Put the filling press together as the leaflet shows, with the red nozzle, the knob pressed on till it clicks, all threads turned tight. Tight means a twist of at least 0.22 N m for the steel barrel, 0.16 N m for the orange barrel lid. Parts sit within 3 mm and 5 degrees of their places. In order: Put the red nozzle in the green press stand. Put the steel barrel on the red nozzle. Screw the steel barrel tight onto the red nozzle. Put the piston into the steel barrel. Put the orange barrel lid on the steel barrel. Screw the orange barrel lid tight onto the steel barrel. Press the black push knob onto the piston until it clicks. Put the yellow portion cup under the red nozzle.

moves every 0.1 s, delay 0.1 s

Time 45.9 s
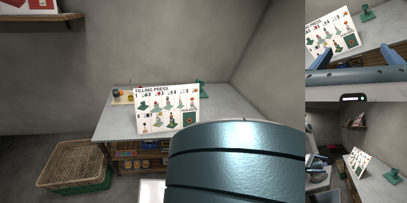C541 R590586297493537593597525497110e515526253

hold
R500498500
R500494500e500494500
R500488500e501487500
R500482500e501481500
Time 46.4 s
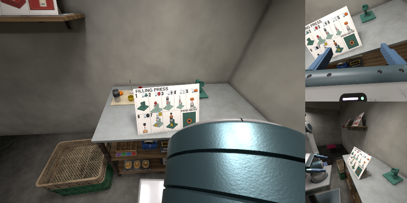C541 R590586297493537593597525497110e515527253

R500477500e499479500
R500472500e497479499
R500475500e498479500
R500478500e500479500
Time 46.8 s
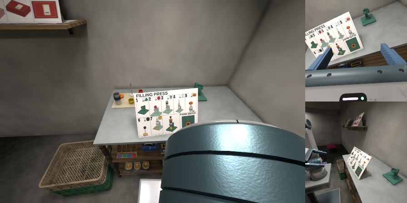C541 R590585297493537593597525497110e515528253

R500479500e501479500
R500479500e500479500
R500480500e501479500
R500480500e501479500
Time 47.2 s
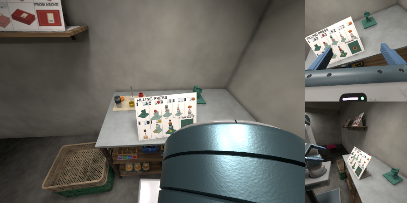C541 R590585297493537593597525497110e514528253

R500479500e500479500
R500478500e500479500
R500479500e500479500
R500479500e500479500
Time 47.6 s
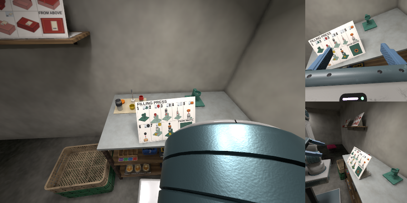C541 R590585297493537593597525497110e514528253

R500479500e500479500
R500479500e501479500
R500480500e501479500
R501482500e502478500
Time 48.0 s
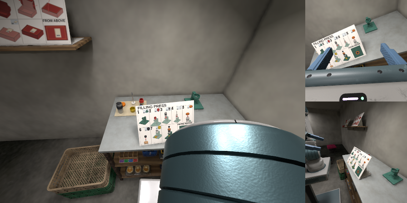C541 R590585297493537593597525497110e514528253

R500486501e504478501
R500491501e503485501
R500497500
hold
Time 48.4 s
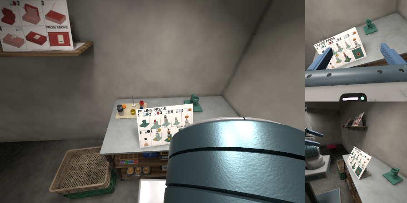C541 R590587297493537593597525497110e515527253

hold
hold
hold
B503500501
B514500504
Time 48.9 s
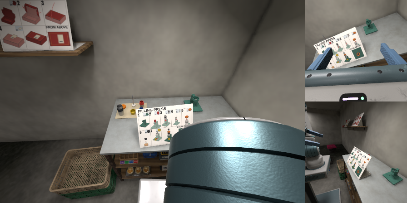C541 R590587297493537593597525497110e515526253

B529500509
B544501514
B554501517
B558501518
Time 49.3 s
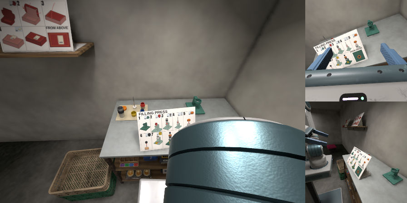C541 R590586297493537593597525497110e515526253

B555501516
B546501515
B533500510
B517500504
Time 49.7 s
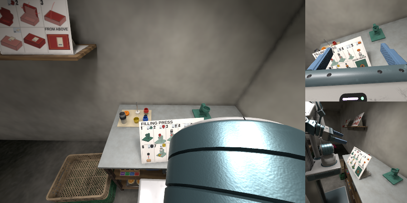C541 R590587297493537593597525497110e515526252

hold
hold
hold
hold
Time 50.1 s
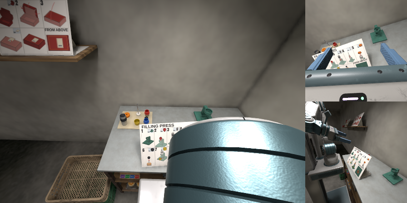C541 R590586297493537593597525497110e515526253

hold
hold
R490499512499497493500
R480498526497492486500
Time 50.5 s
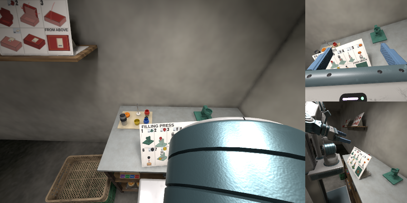C541 R590587297493537593597525497110e515526253

R471500537495486478500
R469503542493481473500e473511494
R469508545491476469500e480508500
R470511546491472466500e488505503
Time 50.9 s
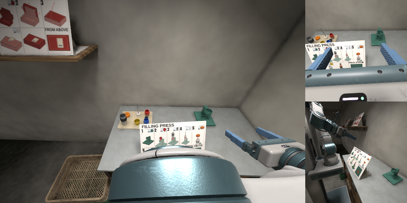C541 R580587311488546588599497515110e504531250

R470513545492467463500e494502506
R471514543494464462500e499499509
R472515541496462463500e502497511
R474515539498460465500e507496509
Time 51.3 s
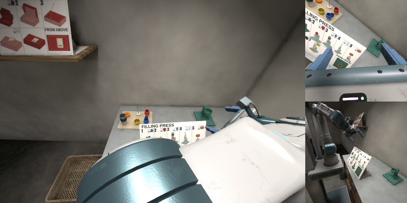C541 R567592330480564574569456558110e501532252

R476515536500460466500e512495506
R477515533501459468500e520492500
R476515531503458469500e527490498
R476514531504456470500e529490502
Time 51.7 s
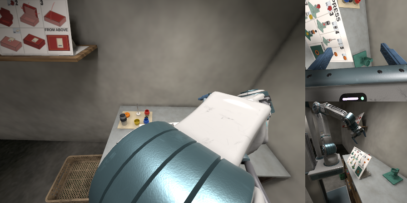C541 R556599345476577560499439579110e506529254

R476514530506456470500
R477514529507455471500
R476514527507454473500
R477514526508454474500
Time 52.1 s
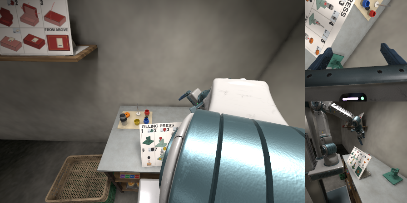C541 R546605358476583550430450550110e518525256

R477514526509454474500
R477513524510454475500
R477513523511454476500
R477513523511454476500
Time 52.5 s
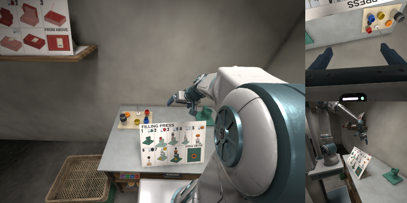C541 R536611369476586545403481485110e532523264

R476513522512454476500
R476513521512454477500
R477512520513454477500
R478511520513454477500e522505527
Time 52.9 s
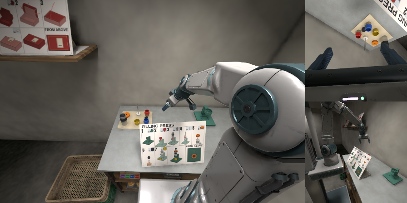C541 R526617378477587544434519427110e542524274

R477511520513454477500e522507528
R478511520514455477500
R476511519515455477500
R476511518515455476500
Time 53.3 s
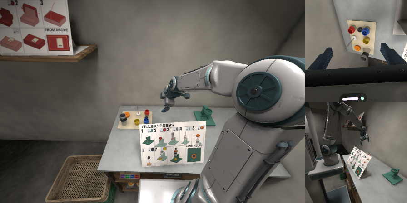C541 R516622386476586545504547412110e550527286

R477511518514455476500
R477511519514456475500
R477511519515456475500
R476511519515456475500
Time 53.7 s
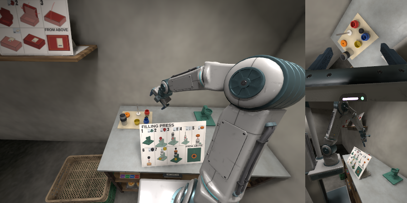C541 R506627394476585547571549448110e553531298

R477511520514456475500
R476511521513456475500
R477511521512461477500
R480510519509468481500
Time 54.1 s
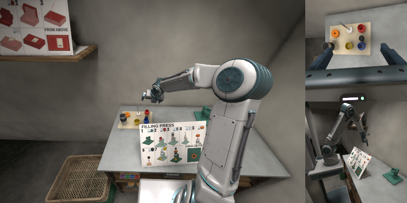C541 R496631402475584549597521514110e554538311

R488506512505481489500
R497502505502493496500
hold
R500499499
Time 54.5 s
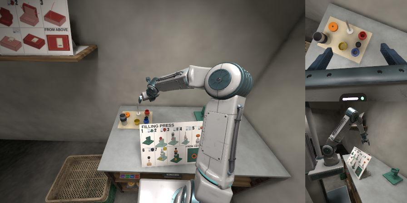C541 R490635408475584548590501544110e554543319

R499501500500501500460
R499510507499504500460
R498522514499508500474
R496534523499513500500e475516524
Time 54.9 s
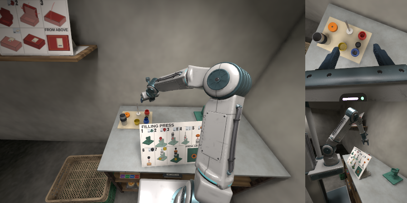C541 R490636409477584549591501542070e552544320

R495541527501516500500
R496545526502518500500
R496547524503518500500
R497549520503516500500
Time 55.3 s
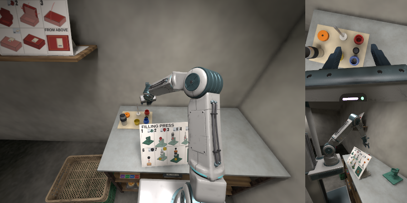C541 R488653419488584552597500522066e539552330

R498550516503513500500
R500545511502509500500
R500537506502506500500
R501521503
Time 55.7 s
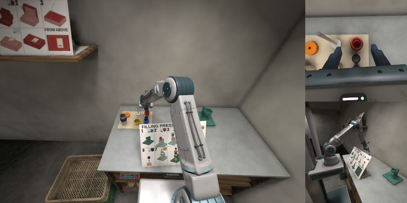C541 R488673425498583556600500504066e524563339

R500508500
hold
hold
R500511506
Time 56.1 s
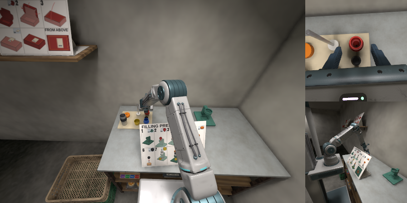C541 R488679426500582557600500501066e520567340

R500521512
R500525514
R500522513
R500518511
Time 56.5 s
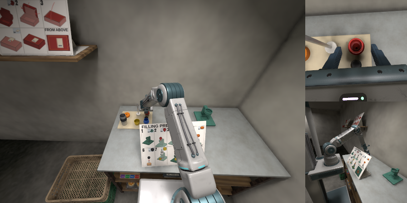C541 R488686430500582557600500501066e519573344

R500514510
R500508506
hold
hold
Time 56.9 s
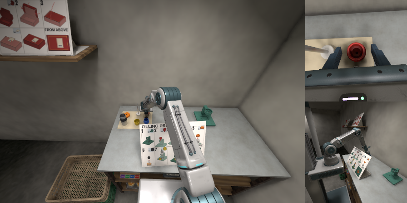C541 R487692434500582557600499501066e518580347

hold
R501500500500500500460
R501500500500500500460
R500500500500501500460
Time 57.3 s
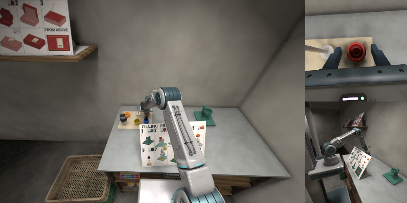C541 R487692434500582557600500501061e518580347

R500500500500500500490
R500498500500500500490
R500490500500500500490
R500481500
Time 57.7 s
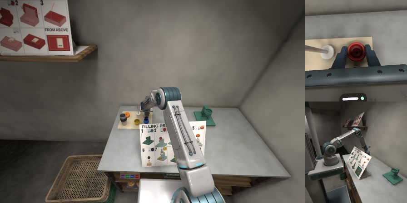C541 R488692434500582557600499501040e518580347

R501475499500501500500
R505472499500503500500
R517469498500506500500
R530467496500510500500e520476489
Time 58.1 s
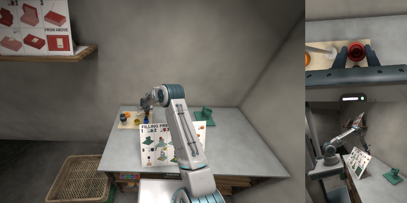C541 R488682434501582557600499499040e521574345

R542470494500512500500e522475488
R549476493499512500500
R551481493499512500500
R552484492500512500500
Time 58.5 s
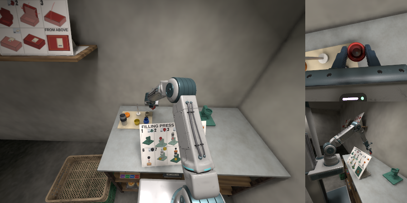C541 R504670432510582556599500483040e529563340

R553486492500511500500
R554488491500511500500
R554490491500511500500
R554491491500510500500
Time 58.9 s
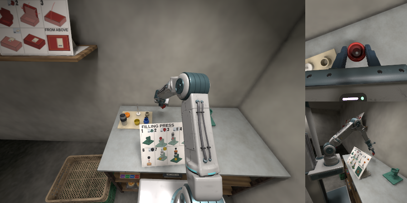C541 R526664428519582554594500467040e537556335

R553491492500509500500
R554492491500509499500
R554493491500509499500
R553494490499509500500
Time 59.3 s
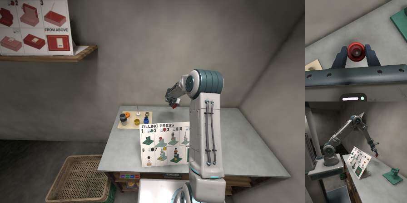C541 R549660425526582551589500454040e544552331

R554494491500509500500
R554494491500509500500
R553495490500508500500
R554495490500508500500
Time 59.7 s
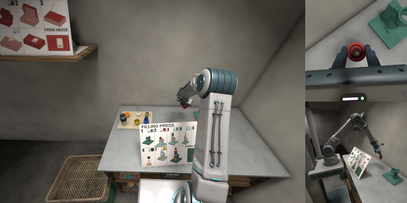C541 R571658421533582547582500443040e553550328

R554496490500507500500
R553497490500507500500
R553498491500507500500
R552499491500506500500
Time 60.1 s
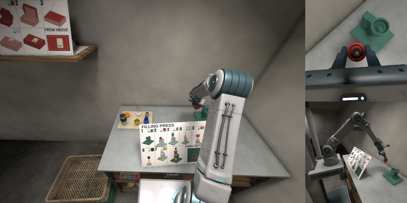C541 R594656417537582543576500435040e562550325

R546500492500505500500
R537500493500504499500
R520500496
R507500499
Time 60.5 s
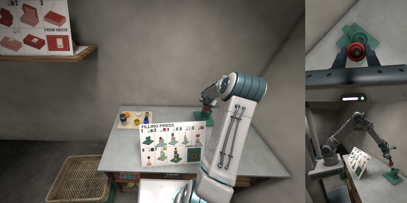C541 R613656414540582540570500429040e571552323

hold
hold
R509503508
R517507516
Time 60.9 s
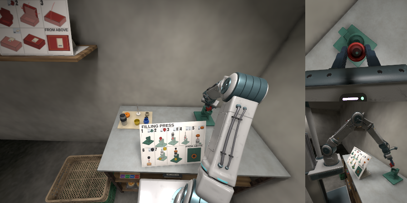C541 R615656413541582540570499429040e572553323

R518515517
R513521513
R506523507
R502523503
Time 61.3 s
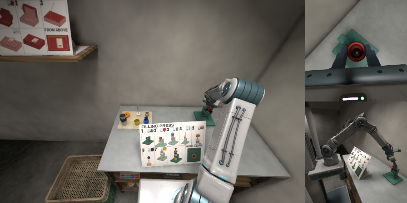C541 R622662419541582539570499429040e577560328

R500521500
R500518499
R500515499
R499511500
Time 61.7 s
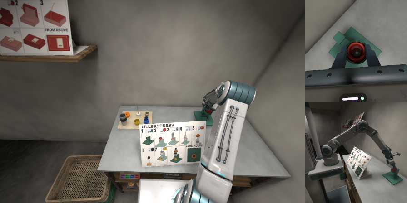C541 R622671420541582540570499429040e576565332

R500506500
R500502500
R500501500
hold
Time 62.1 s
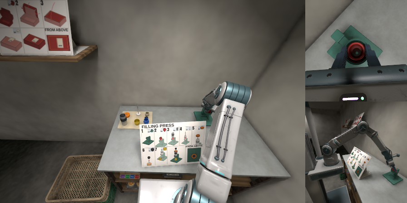C541 R622674420541582540570499429040e576567334

R500501500500500500540
hold
hold
hold
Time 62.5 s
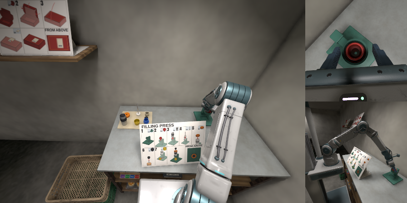C541 R622674420541582540570499429080e576567334

R500497499
R497489496
R492480493500500501500
R485477492501500502500
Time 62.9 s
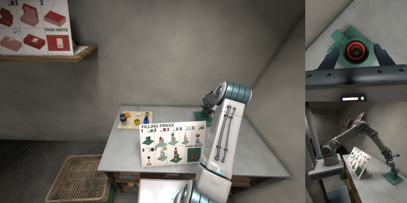C541 R622673419541582540570499429080e575566333

R479479492501500504500
R464487495500500507500
R452492496500501509500
R445497497500501509500e491488493
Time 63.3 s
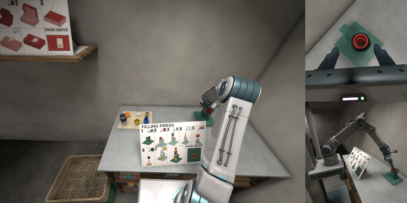C541 R612664416536584540570504429080e573557327

R443498497500500509500e489490495
R445499497499500508500e487492497
R445500498499501508500
R444500498499501507500
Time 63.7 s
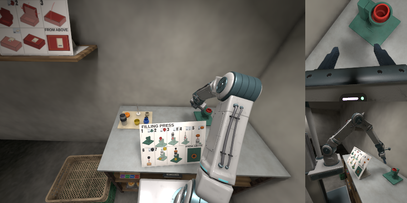C541 R589663415526588540568513428080e568552325

R445501497498500507500
R445501497498500507500
R445501498498501507500
R445501497497501506500
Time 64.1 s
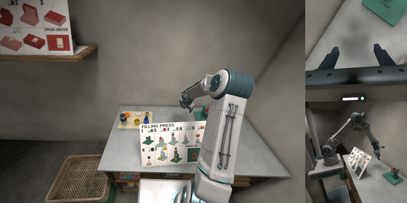C541 R565663414517591538566518427080e561550326

R444501497497500506500
R445501497497500506500
R445502498497501505500
R445502498496501505500
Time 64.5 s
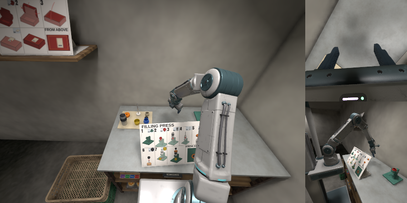C541 R542663413509593534564521426080e554550328

R445502498496500505500
R446502497496500505500
R446503497496501504500
R445503497496501504500
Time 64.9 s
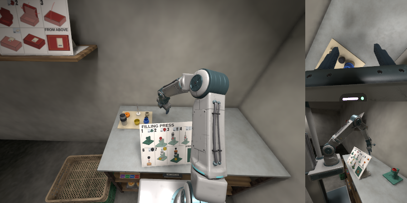C541 R519664412503596529562521424080e546553332

R445503497495500504500
R446503497495500503500
R446504497495500502500
R445504497495501502500
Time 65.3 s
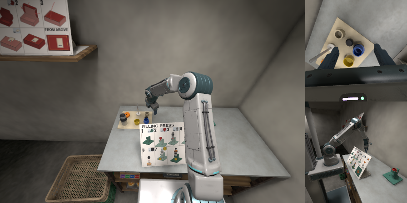C541 R496665410499598522560518422080e537558336

R446504497495501502500
R447504497495500502500
R447505497495500501500
R446506497495500501500
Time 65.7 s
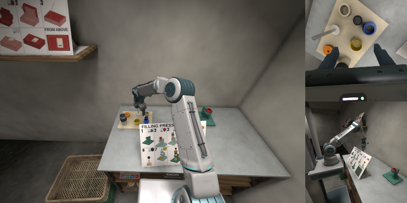C541 R473667409497599514559513420080e525566341

R446507497495500500500
R447509497494501499500
R450511497494501499500
R459513497494500498500
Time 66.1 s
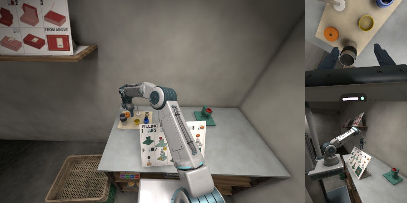C541 R451670407497600506559506419080e509580344

R470513498496500498500
R484509499498501499500
hold
R501500500500500500500
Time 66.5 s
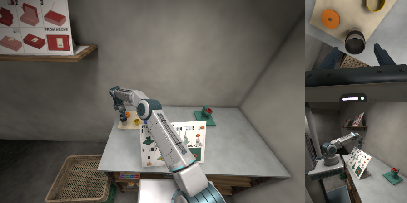C541 R437675406500600499558499419080e497595344

hold
hold
R500512501
R501524501
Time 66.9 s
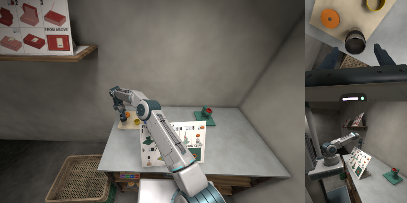C541 R437676406500600499558499419080e496596344

R501530501
R500527500
R500522500
R500518500
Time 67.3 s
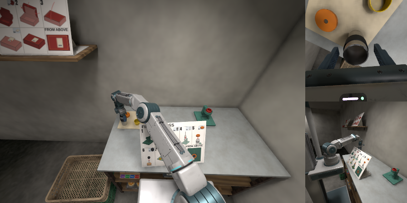C541 R437686407500600499558499419080e495602345

R501510500
R501503500
hold
hold
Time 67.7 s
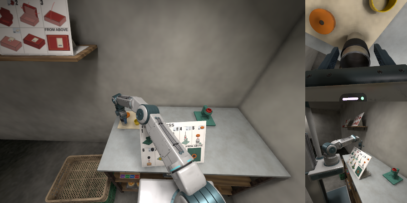C541 R438691407500600499558499419080e495605346

R500500500500500500460
R500500500500500500460
R500500500500500500460
R500500499500500500460
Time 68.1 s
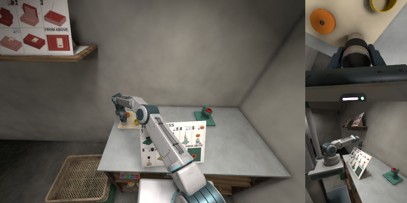C541 R438691407500600499558499419054e495605345

R500498499500500500490
R501489500500500500490
R504477501500499500490
R515465501
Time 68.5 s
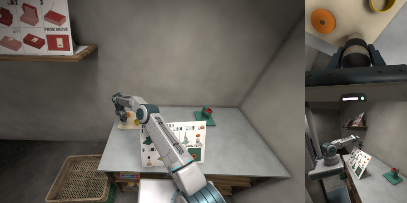C541 R438689406500600499558499419054e495604345

R527458500500499500500
R539460501500499500500e538455503
R546467501
R551474501500499500500
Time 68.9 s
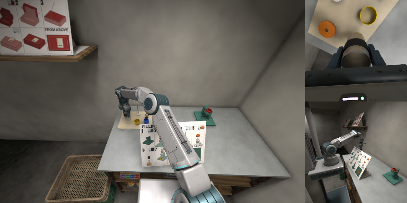C541 R450674407500600499560499420054e505588346

R553478501499498500500
R554480501
R555483501500498500500
R555485501500498500500
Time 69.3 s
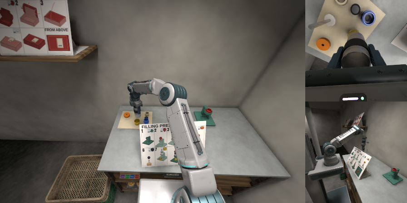C541 R472665408500600499561499421054e522574345

R555486501500498500500
R555487502500498500500
R555488501500498500500
R556489501499498500500
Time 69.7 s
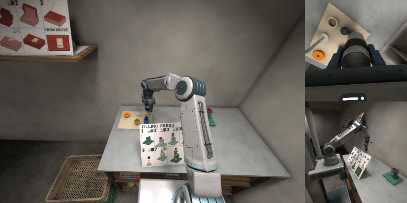C541 R495660408499600500564500423054e538565341

R556490501499498500500
R556491501500497500500
R556491501500497500500
R556492501500497500500
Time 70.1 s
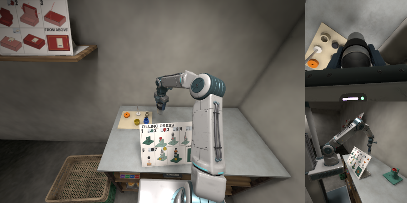C541 R519656409499600499567500426054e551560337

R556493501500497500500
R556493501500497499500
R556493501500497499500
R556494501500497500500e529503491
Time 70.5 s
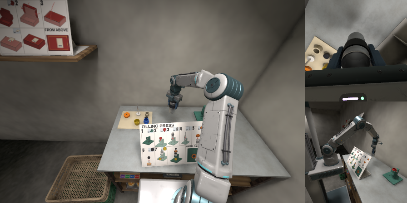C541 R542653410499600499570500429054e563558333

R556495501500497500500
R557496501500497500500
R556496501500496500500
R556496502500496500500
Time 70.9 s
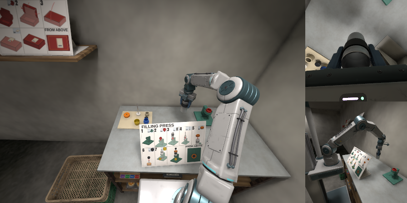C541 R566651410499600499573500432054e575560329

R556496501500496500500
R556497501500497500500
R556498501500497499500
R556499502500497499500
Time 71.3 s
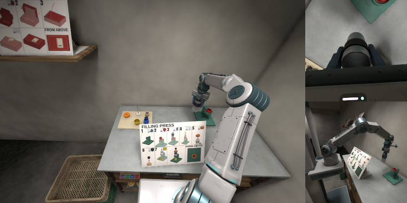C541 R590651411498600499577501436054e584565327

R555500501500497500500
R549500500500497500500
R539500500
R522500500
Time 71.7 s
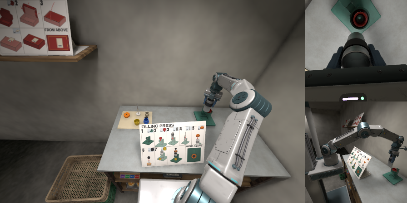C541 R611651412499600499580501440054e591573328

hold
R500499500
hold
R501499502500499500500
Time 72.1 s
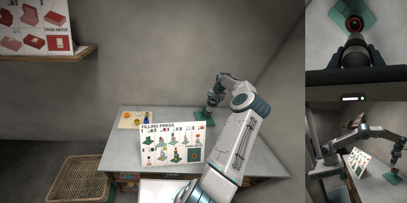C541 R615651412499600499580500440054e593575328

R506501509500496500500
R512504516500492500500
R513509517500489500500
R511512514500488500500
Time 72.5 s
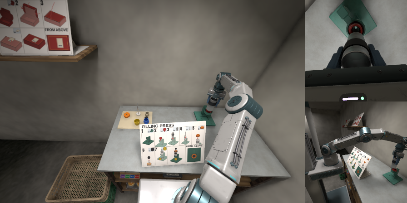C541 R619653416499600499585501447054e593581332

R506512508501491500500
R502513503501494500500
R501512500
R501511500500499500500
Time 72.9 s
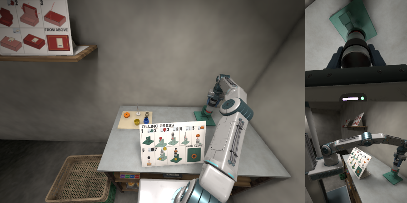C541 R621659419499600500590501457054e592590336

R500510500500499500500
R499509499
R500505499
hold
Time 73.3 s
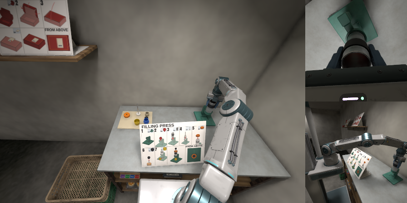C541 R621663419499600500591501458055e593591337

hold
R500502500500519500500
R500501500500539500500
R500501500500552500500
R500501500500557500500
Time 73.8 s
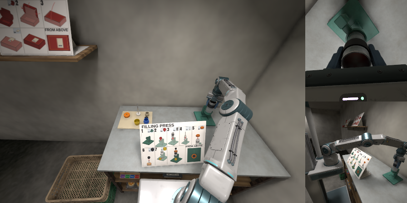C541 R621663419499600500576501436054e592591337

R500501500500559500500
R500501500500559500500e497499502
R500501500500559500500
R500501499500559500500
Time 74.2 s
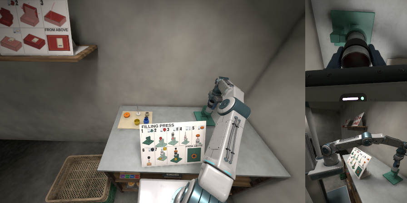C541 R621663419499600500503500400054e590590338

R500501499500560500500
R500501499500560500500
R500501499500559500500
R500501499500559500500
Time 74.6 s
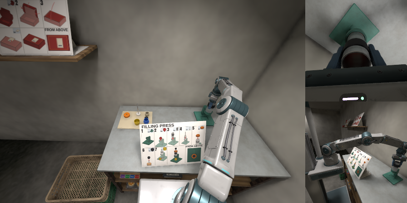C541 R621663419499600500425499433054e588589339

R500501499500560500500
R500501499500560500500
R500501499500559499500
R500501499500559499500
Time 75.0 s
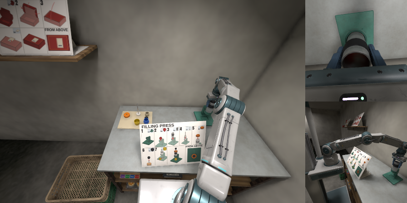C541 R621663419499600500401499514054e586588340

R500501499500560499500
R499501499500560499500
R499501499500559499500e497498502
R499501499500559499500
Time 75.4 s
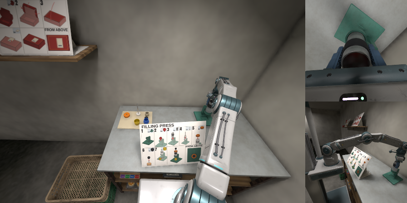C541 R621663419499600500447499585054e583588342

R499501499500559500500
R499501499500559500500
R499501499500559500500
R499501499500560500500
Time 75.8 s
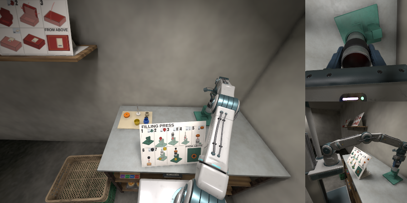C541 R621663419499600500529500596054e581588342

R499501500500560500500
R499501500500559499500
R499500500500559499500
R499500500500558499500
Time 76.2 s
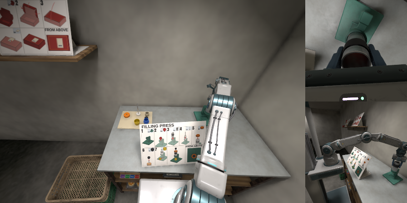C541 R621663419499600500592501539054e578588344

R500500500500551499500
R500500500500541499500
R500500500500524499500
hold
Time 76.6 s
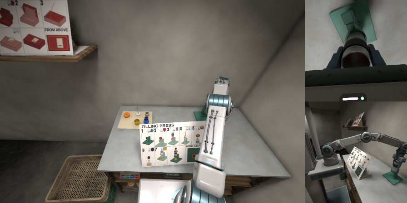C541 R621663419499600500594501467054e576589345

hold
hold
R500501500500500500514
hold
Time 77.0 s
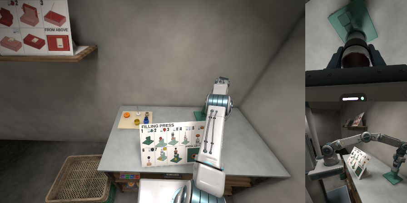C541 R621663419499600500592501460054e576589345

hold
hold
R500499500500490499500
R500499500500472499500
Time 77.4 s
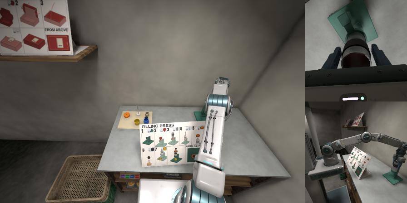C541 R621664419499600500592501461068e576589345

R500499500500456500500
R501499500499446500500
R501500500499442500500
R499500500500441501500
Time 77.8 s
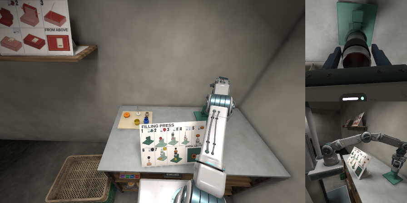C541 R621663419500600500597500526068e577588345

R500500499500442501500
R501500499500442500500
R500500500500441500500
R499500500500441500500
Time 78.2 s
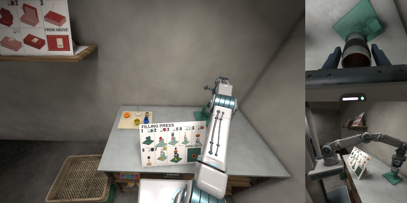C541 R621663419500600500544500590068e580588343

R500500500499441500500
R500500500499441500500
R500500500500441500500
R500500499500441500500
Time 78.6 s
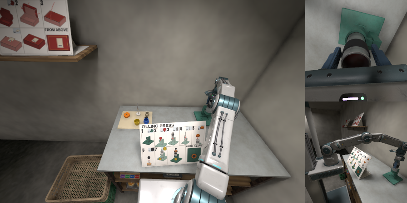C541 R621663419500600500460500592068e582588342

R500500499500442500500
R500501500499442500500
R500500500499441500500e509504496
R499500500499441501500
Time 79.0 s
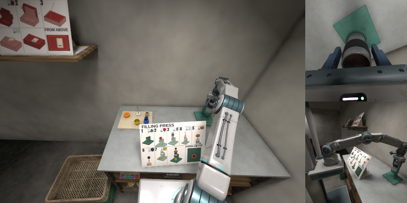C541 R621663419500600500405500530068e584588341

R501500500500441501500
R500500500500441500500
R500500500500441500500
R500499500500442500500
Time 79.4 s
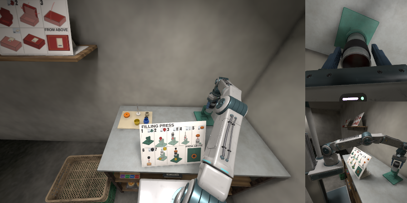C541 R621663419499600500415499447068e588589339

R500500500500442500500
R500500499500441500500
R500500500500441500500
R500500500500441500500
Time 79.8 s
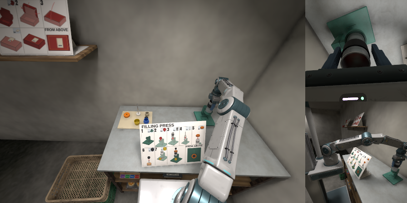C541 R621663419499600500484500401068e590590338

R500500500500441500500
R500500500500441500500
R500500500500446500500
R500500500500455500500
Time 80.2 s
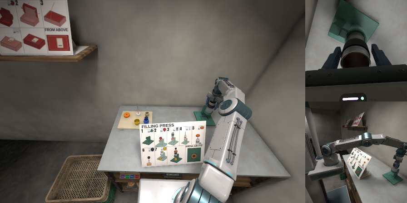C541 R621663419499600500564500423068e592591337

R500500500500469500500
R500500500500485500500
hold
hold
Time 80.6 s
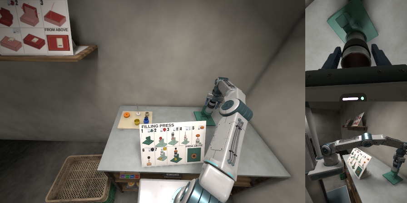C541 R621663419499600500588501452068e593591337

R500500500500500500479
hold
hold
hold
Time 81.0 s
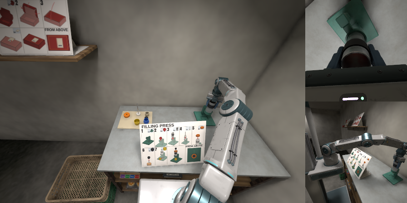C541 R621663419499600500588501452054e593591337

R500500500500504500500
R500500500500519500500
R500500500500537500500
R500500500500550500500e498500501
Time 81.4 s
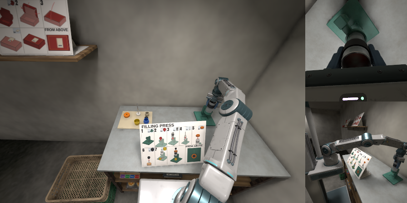C541 R621663419499600500578501437054e592591337

R500500500500556500500
R500500500500558500500
R500500500500559500500
R500500500500559500500
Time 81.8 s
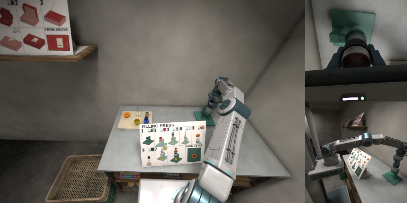C541 R621663419499600500508500400054e591591338

R500500499500559500500
R500500499500559499500
R500500499500559499500
R500500499500559499500
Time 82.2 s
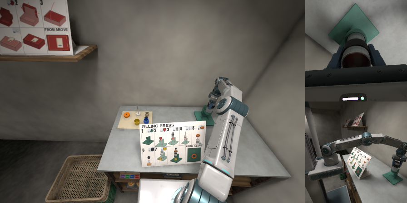C541 R621664419499600500429499429054e588590339

R500500499500559500500
R500500499500558499500
R500500499500558499500
R500500499500559499500
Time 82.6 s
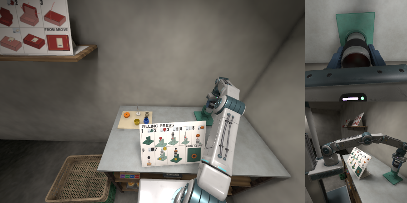C541 R621664419499600500400499507054e586589340

R500499499500559499500
R500499499500559499500
R499499499500559499500e496496501
R499499499500559499500
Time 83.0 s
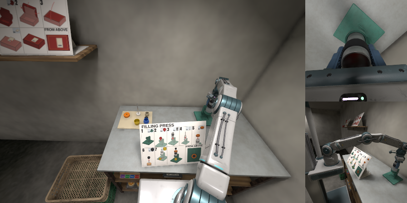C541 R621664419499600500440499580054e583588341

R500499499500559499500
R500499499500559499500
R499499499500559499500
R499499499500559500500
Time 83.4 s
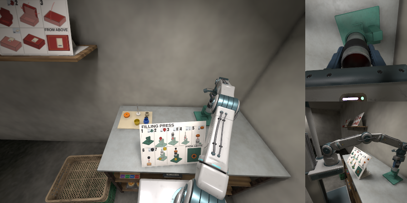C541 R621664419499600500522500598054e582588342

R499499499500559500500
R499499500500559500500
R499499500500558499500
R500499500500558499500
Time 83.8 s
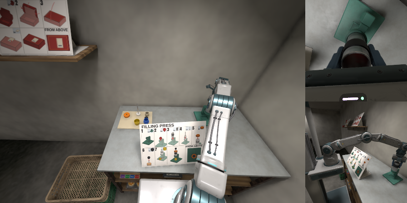C541 R621664419499600500588501547054e579588344

R500499500500557499500
R500499500500551499500
R500499500500540499500
R500499500500523499500
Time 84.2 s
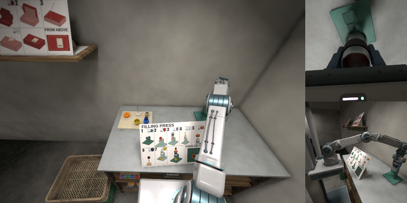C541 R621664419499600500596501472054e576589345

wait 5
R500498500
hold
hold
R500498500500501500515
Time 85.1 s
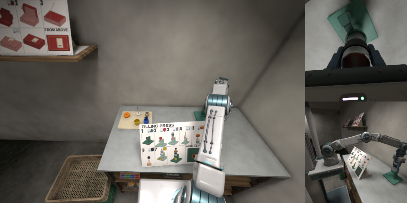C541 R621664419499600500592501460054e576589345

hold
R500499499499500499500
hold
R500500500500493500500
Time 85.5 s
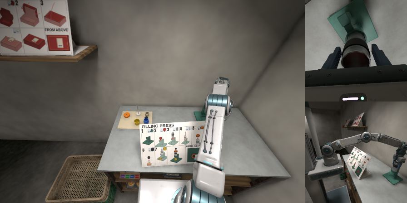C541 R621664419500600500591500459069e576589346

R500500500500482500500
R500500500500472500500
R499500500500465500500
R500500499500466500500
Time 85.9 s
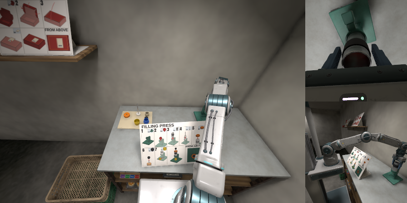C541 R621664419500600500598500482069e576589345

R501500499500473500500
R500501500499482501500
R500500500
R500500500500498500500
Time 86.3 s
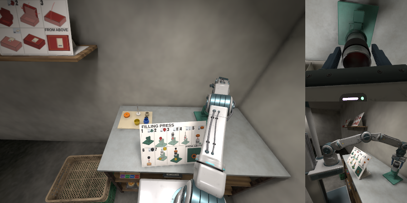C541 R621664419500600500598500522069e577588345

hold
hold
hold
hold
hold
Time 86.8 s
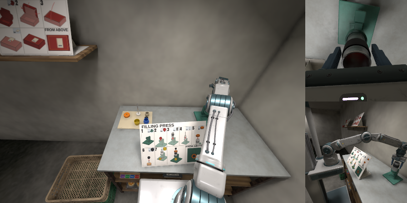C541 R621664419500600500597500523069e577588345

R500501500
hold
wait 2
R500500500500500500479
hold
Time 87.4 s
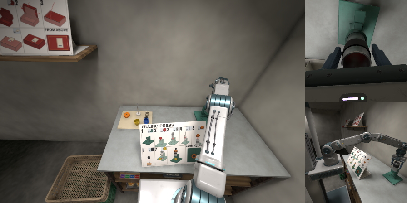C541 R621664419500600500597500523069e577589345

hold
hold
R500500499500502500500
R500500499500511500492
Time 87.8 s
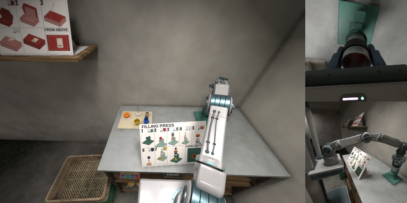C541 R621664419500600500597500523055e577589345

R499500499500522500500
R499499499500530500500
R499499499500533500500
R500499499500530500500
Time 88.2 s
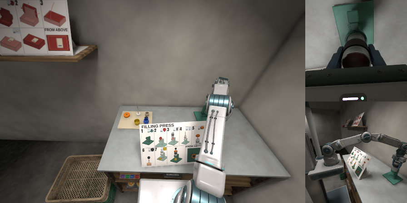C541 R621664419499600500600501491055e576589345

R500499500500524499500
R500499501500514499504
hold
hold
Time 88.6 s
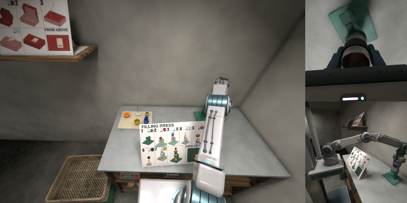C541 R621664419499600499594501467054e576589346

hold
hold
R500500500500503499520
hold
hold
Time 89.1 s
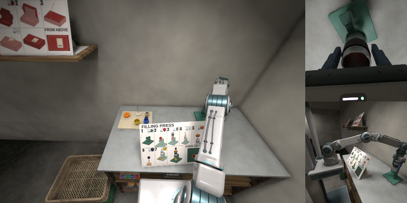C541 R621664419499600500594501466074e576589346

hold
R500493498
R498482495
R497472492
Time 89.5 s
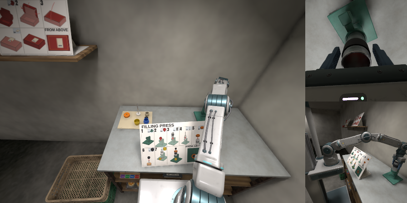C541 R621663419500600499593500464074e575588345

R496470490
R495469491501494500500
R492468493501483500500e496472487
R486469497502470498500
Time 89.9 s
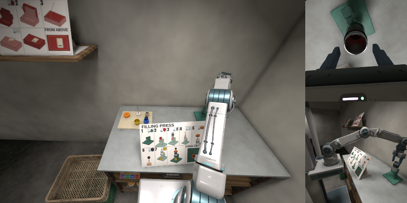C541 R619651416500600500594500467074e572578342

R477474500503457497500
R467479502503449496500
R462483502503447495500
R460487503503447495500
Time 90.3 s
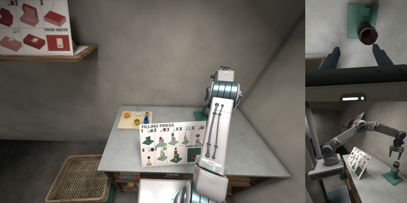C541 R610640415503600505597496523074e568564336

R458490504502447494500
R456492504502447493500
R454493504502447492500
R454494503502447491500e491484486
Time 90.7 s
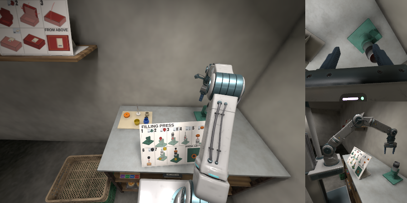C541 R593635417505599513552487584074e561554329

R454496504501447490500e493487487
R454498504501448489500
R452499504501448489500
R452500504501448488500
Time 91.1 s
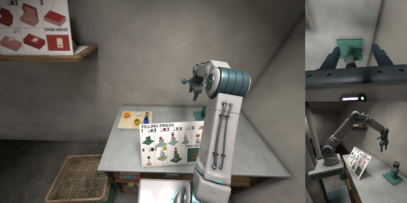C541 R573633418507598520476482596074e556547324

R452500504501448487500
R452502504501448486500
R451503504501449486500
R452503505501449485500
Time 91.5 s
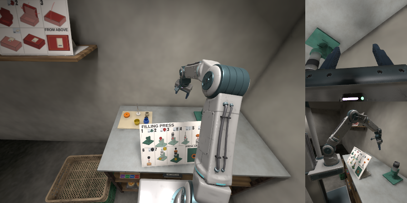C541 R553634420507596527414492551074e552545321

R452504505501449484500
R452505504501449483500e494503505
R452506504502450482500e494505507
R453506505502450482500
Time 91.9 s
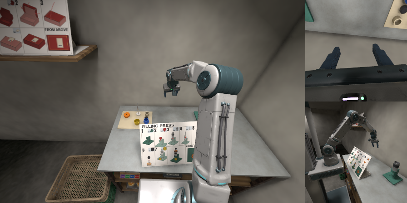C541 R532635422506594534403513479074e549545323

R452508504502450481500
R453509504502451480500
R453510504503451479500
R454510505503451478500
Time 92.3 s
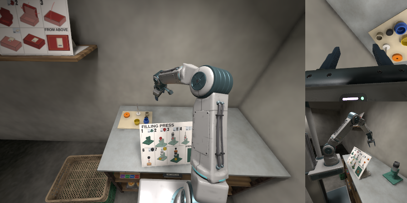C541 R512639423504591541449537422074e545548327

R455511505503452478500
R456513505504452477500
R456515504504452476500e487517516
R458517504504453476500
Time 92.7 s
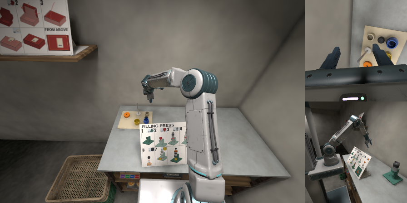C541 R493643425501588547524545414074e539554332

R460519505505453476500
R462522505506453475500
R464526504506454474500
R471528504506458475500
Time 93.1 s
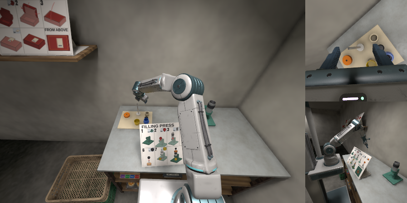C541 R476652427497585553586529457074e532562339

R481530504506464478500
R490523503504475485500
R496512501502488493500
hold
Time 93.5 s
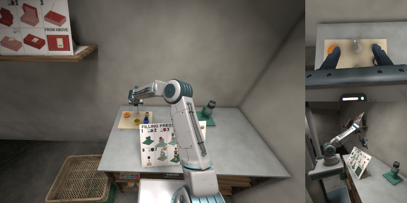C541 R467664428494582557600501508074e526570343

hold
hold
R500511506500500501468
R499521512e498521511
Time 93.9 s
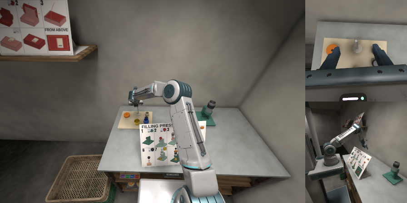C541 R467664428494582558599499511074e526570343

R499526515e496524512
R499522514e495522510
R499517511e495518508
R500515509e496515506
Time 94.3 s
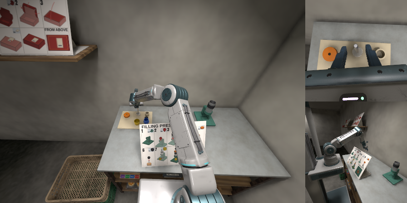C541 R466673434493582557599500511042e524579348

R500508506e498509504
hold
hold
hold
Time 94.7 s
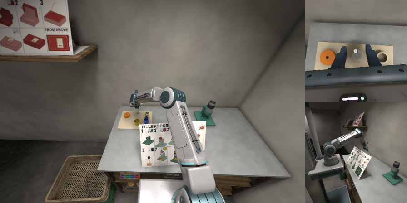C541 R466677436493582558599500511042e524583349

R500501500500500500460
R500500500500500500460
R500500500500500500460
R500500500500500500488
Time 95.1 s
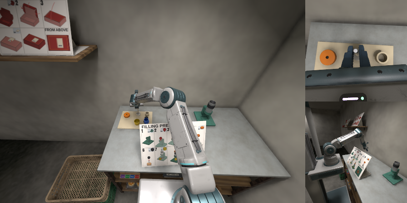C541 R466678436493582558599500511009e524583350

R500498499
R501489499500501500500
R502477500
R508464499500503500500
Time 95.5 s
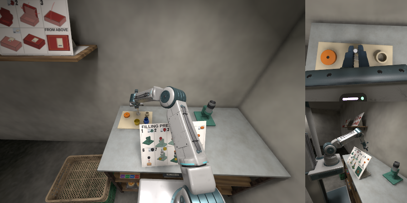C541 R466675436494582557599500511009e524582349

R517457498500505500500
R526455496500506500500
R533458494500507500500e522470485
R540463494500508500500e525472484
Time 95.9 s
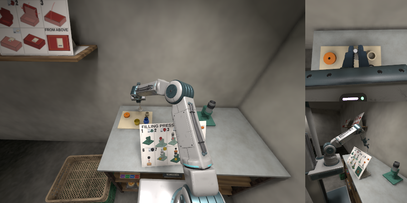C541 R474657435498582558600500504009e529571345

R544467494500508500500e525473483
R547471493500508500500
R548474492500508500500
R550477492500508500500
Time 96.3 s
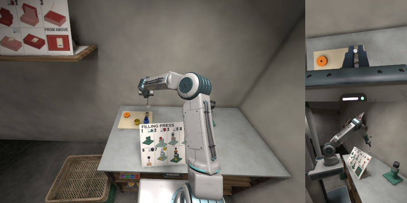C541 R492644432504581558600501492009e539559337

R550478492500508499500
R551479492499508499500
R551481492499508500500
R552483492500509500500e522486481
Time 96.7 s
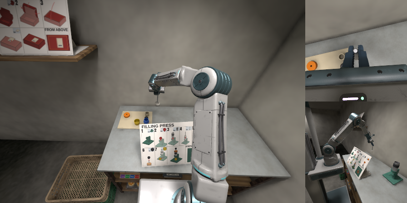C541 R514635429511582557598500481009e548550328

R552483492500509500500
R553484492500508500500
R553485492500508500500
R553486492500508500500
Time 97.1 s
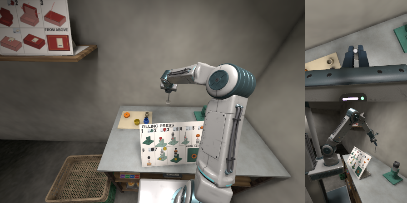C541 R536628426518582555595500469009e556544320

R553486492500508500500
R553487491500508500500
R553488491500508499500
R553489492500508499500
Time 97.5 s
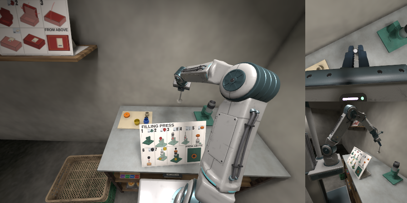C541 R558622423524582553591501458009e562541313

R554489492500508500500
R554490491500508500500e517500489
R554491491500508500500e517501491
R554492492500508500500e516502492
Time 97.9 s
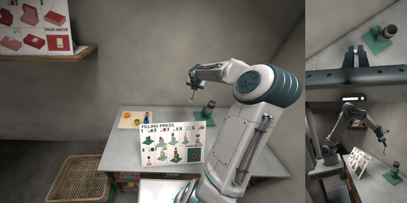C541 R581618419530582549585500448009e568539308

R554492492500508500500e516502493
R554494491500507499500
R553496491500507499500
R546498493500506500500
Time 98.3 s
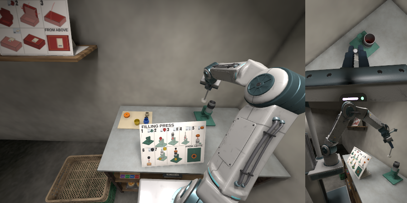C541 R604616416535582546579500439009e575541305

R537499494500504500500
R521499497
hold
R499500500
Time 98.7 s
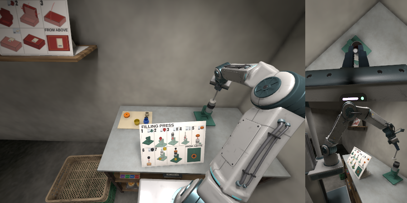C541 R617615414537582544576500435009e580543304

R499500500
R501500501
R507502508
R513506516
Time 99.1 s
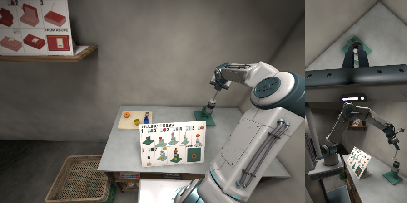C541 R617616414537582544576500435009e580543304

R514512518
R512517514
R506516507
R501515502
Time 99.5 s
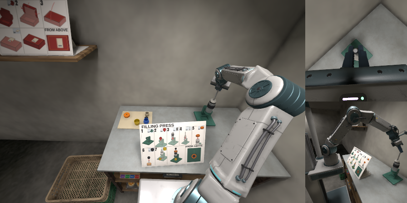C541 R622621421537582544576500435009e584549310

R499518500
R500523499
R500529500
R500533499
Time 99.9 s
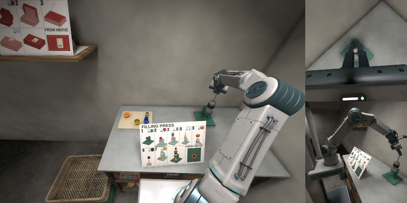C541 R622630421538581544576500435009e585551313

R499531499
R500526499
R500519500
R499513500
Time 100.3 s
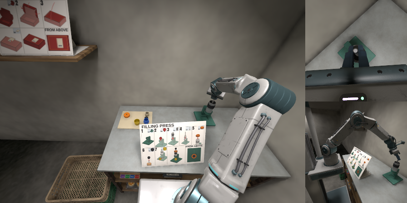C541 R622642421538581544576500435009e586555316

hold
R500502499
hold
hold
R500502499500500500540
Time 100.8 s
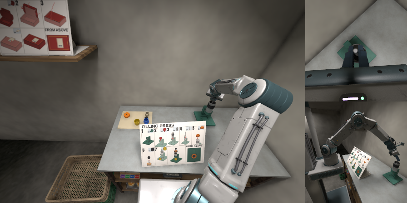C541 R622644421538581544576500435009e586556317

R500502499500500500540e503502499
R500500500500500500540
R500499500500500500533
hold
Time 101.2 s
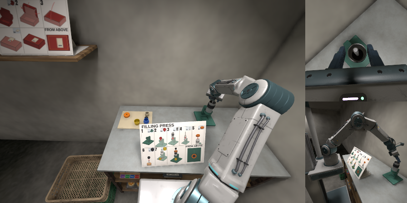C541 R622645421538581545576500435054e586556317

hold
R499494498
R495484494
R489478491500499500500
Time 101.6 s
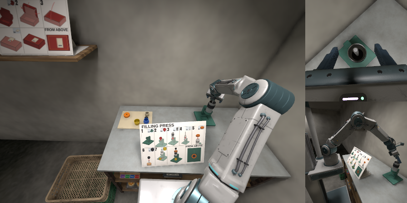C541 R622644420538581545576500435082e586555316

R482478492500496500500
R472486496500493500500
R458495499500490500500
R447503501500489500500
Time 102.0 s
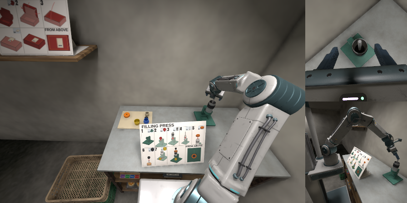C541 R614636418535581547580500439082e582549311

R443506503500489500500
R443508503500490500500
R444508503500490500500
R444509503500490500500e484496506
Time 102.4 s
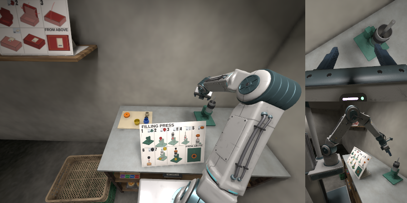C541 R592637418528581552588500452082e574545312

R445509503501489500500e485498507
R445510503501489500500
R444510503500490500500
R444511503500490500500
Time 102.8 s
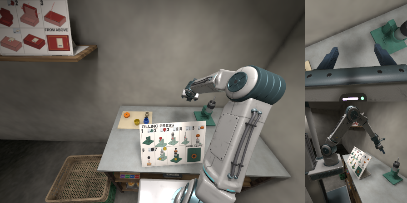C541 R568641419520580556594500466082e567543314

R444512503500490500500
R445511503500490500500
R445511503500489500500
R445512503500489501500e487508514
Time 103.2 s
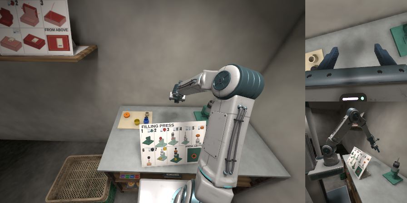C541 R545646421512580558598500480082e559545320

R445513503500489501500e487510515
R446513503500489500500e485511516
R445514503500489500500e483512517
R445515503500489500500e483514517
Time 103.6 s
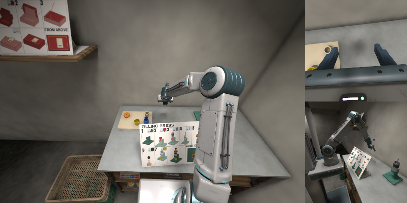C541 R521651422502580559600500497082e553548326

R446515503500489500500e482516518
R446515502500488500500e482517518
R446516502501488500500e482518518
R446518502500488501500
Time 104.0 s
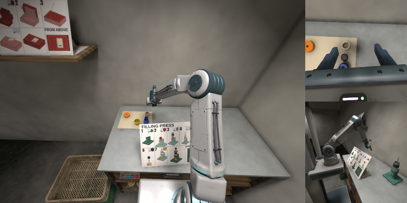C541 R498658423492581559599500513082e545555333

R446518503500488501500
R447519503500487500500
R448520503500487500500
R449522503500487500500
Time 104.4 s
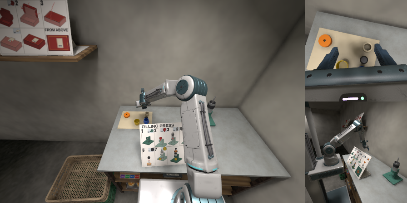C541 R476666424482581556595500531082e537565341

R450525502500486500500e481534517
R451529502500486500500e482538517
R455532503500486501500e482541516
R463534503500487501500e485541514
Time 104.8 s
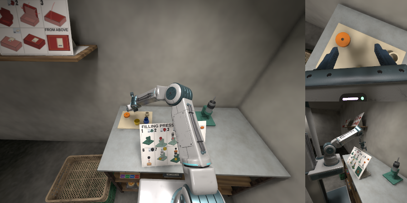C541 R455677425471581551587500549082e528579349

R475534502501489500500e491538511
R486525501501493500500e496527507
R495512501e498511502
hold
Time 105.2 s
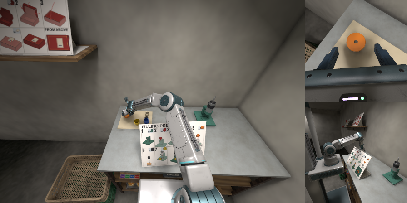C541 R443690425464581546579500562082e523594353

hold
hold
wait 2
R501500500
hold
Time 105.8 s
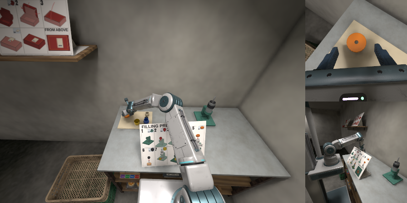C541 R443691426463580547579500562082e523595353

hold
hold
R496510505
R493521510
R491525512
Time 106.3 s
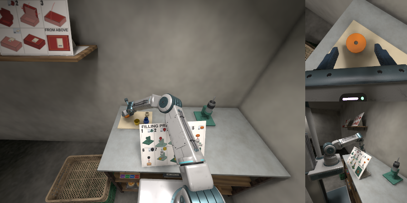C541 R442693427463580547579500562082e522596354

R491521511
R493517510
R494514508
R496508505
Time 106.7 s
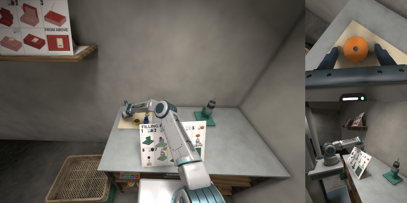C541 R438702431463581547579500562082e518608355

hold
R501500501500500500500
hold
R500500500
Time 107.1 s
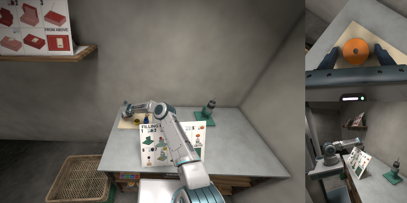C541 R438703432463581546578500562082e517611355

R500500499500500500460
R500500499500500500460
R500500500500500500460
R500500501500500500460
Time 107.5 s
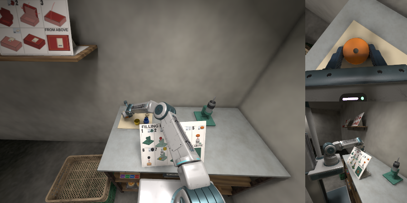C541 R438703432463581546578500562057e517611355

R500498500500500500490
R501489500500501500490
R503477500500502500490
R509462500500505500500
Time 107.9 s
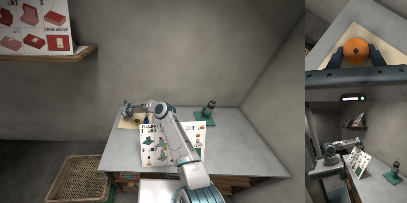C541 R438701432463581547579500561057e518610355

R516454499500508500500e514460496
R525452499500510500500e517454493
R533456498500511500500e518453490
R540460497500512500500
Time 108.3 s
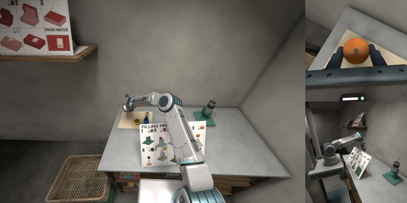C541 R446682432469580551586500552057e522594353

R544463496500513500500
R547466496499513500500
R549469496499513500500
R551472496500514500500
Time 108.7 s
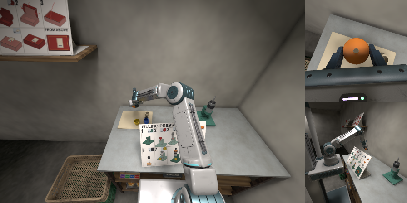C541 R464667431479580556594501535057e531575347

R551474495500513499500e522470482
R552476495499513499500
R553477495499513500500
R553478495500512500500
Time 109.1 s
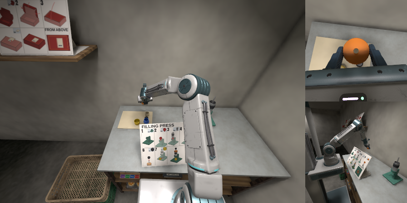C541 R486656429490581558599500516057e539562339

R553479494500512500500
R554481494500512500500
R555482494500512500500
R555482494499512500500e519485481
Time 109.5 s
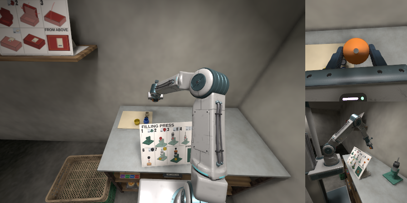C541 R508647426500580560600501499057e547552330

R555483494499512500500e519487482
R555484494500512499500e518488482
R555484494500512499500
R555485493500512500500
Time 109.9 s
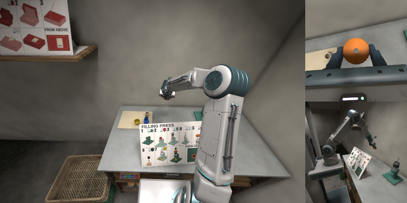C541 R532640424511580558598500482057e555546322

R555486493500511500500
R555486493500511500500
R556487493500511500500
R556488493500511500500
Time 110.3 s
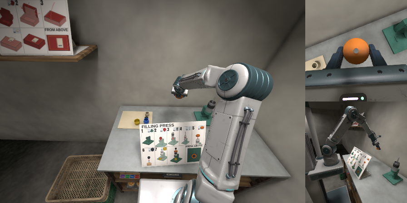C541 R555634421520581556594501466057e561542315

R556489493500510500500
R556490493500510499500
R556490493500510499500
R556491493500510500500
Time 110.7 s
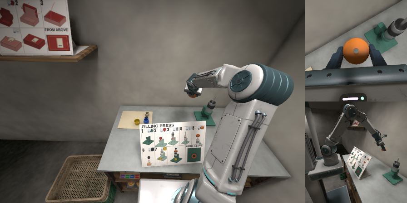C541 R579630418528580552588500452057e567540310

R556493492500510500500e520504493
R557494492500510500500
R555496493500509500500
R549498494500507500500
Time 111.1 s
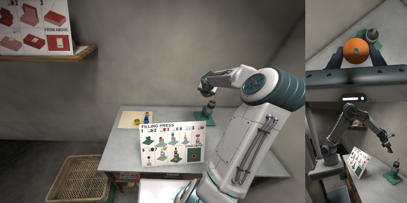C541 R602627415535581548580500440057e574542307

R540499495500505499500
R523500497500503499500
R507500499
hold
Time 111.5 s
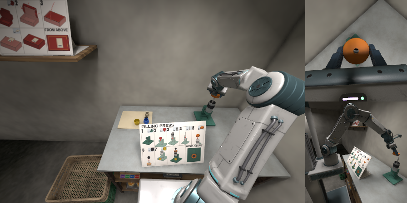C541 R616627413539581545576500435057e580544307

hold
hold
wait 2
R499499500
hold
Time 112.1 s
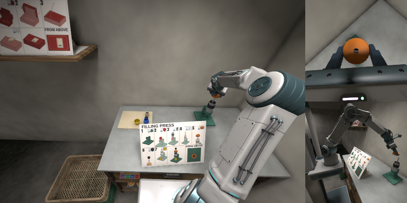C541 R616627413539580545576500435057e580544307

hold
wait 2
R508503508
R515507517
R516515518
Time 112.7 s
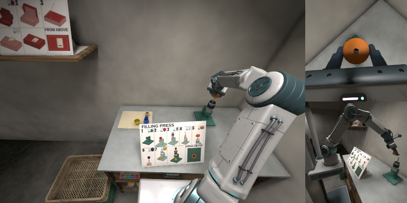C541 R617627415539580545576500435057e581545308

R511518513501500500500
R505516506
R501515502
R500521500
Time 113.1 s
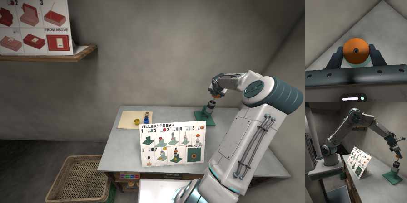C541 R622633420539580546576500435057e584551313

R500527499
R500529500
R500527500
R499522500
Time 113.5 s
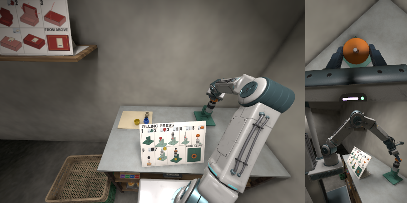C541 R622644420539580546576500435057e584554317

R499514500
R500506499
hold
R499503499
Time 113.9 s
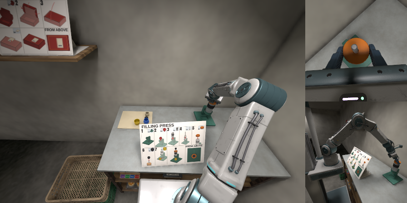C541 R622650420539580546576500435057e584556320

hold
R499503499499500500525
hold
hold
hold
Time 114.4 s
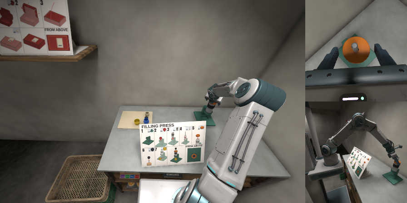C541 R622651420539580545576500435082e584557320

R501499500500500501500
R501499500497500503500
R500500500493500506500
R500501500490500509500
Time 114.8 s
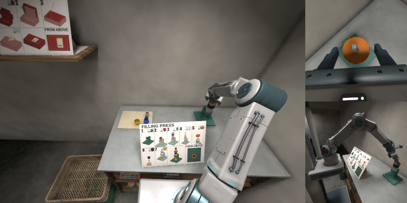C541 R622650420538582544576500435082e585557319

R499501499488499510500
R499501499487499511500
R499500499487499511500
R499501500487499511500
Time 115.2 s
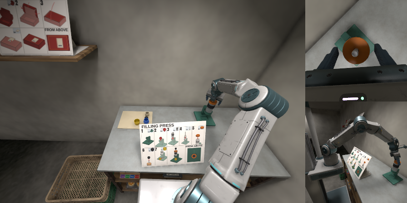C541 R621650420525592530577500436082e593565321

R499501500487499511500
R499501499487499511500
R499501499487499511500
R499501499489500509500
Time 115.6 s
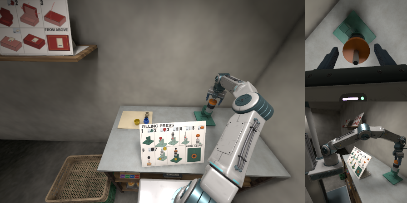C541 R621651420509599512578500437082e595577328

R499501499492500506500
R499500499496500503500
hold
hold
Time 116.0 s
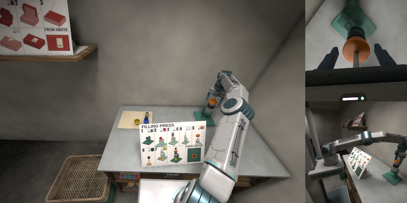C541 R621651419499600500578501438082e592588336

R500500500500500500469
hold
hold
hold
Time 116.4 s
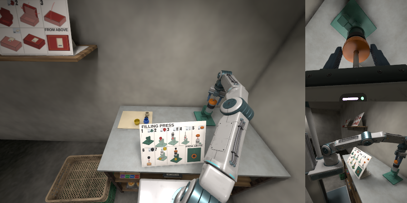C541 R621651419499600500578501438057e592589336

R500500500500503500500
R500500500500518500500
R500501500500535500500
R500501500500547500500
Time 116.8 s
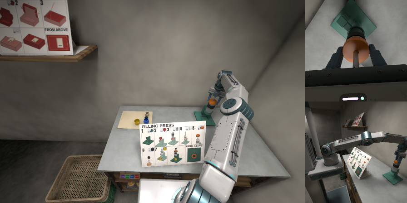C541 R621651419499600500571501430057e592589336

R500501500500553500500
R500501500500556500500
R500501500500557500500
R500501500500557500500e499500501
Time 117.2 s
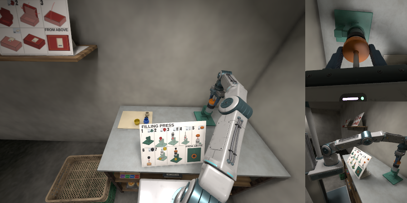C541 R621651419499600500505500400057e590588337

R500501500500556500500
R500501499500556500500
R500501499500557500500
R500501499500557500500
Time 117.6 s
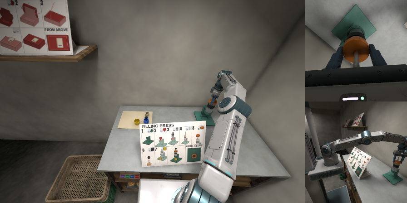C541 R621651420499600500430499428057e589587337

R500501499500556500500
R500501499500556500500
R500501499500557500500
R499501499500557500500
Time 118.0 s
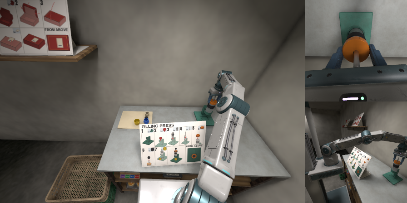C541 R621651420499600500400499502057e587586338

R499501499499557500500
R499501499499556500500
R499501499500556500500
R499501499500557500500e498497500
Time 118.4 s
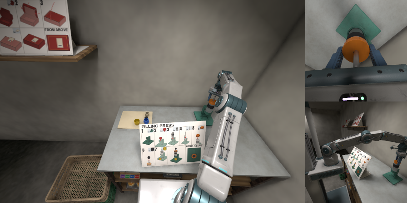C541 R621651420499600500434499575057e585586339

R499501499500557500500
R499501499500556500500
R499501499500556500500
R499501500500557500500
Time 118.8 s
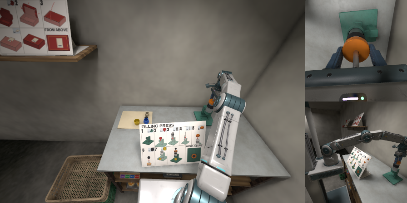C541 R621652419499600500510500599057e584585340

R499501500500557500500
R499501500500556500500
R499501500500556500500
R499501501500557500500
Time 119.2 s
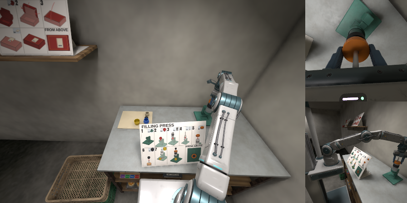C541 R621652419499600500580501560057e581585341

R499501501500555500500
R499500501500548500500
R499500501500538500500
R500500501500522500500
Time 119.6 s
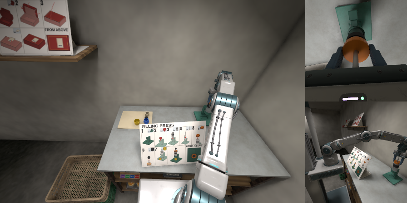C541 R621652419499600500599501486057e579585342

hold
hold
hold
R500500501500499500515
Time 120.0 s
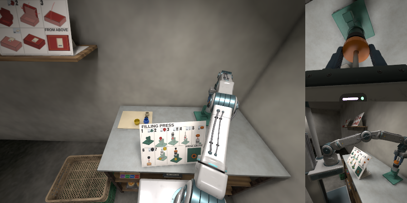C541 R621652419499600500594501467057e579585343

hold
hold
hold
R500499499500490500500
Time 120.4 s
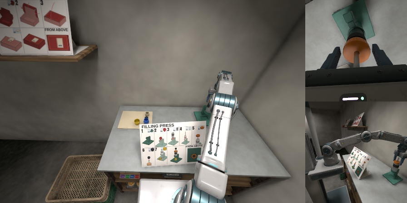C541 R621652420499600500595501468072e579586343

R500499500500472500500
R500499500500456500500
R500500500500447500500e507498495
R500500500500443500500
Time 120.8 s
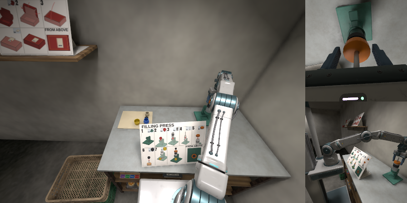C541 R621652420499600500600501503072e580585342

R500500500500441500500
R500500500500441500500
R500500500500441500500
R500500499500442501500
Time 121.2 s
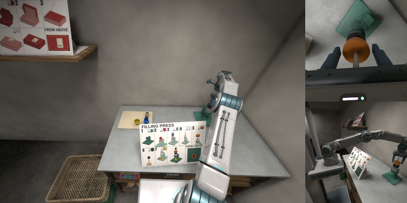C541 R621652420500600500564500577072e582585341

R500500499499442500500
R500500500500441500500
R499500500500441500500
R500500500500441500500
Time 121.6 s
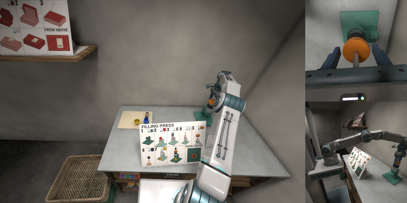C541 R621652419499600500484500599072e584585340

R500500500499441500500
R500500500499442500500
R500500500500442500500
R500499500500441500500
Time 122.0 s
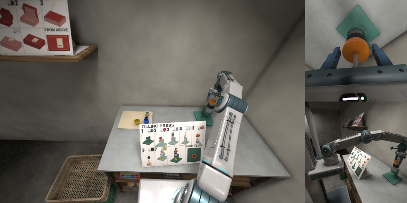C541 R621652419499600500415499552072e586586339

R500499500500441500500
R500500500499441500500e507506498
R500500500499442500500
R501500499500442500500
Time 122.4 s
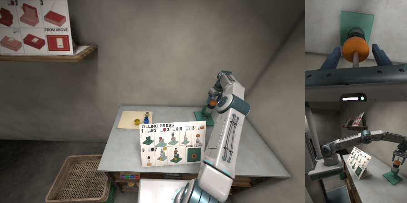C541 R621652419499600500405499470072e588586338

R499500500500441501500
R500500500500441500500
R501501500500442500500
R500500500500441500500
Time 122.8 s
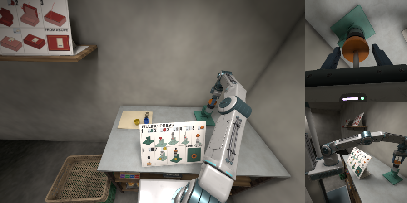C541 R621652419499600500460499408072e590588337

R500499500500441500500
R499500500500441500500
R500500500500442500500
R500500500500446500500
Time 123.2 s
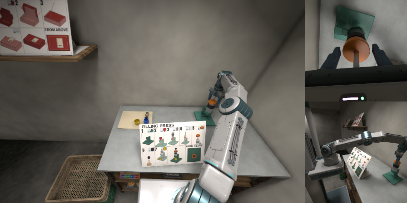C541 R621652419499600500543500410072e591588337

R500500500500454500500
R500500500500468500500
R500500500500485500500
R500500500
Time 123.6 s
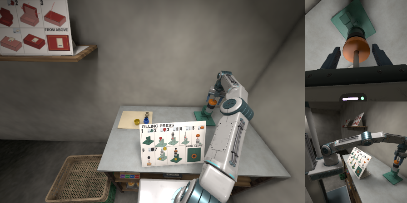C541 R621652419499600500589501455072e592589336

hold
hold
R500500500500500500479
hold
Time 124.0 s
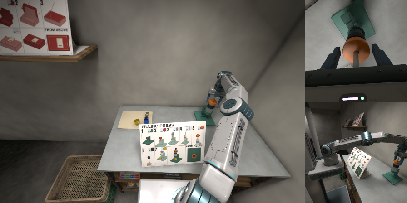C541 R621652419499600500591501458069e592589336

hold
hold
R500500500500511500494
R500500500500529500500
R500500500500544500500e500501500
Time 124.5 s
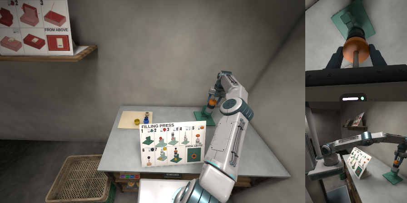C541 R621652419499600500589501453057e592589336

R500500500500553500500
R500500500500557500500
R500500500500559500500
R500500500500559500500
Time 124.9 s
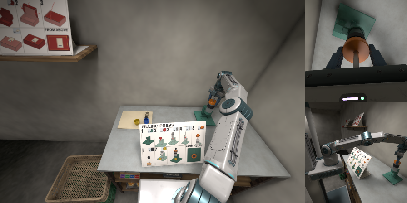C541 R621652419499600500536500407057e591589337

R500500500500559500500
R500500500500559500500
R500500500500559499500
R500500500500559499500
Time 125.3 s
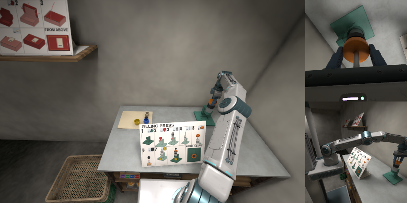C541 R621652419498600500452499412057e590588338

R500500500500559500500
R500500500500559499500
R500500499500559499500
R500500499500559499500
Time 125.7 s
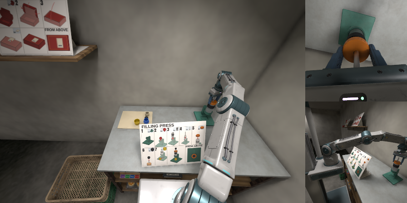C541 R621652420498600500402499479057e588587338

R500500499500559499500e498497501
R499500499500559499500
R499500500500559499500
R499500500500559500500
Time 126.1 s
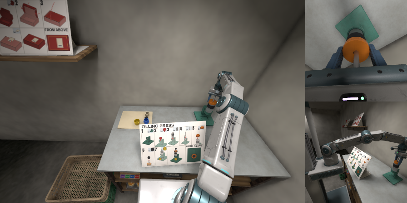C541 R621652419499600500420499560057e586586339

R499500500500559500500
R499500500500559500500
R499500500500559500500
R499500500500559500500
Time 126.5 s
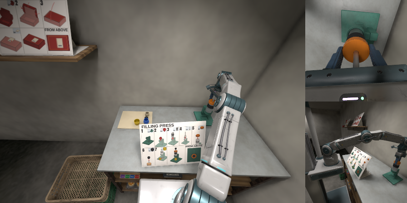C541 R621652420499600500494500600057e584585340

R499500500500559500500
R499500500500559500500
R499500500500558500500
R499500500500558500500
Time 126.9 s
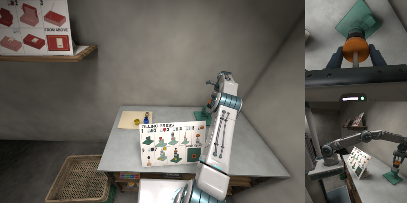C541 R621652419499600500572500570057e581585341

R499500500500559500500e498501501
R499499500500555500500
R500499500500546500500
R500499500500532500500
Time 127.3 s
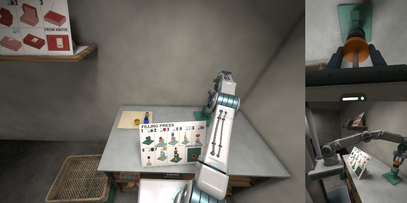C541 R621652419499600500600501494057e580585342

R499499500500515500500
hold
hold
R499499500500500500515
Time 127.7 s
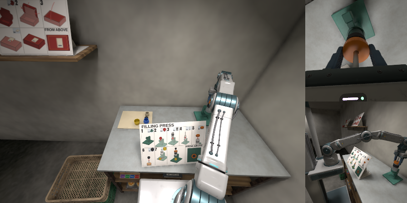C541 R621652419499600500594501466057e579585342

hold
hold
hold
R501500500500498500500
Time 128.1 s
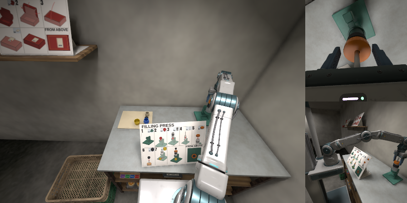C541 R621652420499600500594501466072e579585342

R501500500500487500500
R501500500500475500500
R500500499500465500500
R500500499500461500500
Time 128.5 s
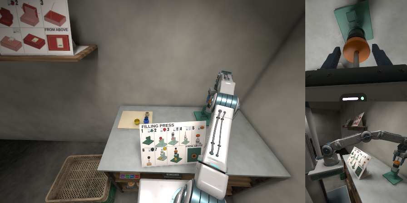C541 R621652420499600500599501489072e580585342

R499500500500466500500
R500500500500475500500
R500500500500487500500
hold
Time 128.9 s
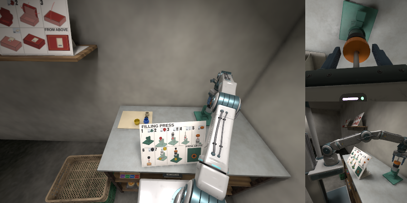C541 R621652419499600500594501533072e581585341

R500500500500499500500
hold
hold
R500500500500501500479
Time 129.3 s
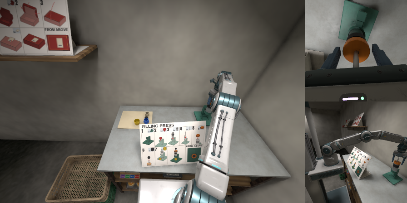C541 R621652419499600500594500535072e581585341

hold
hold
hold
R499500500500502500500
R499500500500512500500
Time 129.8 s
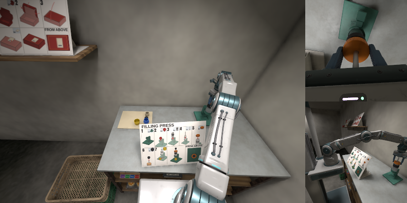C541 R621652419500600500594500534057e581585341

R500500500500523500500
R500500500500532500500
R500500500500536500500
R499500500500532500500
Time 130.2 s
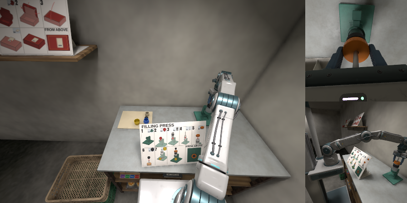C541 R621652419499600500600501506057e580585342

R499499500500524500500
R499500499500515500500
R499500500500508500500
R499500500500503500504
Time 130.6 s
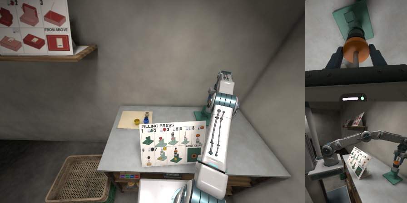C541 R621652419499600500596501473057e579585342

R500500500500502500500
hold
hold
hold
R499500500500502500520
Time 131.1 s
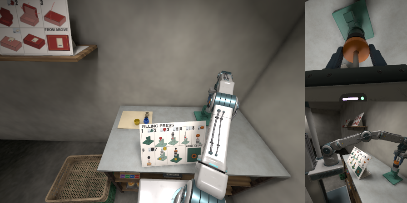C541 R621652419499600500596501472057e579585342

hold
R500499500
hold
R499494497
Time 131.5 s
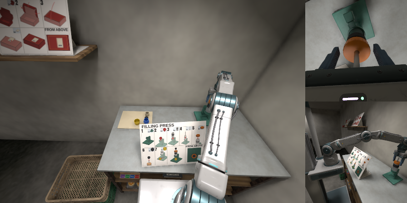C541 R621652420499600500596501471077e579585342

R497484491
R496474488500497500500
R494468488501492500500
R486466491501481499500e493466484
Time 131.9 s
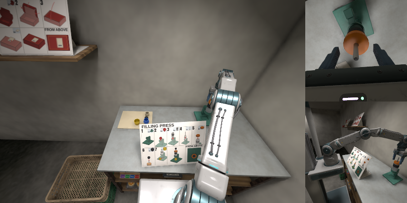C541 R620646417499600500596500472077e578578340

R474463494502465498500
R461467497503453497500
R453476498503448496500
R448486499502447495500
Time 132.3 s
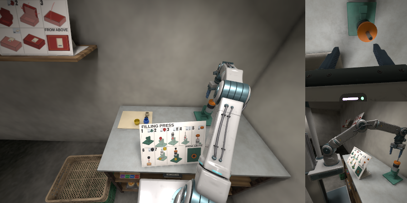C541 R610632414501600504599498517077e572562332

R447492499502447495500
R447497499502447494500
R447501499501447494500e488482485
R448503500501447493500e491487488
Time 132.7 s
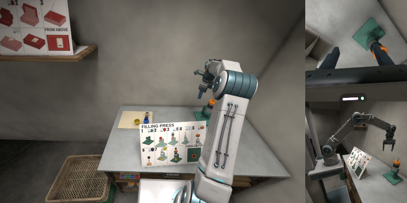C541 R588628413504599510558489581077e563550324

R450505500501447492500e492490491
R451507500500447492500
R452509500500448491500
R454510500500448491500
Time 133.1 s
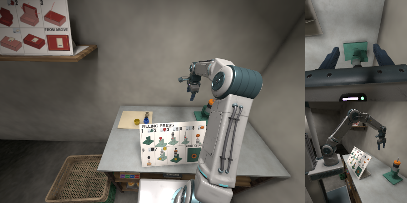C541 R566630413505599515483486598077e560545320

R454511500500448490500
R455513500500447489500
R456514501499447489500e498504506
R459514500499448488500e500506508
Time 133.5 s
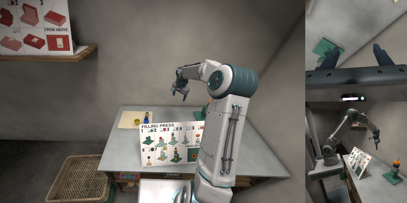C541 R547635413506598521418493557077e556544320

R460515500500449488500
R460517500500448488500
R461517501499448487500
R463518501499448486500
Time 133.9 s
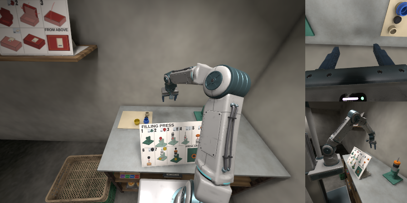C541 R529641413505597525402509485077e555547324

R465519500500449486500
R466520500500449486500e498514515
R467521500500449485500e498516517
R469523501500449484500e496517517
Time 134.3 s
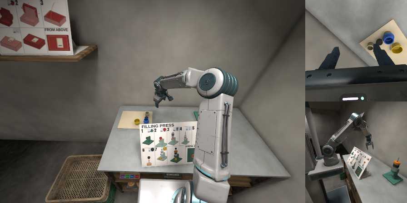C541 R514649413504596529443526422077e553552330

R469523501501449484500e494518516
R470524500501449484500
R472526500501449483500
R474528501501449483500
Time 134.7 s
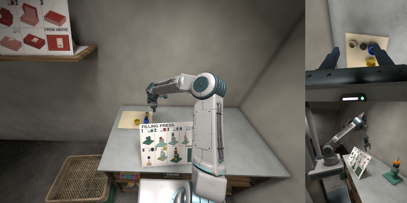C541 R501659413503594533517532407077e551560337

R476530501501450482500
R479533501502450482500e493525517
R481537501502450482500e493527517
R485539501502454483500e492526515
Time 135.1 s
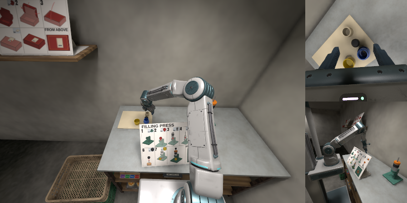C541 R491672413501593536582520446077e547569344

R490538502502461485500e491524513
R494528501502473490500e494518509
R498513501501488495500
R500503500501497499500
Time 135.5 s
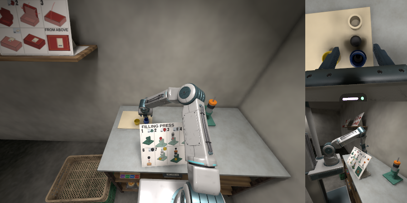C541 R486687414499592539600501500077e544579349

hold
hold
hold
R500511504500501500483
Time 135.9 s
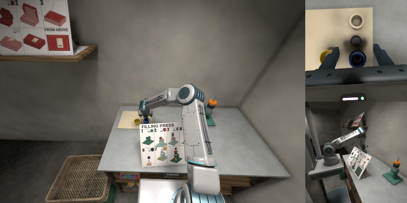C541 R486688414499592540600500503077e543580349

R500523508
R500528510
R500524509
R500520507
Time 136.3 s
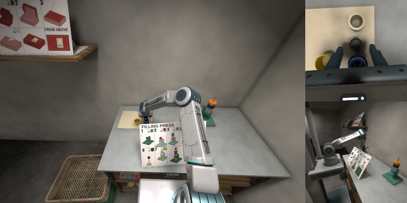C541 R486696416499592539600500502060e542586352

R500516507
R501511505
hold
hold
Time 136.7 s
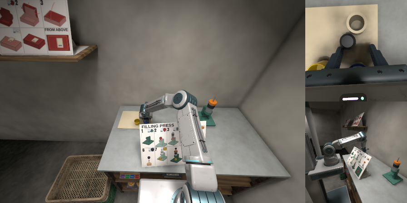C541 R486703419499592539600500502060e540592354

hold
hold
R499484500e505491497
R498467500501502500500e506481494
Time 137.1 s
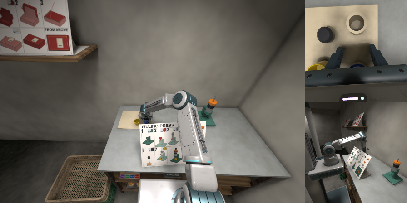C541 R486703419499592540600500502060e540592354

R496454501502504500500
R493450500503505500500
R490448501506509499500
R487451501507512499500e484472486
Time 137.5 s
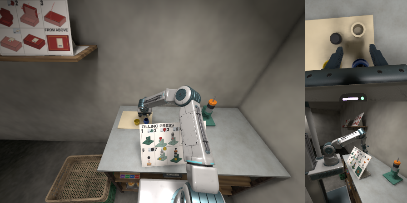C541 R484686420501591542600500497060e541581350

R485463501508515499500e479482490
R486478501507516499500
R486495501506517498500
R487509501505518498500
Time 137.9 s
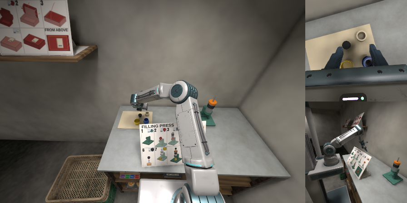C541 R479670420512586550597500477060e532573346

R489527501503518499500
R493539501501517499500
R497541502501512499500
R499534502501507499500
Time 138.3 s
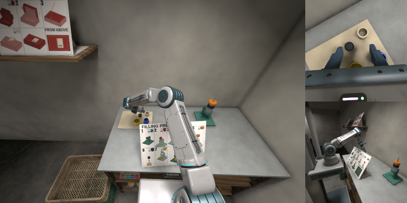C541 R474680421527583549588499453060e519583348

R500519501e495518505
R500507500500501500500e501507502
hold
hold
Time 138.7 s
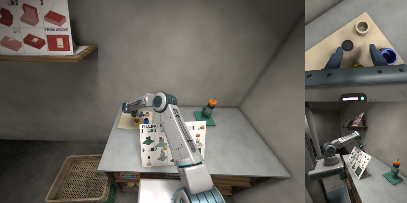C541 R474689421531583547585499447060e515591350

R492495504500501500500
R484492508500502500500
R482498505500502500500
R487506500
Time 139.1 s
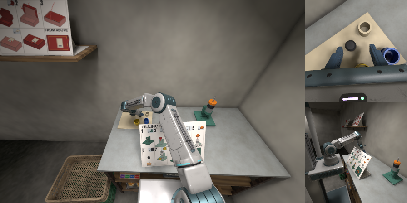C541 R471687423531583547584499446060e512592350

R494506499501500500500
R498502499501500500500
hold
R500500500
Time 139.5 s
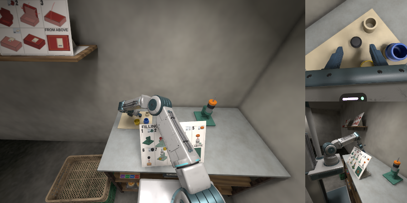C541 R467689423532582547583499445060e509595350

R501502501
R503511505
R506521509
R508525511
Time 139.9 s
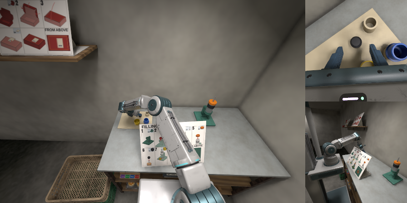C541 R468691423532582547583499445060e509596350

R508523511
R507518510
R505514508
R503508505
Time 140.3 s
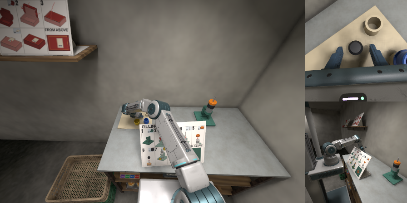C541 R471700428532582547583499445060e509604352

hold
hold
hold
R500500500500500500460
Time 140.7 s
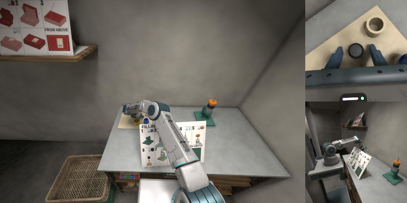C541 R472703429532582547583499445060e508607352

R500500499500500500460
R500500499500500500461
hold
R500494500
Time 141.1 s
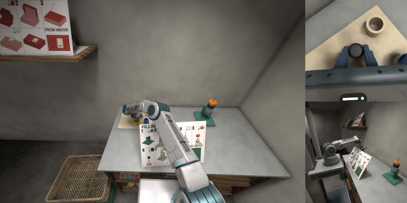C541 R472703429532582547583499445033e508606352

R501484500e506491501
R504470500
R509458500
R516452498500501500500
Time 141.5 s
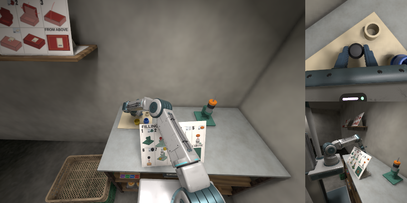C541 R473694429532582547583499445033e511602352

R524452497
R532455496e531460494
R537459495499501500500
R541463495
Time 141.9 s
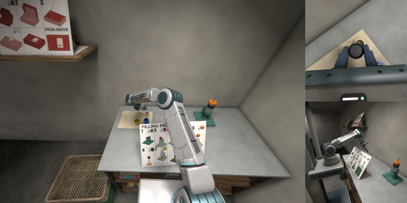C541 R484674428532582547583499444033e521584349

R543466495500501500500
R545469495500501500500
R547471494e534471485
R548473494499501500500e534474483
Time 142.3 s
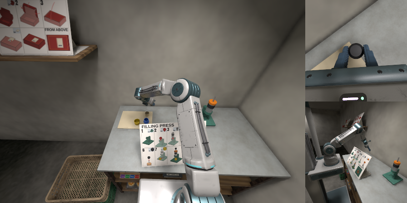C541 R502660426532582547582500443033e534569344

R549474494e531475482
R549476494500502500500e529477480
R550477494e528479479
R551479494e527481478
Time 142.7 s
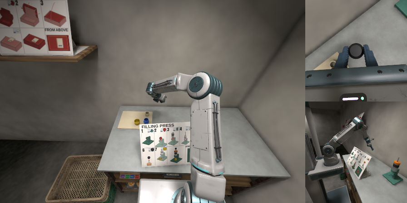C541 R522649423533582546581500442033e548558336

R551479494500501500500e526482478
R551480494500502500500
R552482494
R552483494500502500500
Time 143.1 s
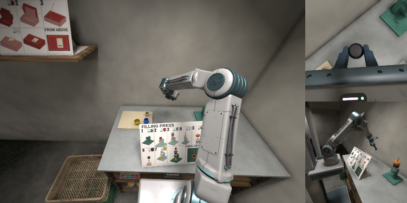C541 R544641421534582546580500440033e559551327

R552483494
R552484494e522492480
R553485494500502499500e522494481
R554486494
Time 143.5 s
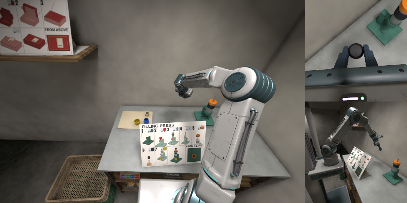C541 R566634419534582545579500439033e568546317

R553486494500502500500
R553487494
R554489493500502500500
R555491494e522504487
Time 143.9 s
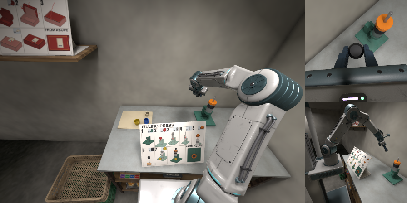C541 R588628416536582545578500437033e576544310

R554492494500502500500
R551495494
R543497495
R529499496
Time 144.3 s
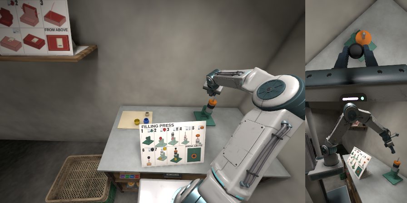C541 R610625414536582544576501435033e584546305

R514499498
hold
hold
hold
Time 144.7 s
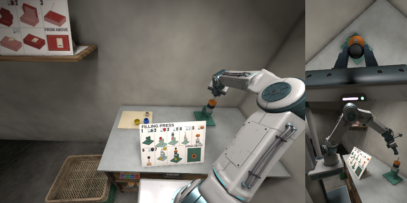C541 R616625413536582544576501435033e588547304

R507503509
R514507518
R516514520
R512518514
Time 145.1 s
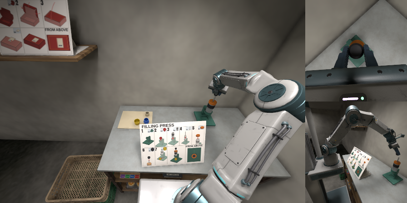C541 R619627418536582544576501436033e589551307

R506516506
R502514502
R500512500
R500511500
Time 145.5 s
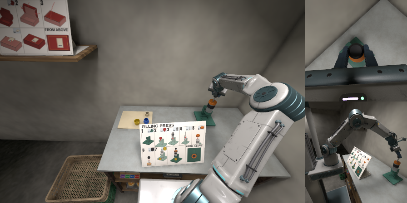C541 R622634420536582544576501435033e592556312

R499509500
R500510499e504505502
R500511500
hold
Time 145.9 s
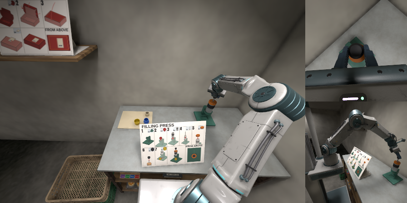C541 R622636421537581545576501435033e592556313

hold
R500499500
R500487500
R500472500
R499463499
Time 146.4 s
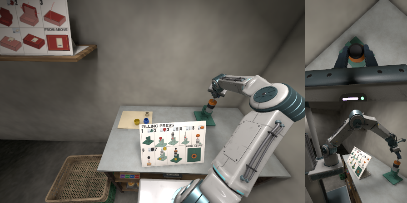C541 R622634420537582544576501436033e592556311

R499467500
R500475500
R500482500
R500488499
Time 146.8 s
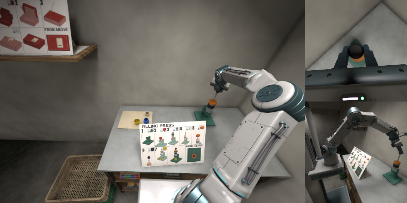C541 R622621420537582544576500436033e590553309

R500494500
hold
hold
hold
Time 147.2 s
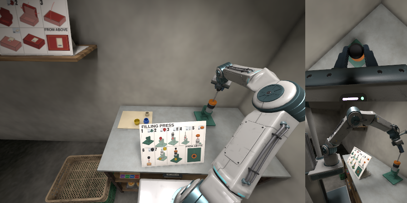C541 R622619420536582544576501435033e590552309

R499512499
R499527499
R500538500e507510507
R500536500
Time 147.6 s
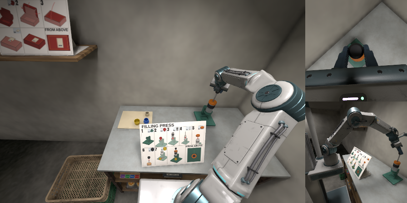C541 R622626421537582544576501435033e590553310

R500527499
R499516499
R499507500
hold
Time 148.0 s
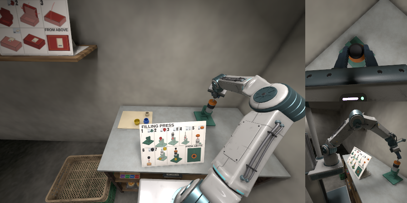C541 R622636420537582544576501435033e592556312

hold
R500502500500500500540
hold
hold
hold
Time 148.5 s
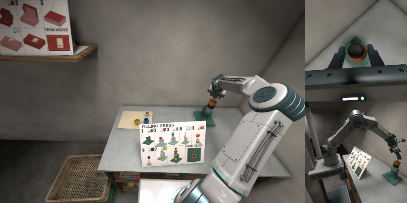C541 R622636420537582544576500435066e592557312

R499497499
R496488495
R492479492
R484477490
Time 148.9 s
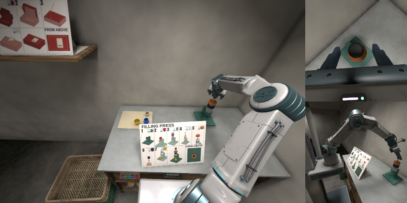C541 R621635420537582544576501435073e591555311

R475484489500501500500
R462494490
R451503491500502500500e477485499
R445509492e476488503
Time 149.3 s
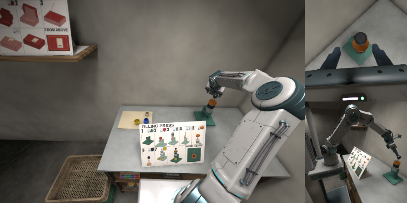C541 R611628415537582544576501435073e585548307

R445511493500501499500e475489505
R446511492500501499500e475491506
R445512492
R445512493501501500500
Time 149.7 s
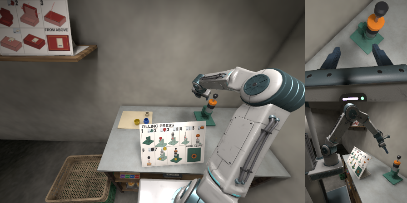C541 R588632412539581543574500433073e575543309

R446513494501501499500
R446513494
R446514494501500499500e480502514
R446515493501500499500e481504515
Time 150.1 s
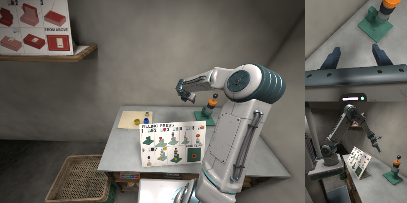C541 R565637409540580544574500432073e564541313

R446515493502500499500e479506517
R446515494502500498500e477508518
R447515495502500498500
R447516495502499498500
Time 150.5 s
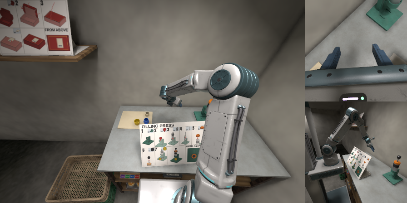C541 R542644406542578546574500432073e555544320

R447517495502499498500
R447517495502499498500
R447518495502500498500e470520522
R447519495503499497500e468522521
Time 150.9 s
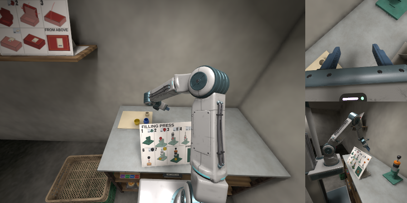C541 R520651404545576548574499433073e543550328

R448520496503499497500e465524519
R449520496503499497500e462525517
R449521496504498497500e461527515
R450523496504498497500
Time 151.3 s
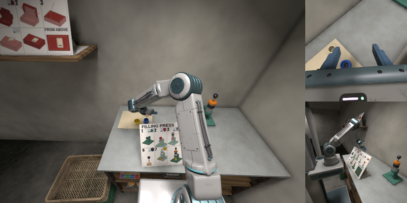C541 R498659402547572551575498434073e528560337

R450525496504498497500
R451527497504498497500
R454530498505498496500
R458534499505498496500e459543504
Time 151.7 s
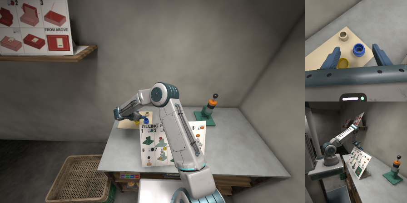C541 R477669400549566557576498435073e510573341

R463537499505498497500e463544502
R474538500504498498500e471540501
R485533501503498498500e480532500
R495520501
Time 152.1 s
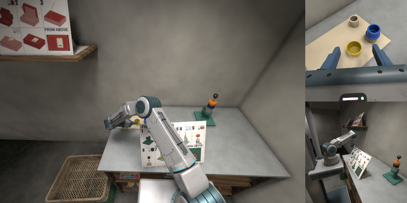C541 R462685400551560562578498437073e495591342

R499507500
hold
R500500500
R501501502
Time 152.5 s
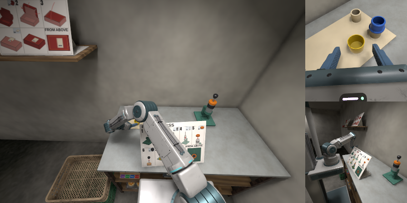C541 R460690400551558563578498438073e492596342

R506508507
R511516513
R513519516
R512517515
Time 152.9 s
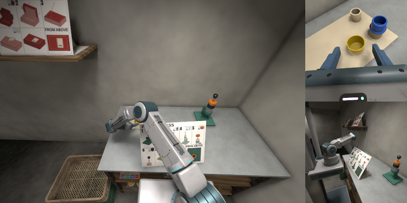C541 R463693403551558563578498438073e493598343

R511513513
R509510511
R505506506
hold
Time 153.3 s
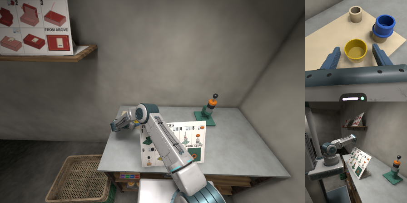C541 R467699408551558563578498438073e494603345

hold
R500499500500500500460
R500500500500500500460
R500500500500500500460
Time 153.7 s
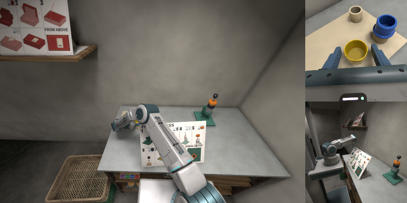C541 R468700409551558563578498438052e495603345

R500500500500500500490
R501498500500500500490
R501488500500500500490
R501475500e508481500
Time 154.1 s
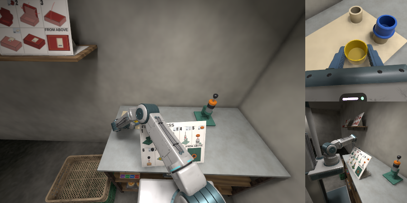C541 R468699409551558563578498438048e495603345

R501460500500499500500e513470499
R502451500500498500500
R504446499500497500500
R505446498500496500500
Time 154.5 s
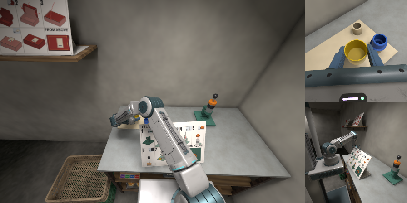C541 R468682409549558564580499440048e499591344

R507446498500496500500e519458489
R508446499500495500500e522460488
R510447498500494500500e524459485
R513448497500493500500e526458482
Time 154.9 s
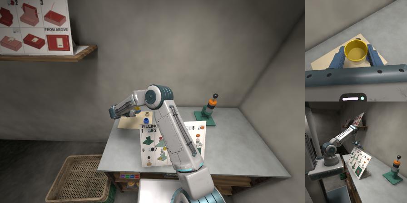C541 R471659408544558568584499446048e507573339

R516449496500492500500
R518449496500491500500
R521451495500490500500
R524452494499489500500
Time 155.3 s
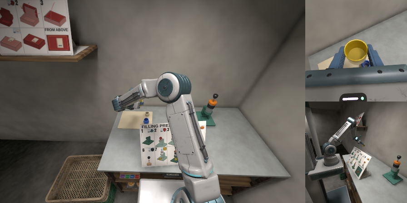C541 R478637407535558573590499457048e519555330

R528455493499488500500e535463462
R530457492500488500500e534465457
R534461492500487500500
R537464491500487500500
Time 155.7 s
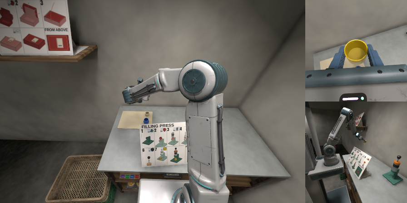C541 R489619404522559578596500473048e533538314

R541469490500487500500
R543473490500486500500
R545478490500486500500
R546483490500488500500
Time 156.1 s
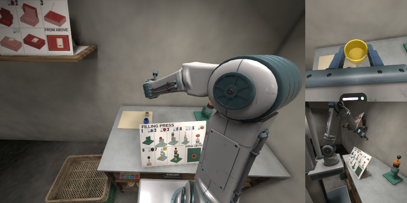C541 R507606400505558581600500493048e540527289

R538490492500491500500
R529495495500493500500
R524497496499494500500
R525498495499495500500
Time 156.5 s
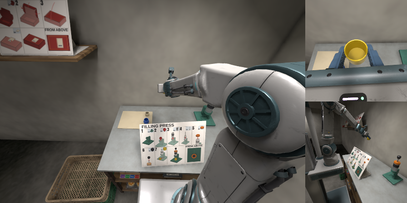C541 R522602397494558581600500506048e539524274

R534499493500494500500
R544502492500492500500
R551505492501492500500
R552510492500493500500
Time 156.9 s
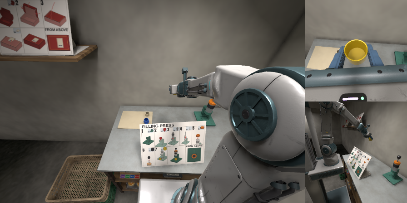C541 R537601394486558580599500517048e539523271

R551513493500494500500
R551516493500495500500
R551520494500496500500
R550522495
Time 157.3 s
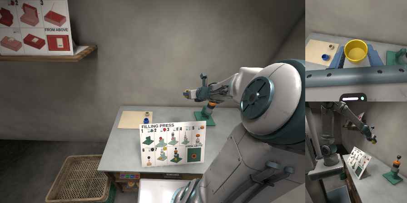C541 R559607391480557579597500525048e545524274

R548525496500499500500
R546528497500499500500
R545530498e538512520
R544532499e539515519
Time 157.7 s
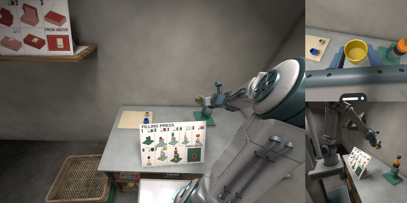C541 R579618390478557579596500527048e557527283

R543534500500502500500e538517519
R540537501
R538539502500503500500
R537541503500503500500
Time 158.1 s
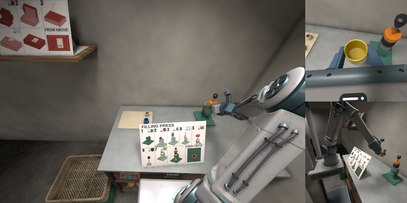C541 R597633390479557579597500525048e574534291

R534542505500504500500
R532543506500504499500
R529545507500504499500
R526547508500504500500
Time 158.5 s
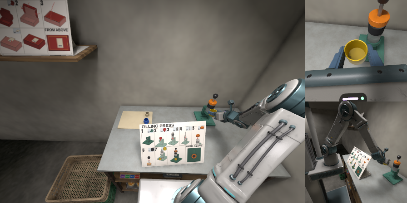C541 R611651392483557580598500520048e589546299

R522549510500503500500
R519548511500503500500e527539517
R512533508
R505513503
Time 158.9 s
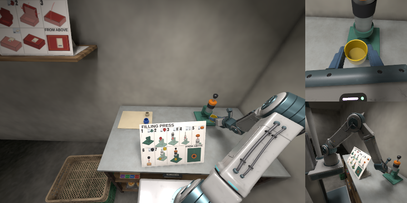C541 R620672396486557581599501516048e601561308

hold
R499499500
R500501501
R503517505
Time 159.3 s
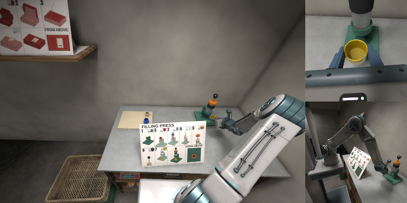C541 R620673397487557581599500516048e603564309

R506536511500501500500
R506546515
R503542514
R500525508
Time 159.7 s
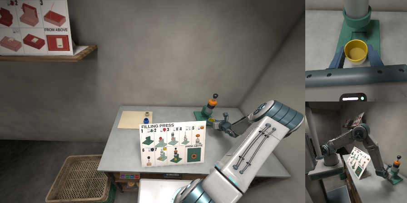C541 R622687401487557581599501515048e606575314

R500509503
hold
hold
R498505510
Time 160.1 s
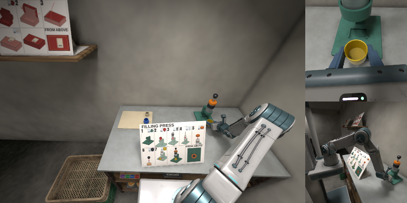C541 R622692403488557581599500515048e608581317

R497509520
R497510526e499517512
R498508525e499516510
R499505522
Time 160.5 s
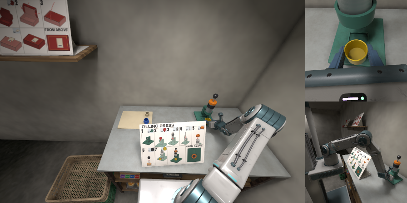C541 R621695411487557581599500515048e607585320

R499502519
R500500516
R501500513
R500501510
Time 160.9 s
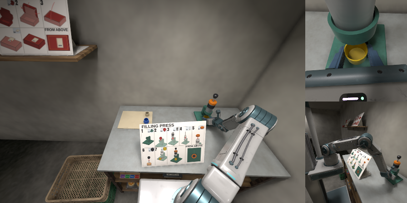C541 R621696418488557581599500515048e606590324

R500503507
hold
hold
R500502501
hold
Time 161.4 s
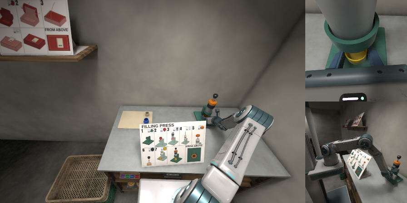C541 R621696421488557581599500515048e605591326

R500503500500500500522
hold
hold
hold
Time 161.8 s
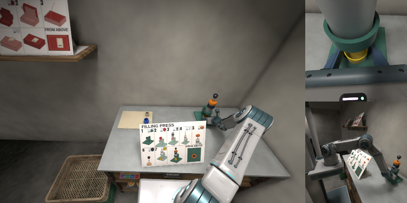C541 R621697421488557581599500515070e605592326

R500498498
R502497489
R503496479
R504495472
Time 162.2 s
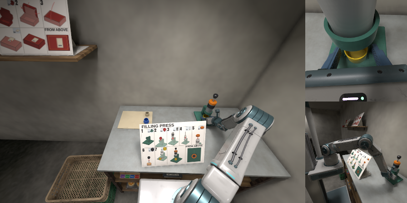C541 R621697419488557581599500515070e606591325

R504495471499500500500
R505489469497500500500e504478483
R506481466494501499500e499468481
R506472462491502499500
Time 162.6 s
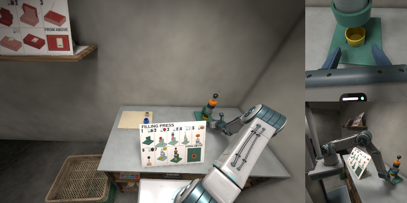C541 R623694407488558580599500515070e608584319

R505467461489501499500
R505464462488499498500
R506464465488498498500
R504467475490498499500
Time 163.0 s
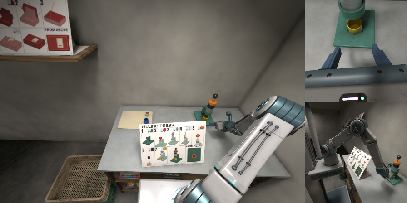C541 R626681391490569571599500513070e602565311

R502473485493499500500
R501485494
hold
hold
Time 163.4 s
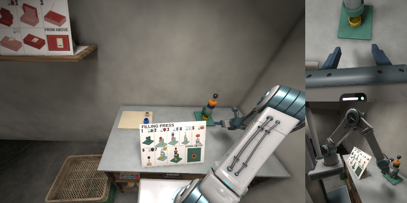C541 R627670384490576564599501515070e594555308

hold
R499499500
hold
hold
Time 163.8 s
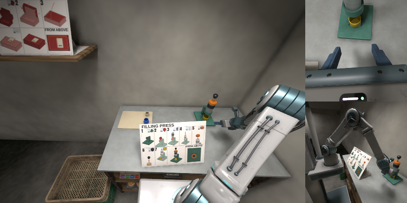C541 R627670384490576564599501515070e594555308

hold
hold
hold
hold
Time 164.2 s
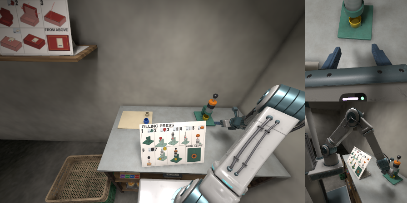C541 R627669384490576564599501515070e594555308

hold
hold
hold
hold
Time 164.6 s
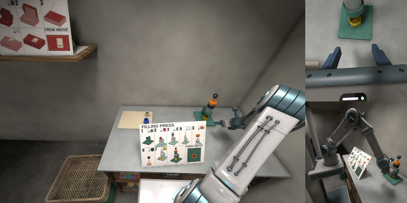C541 R627669384490576564599501515070e594555308

done
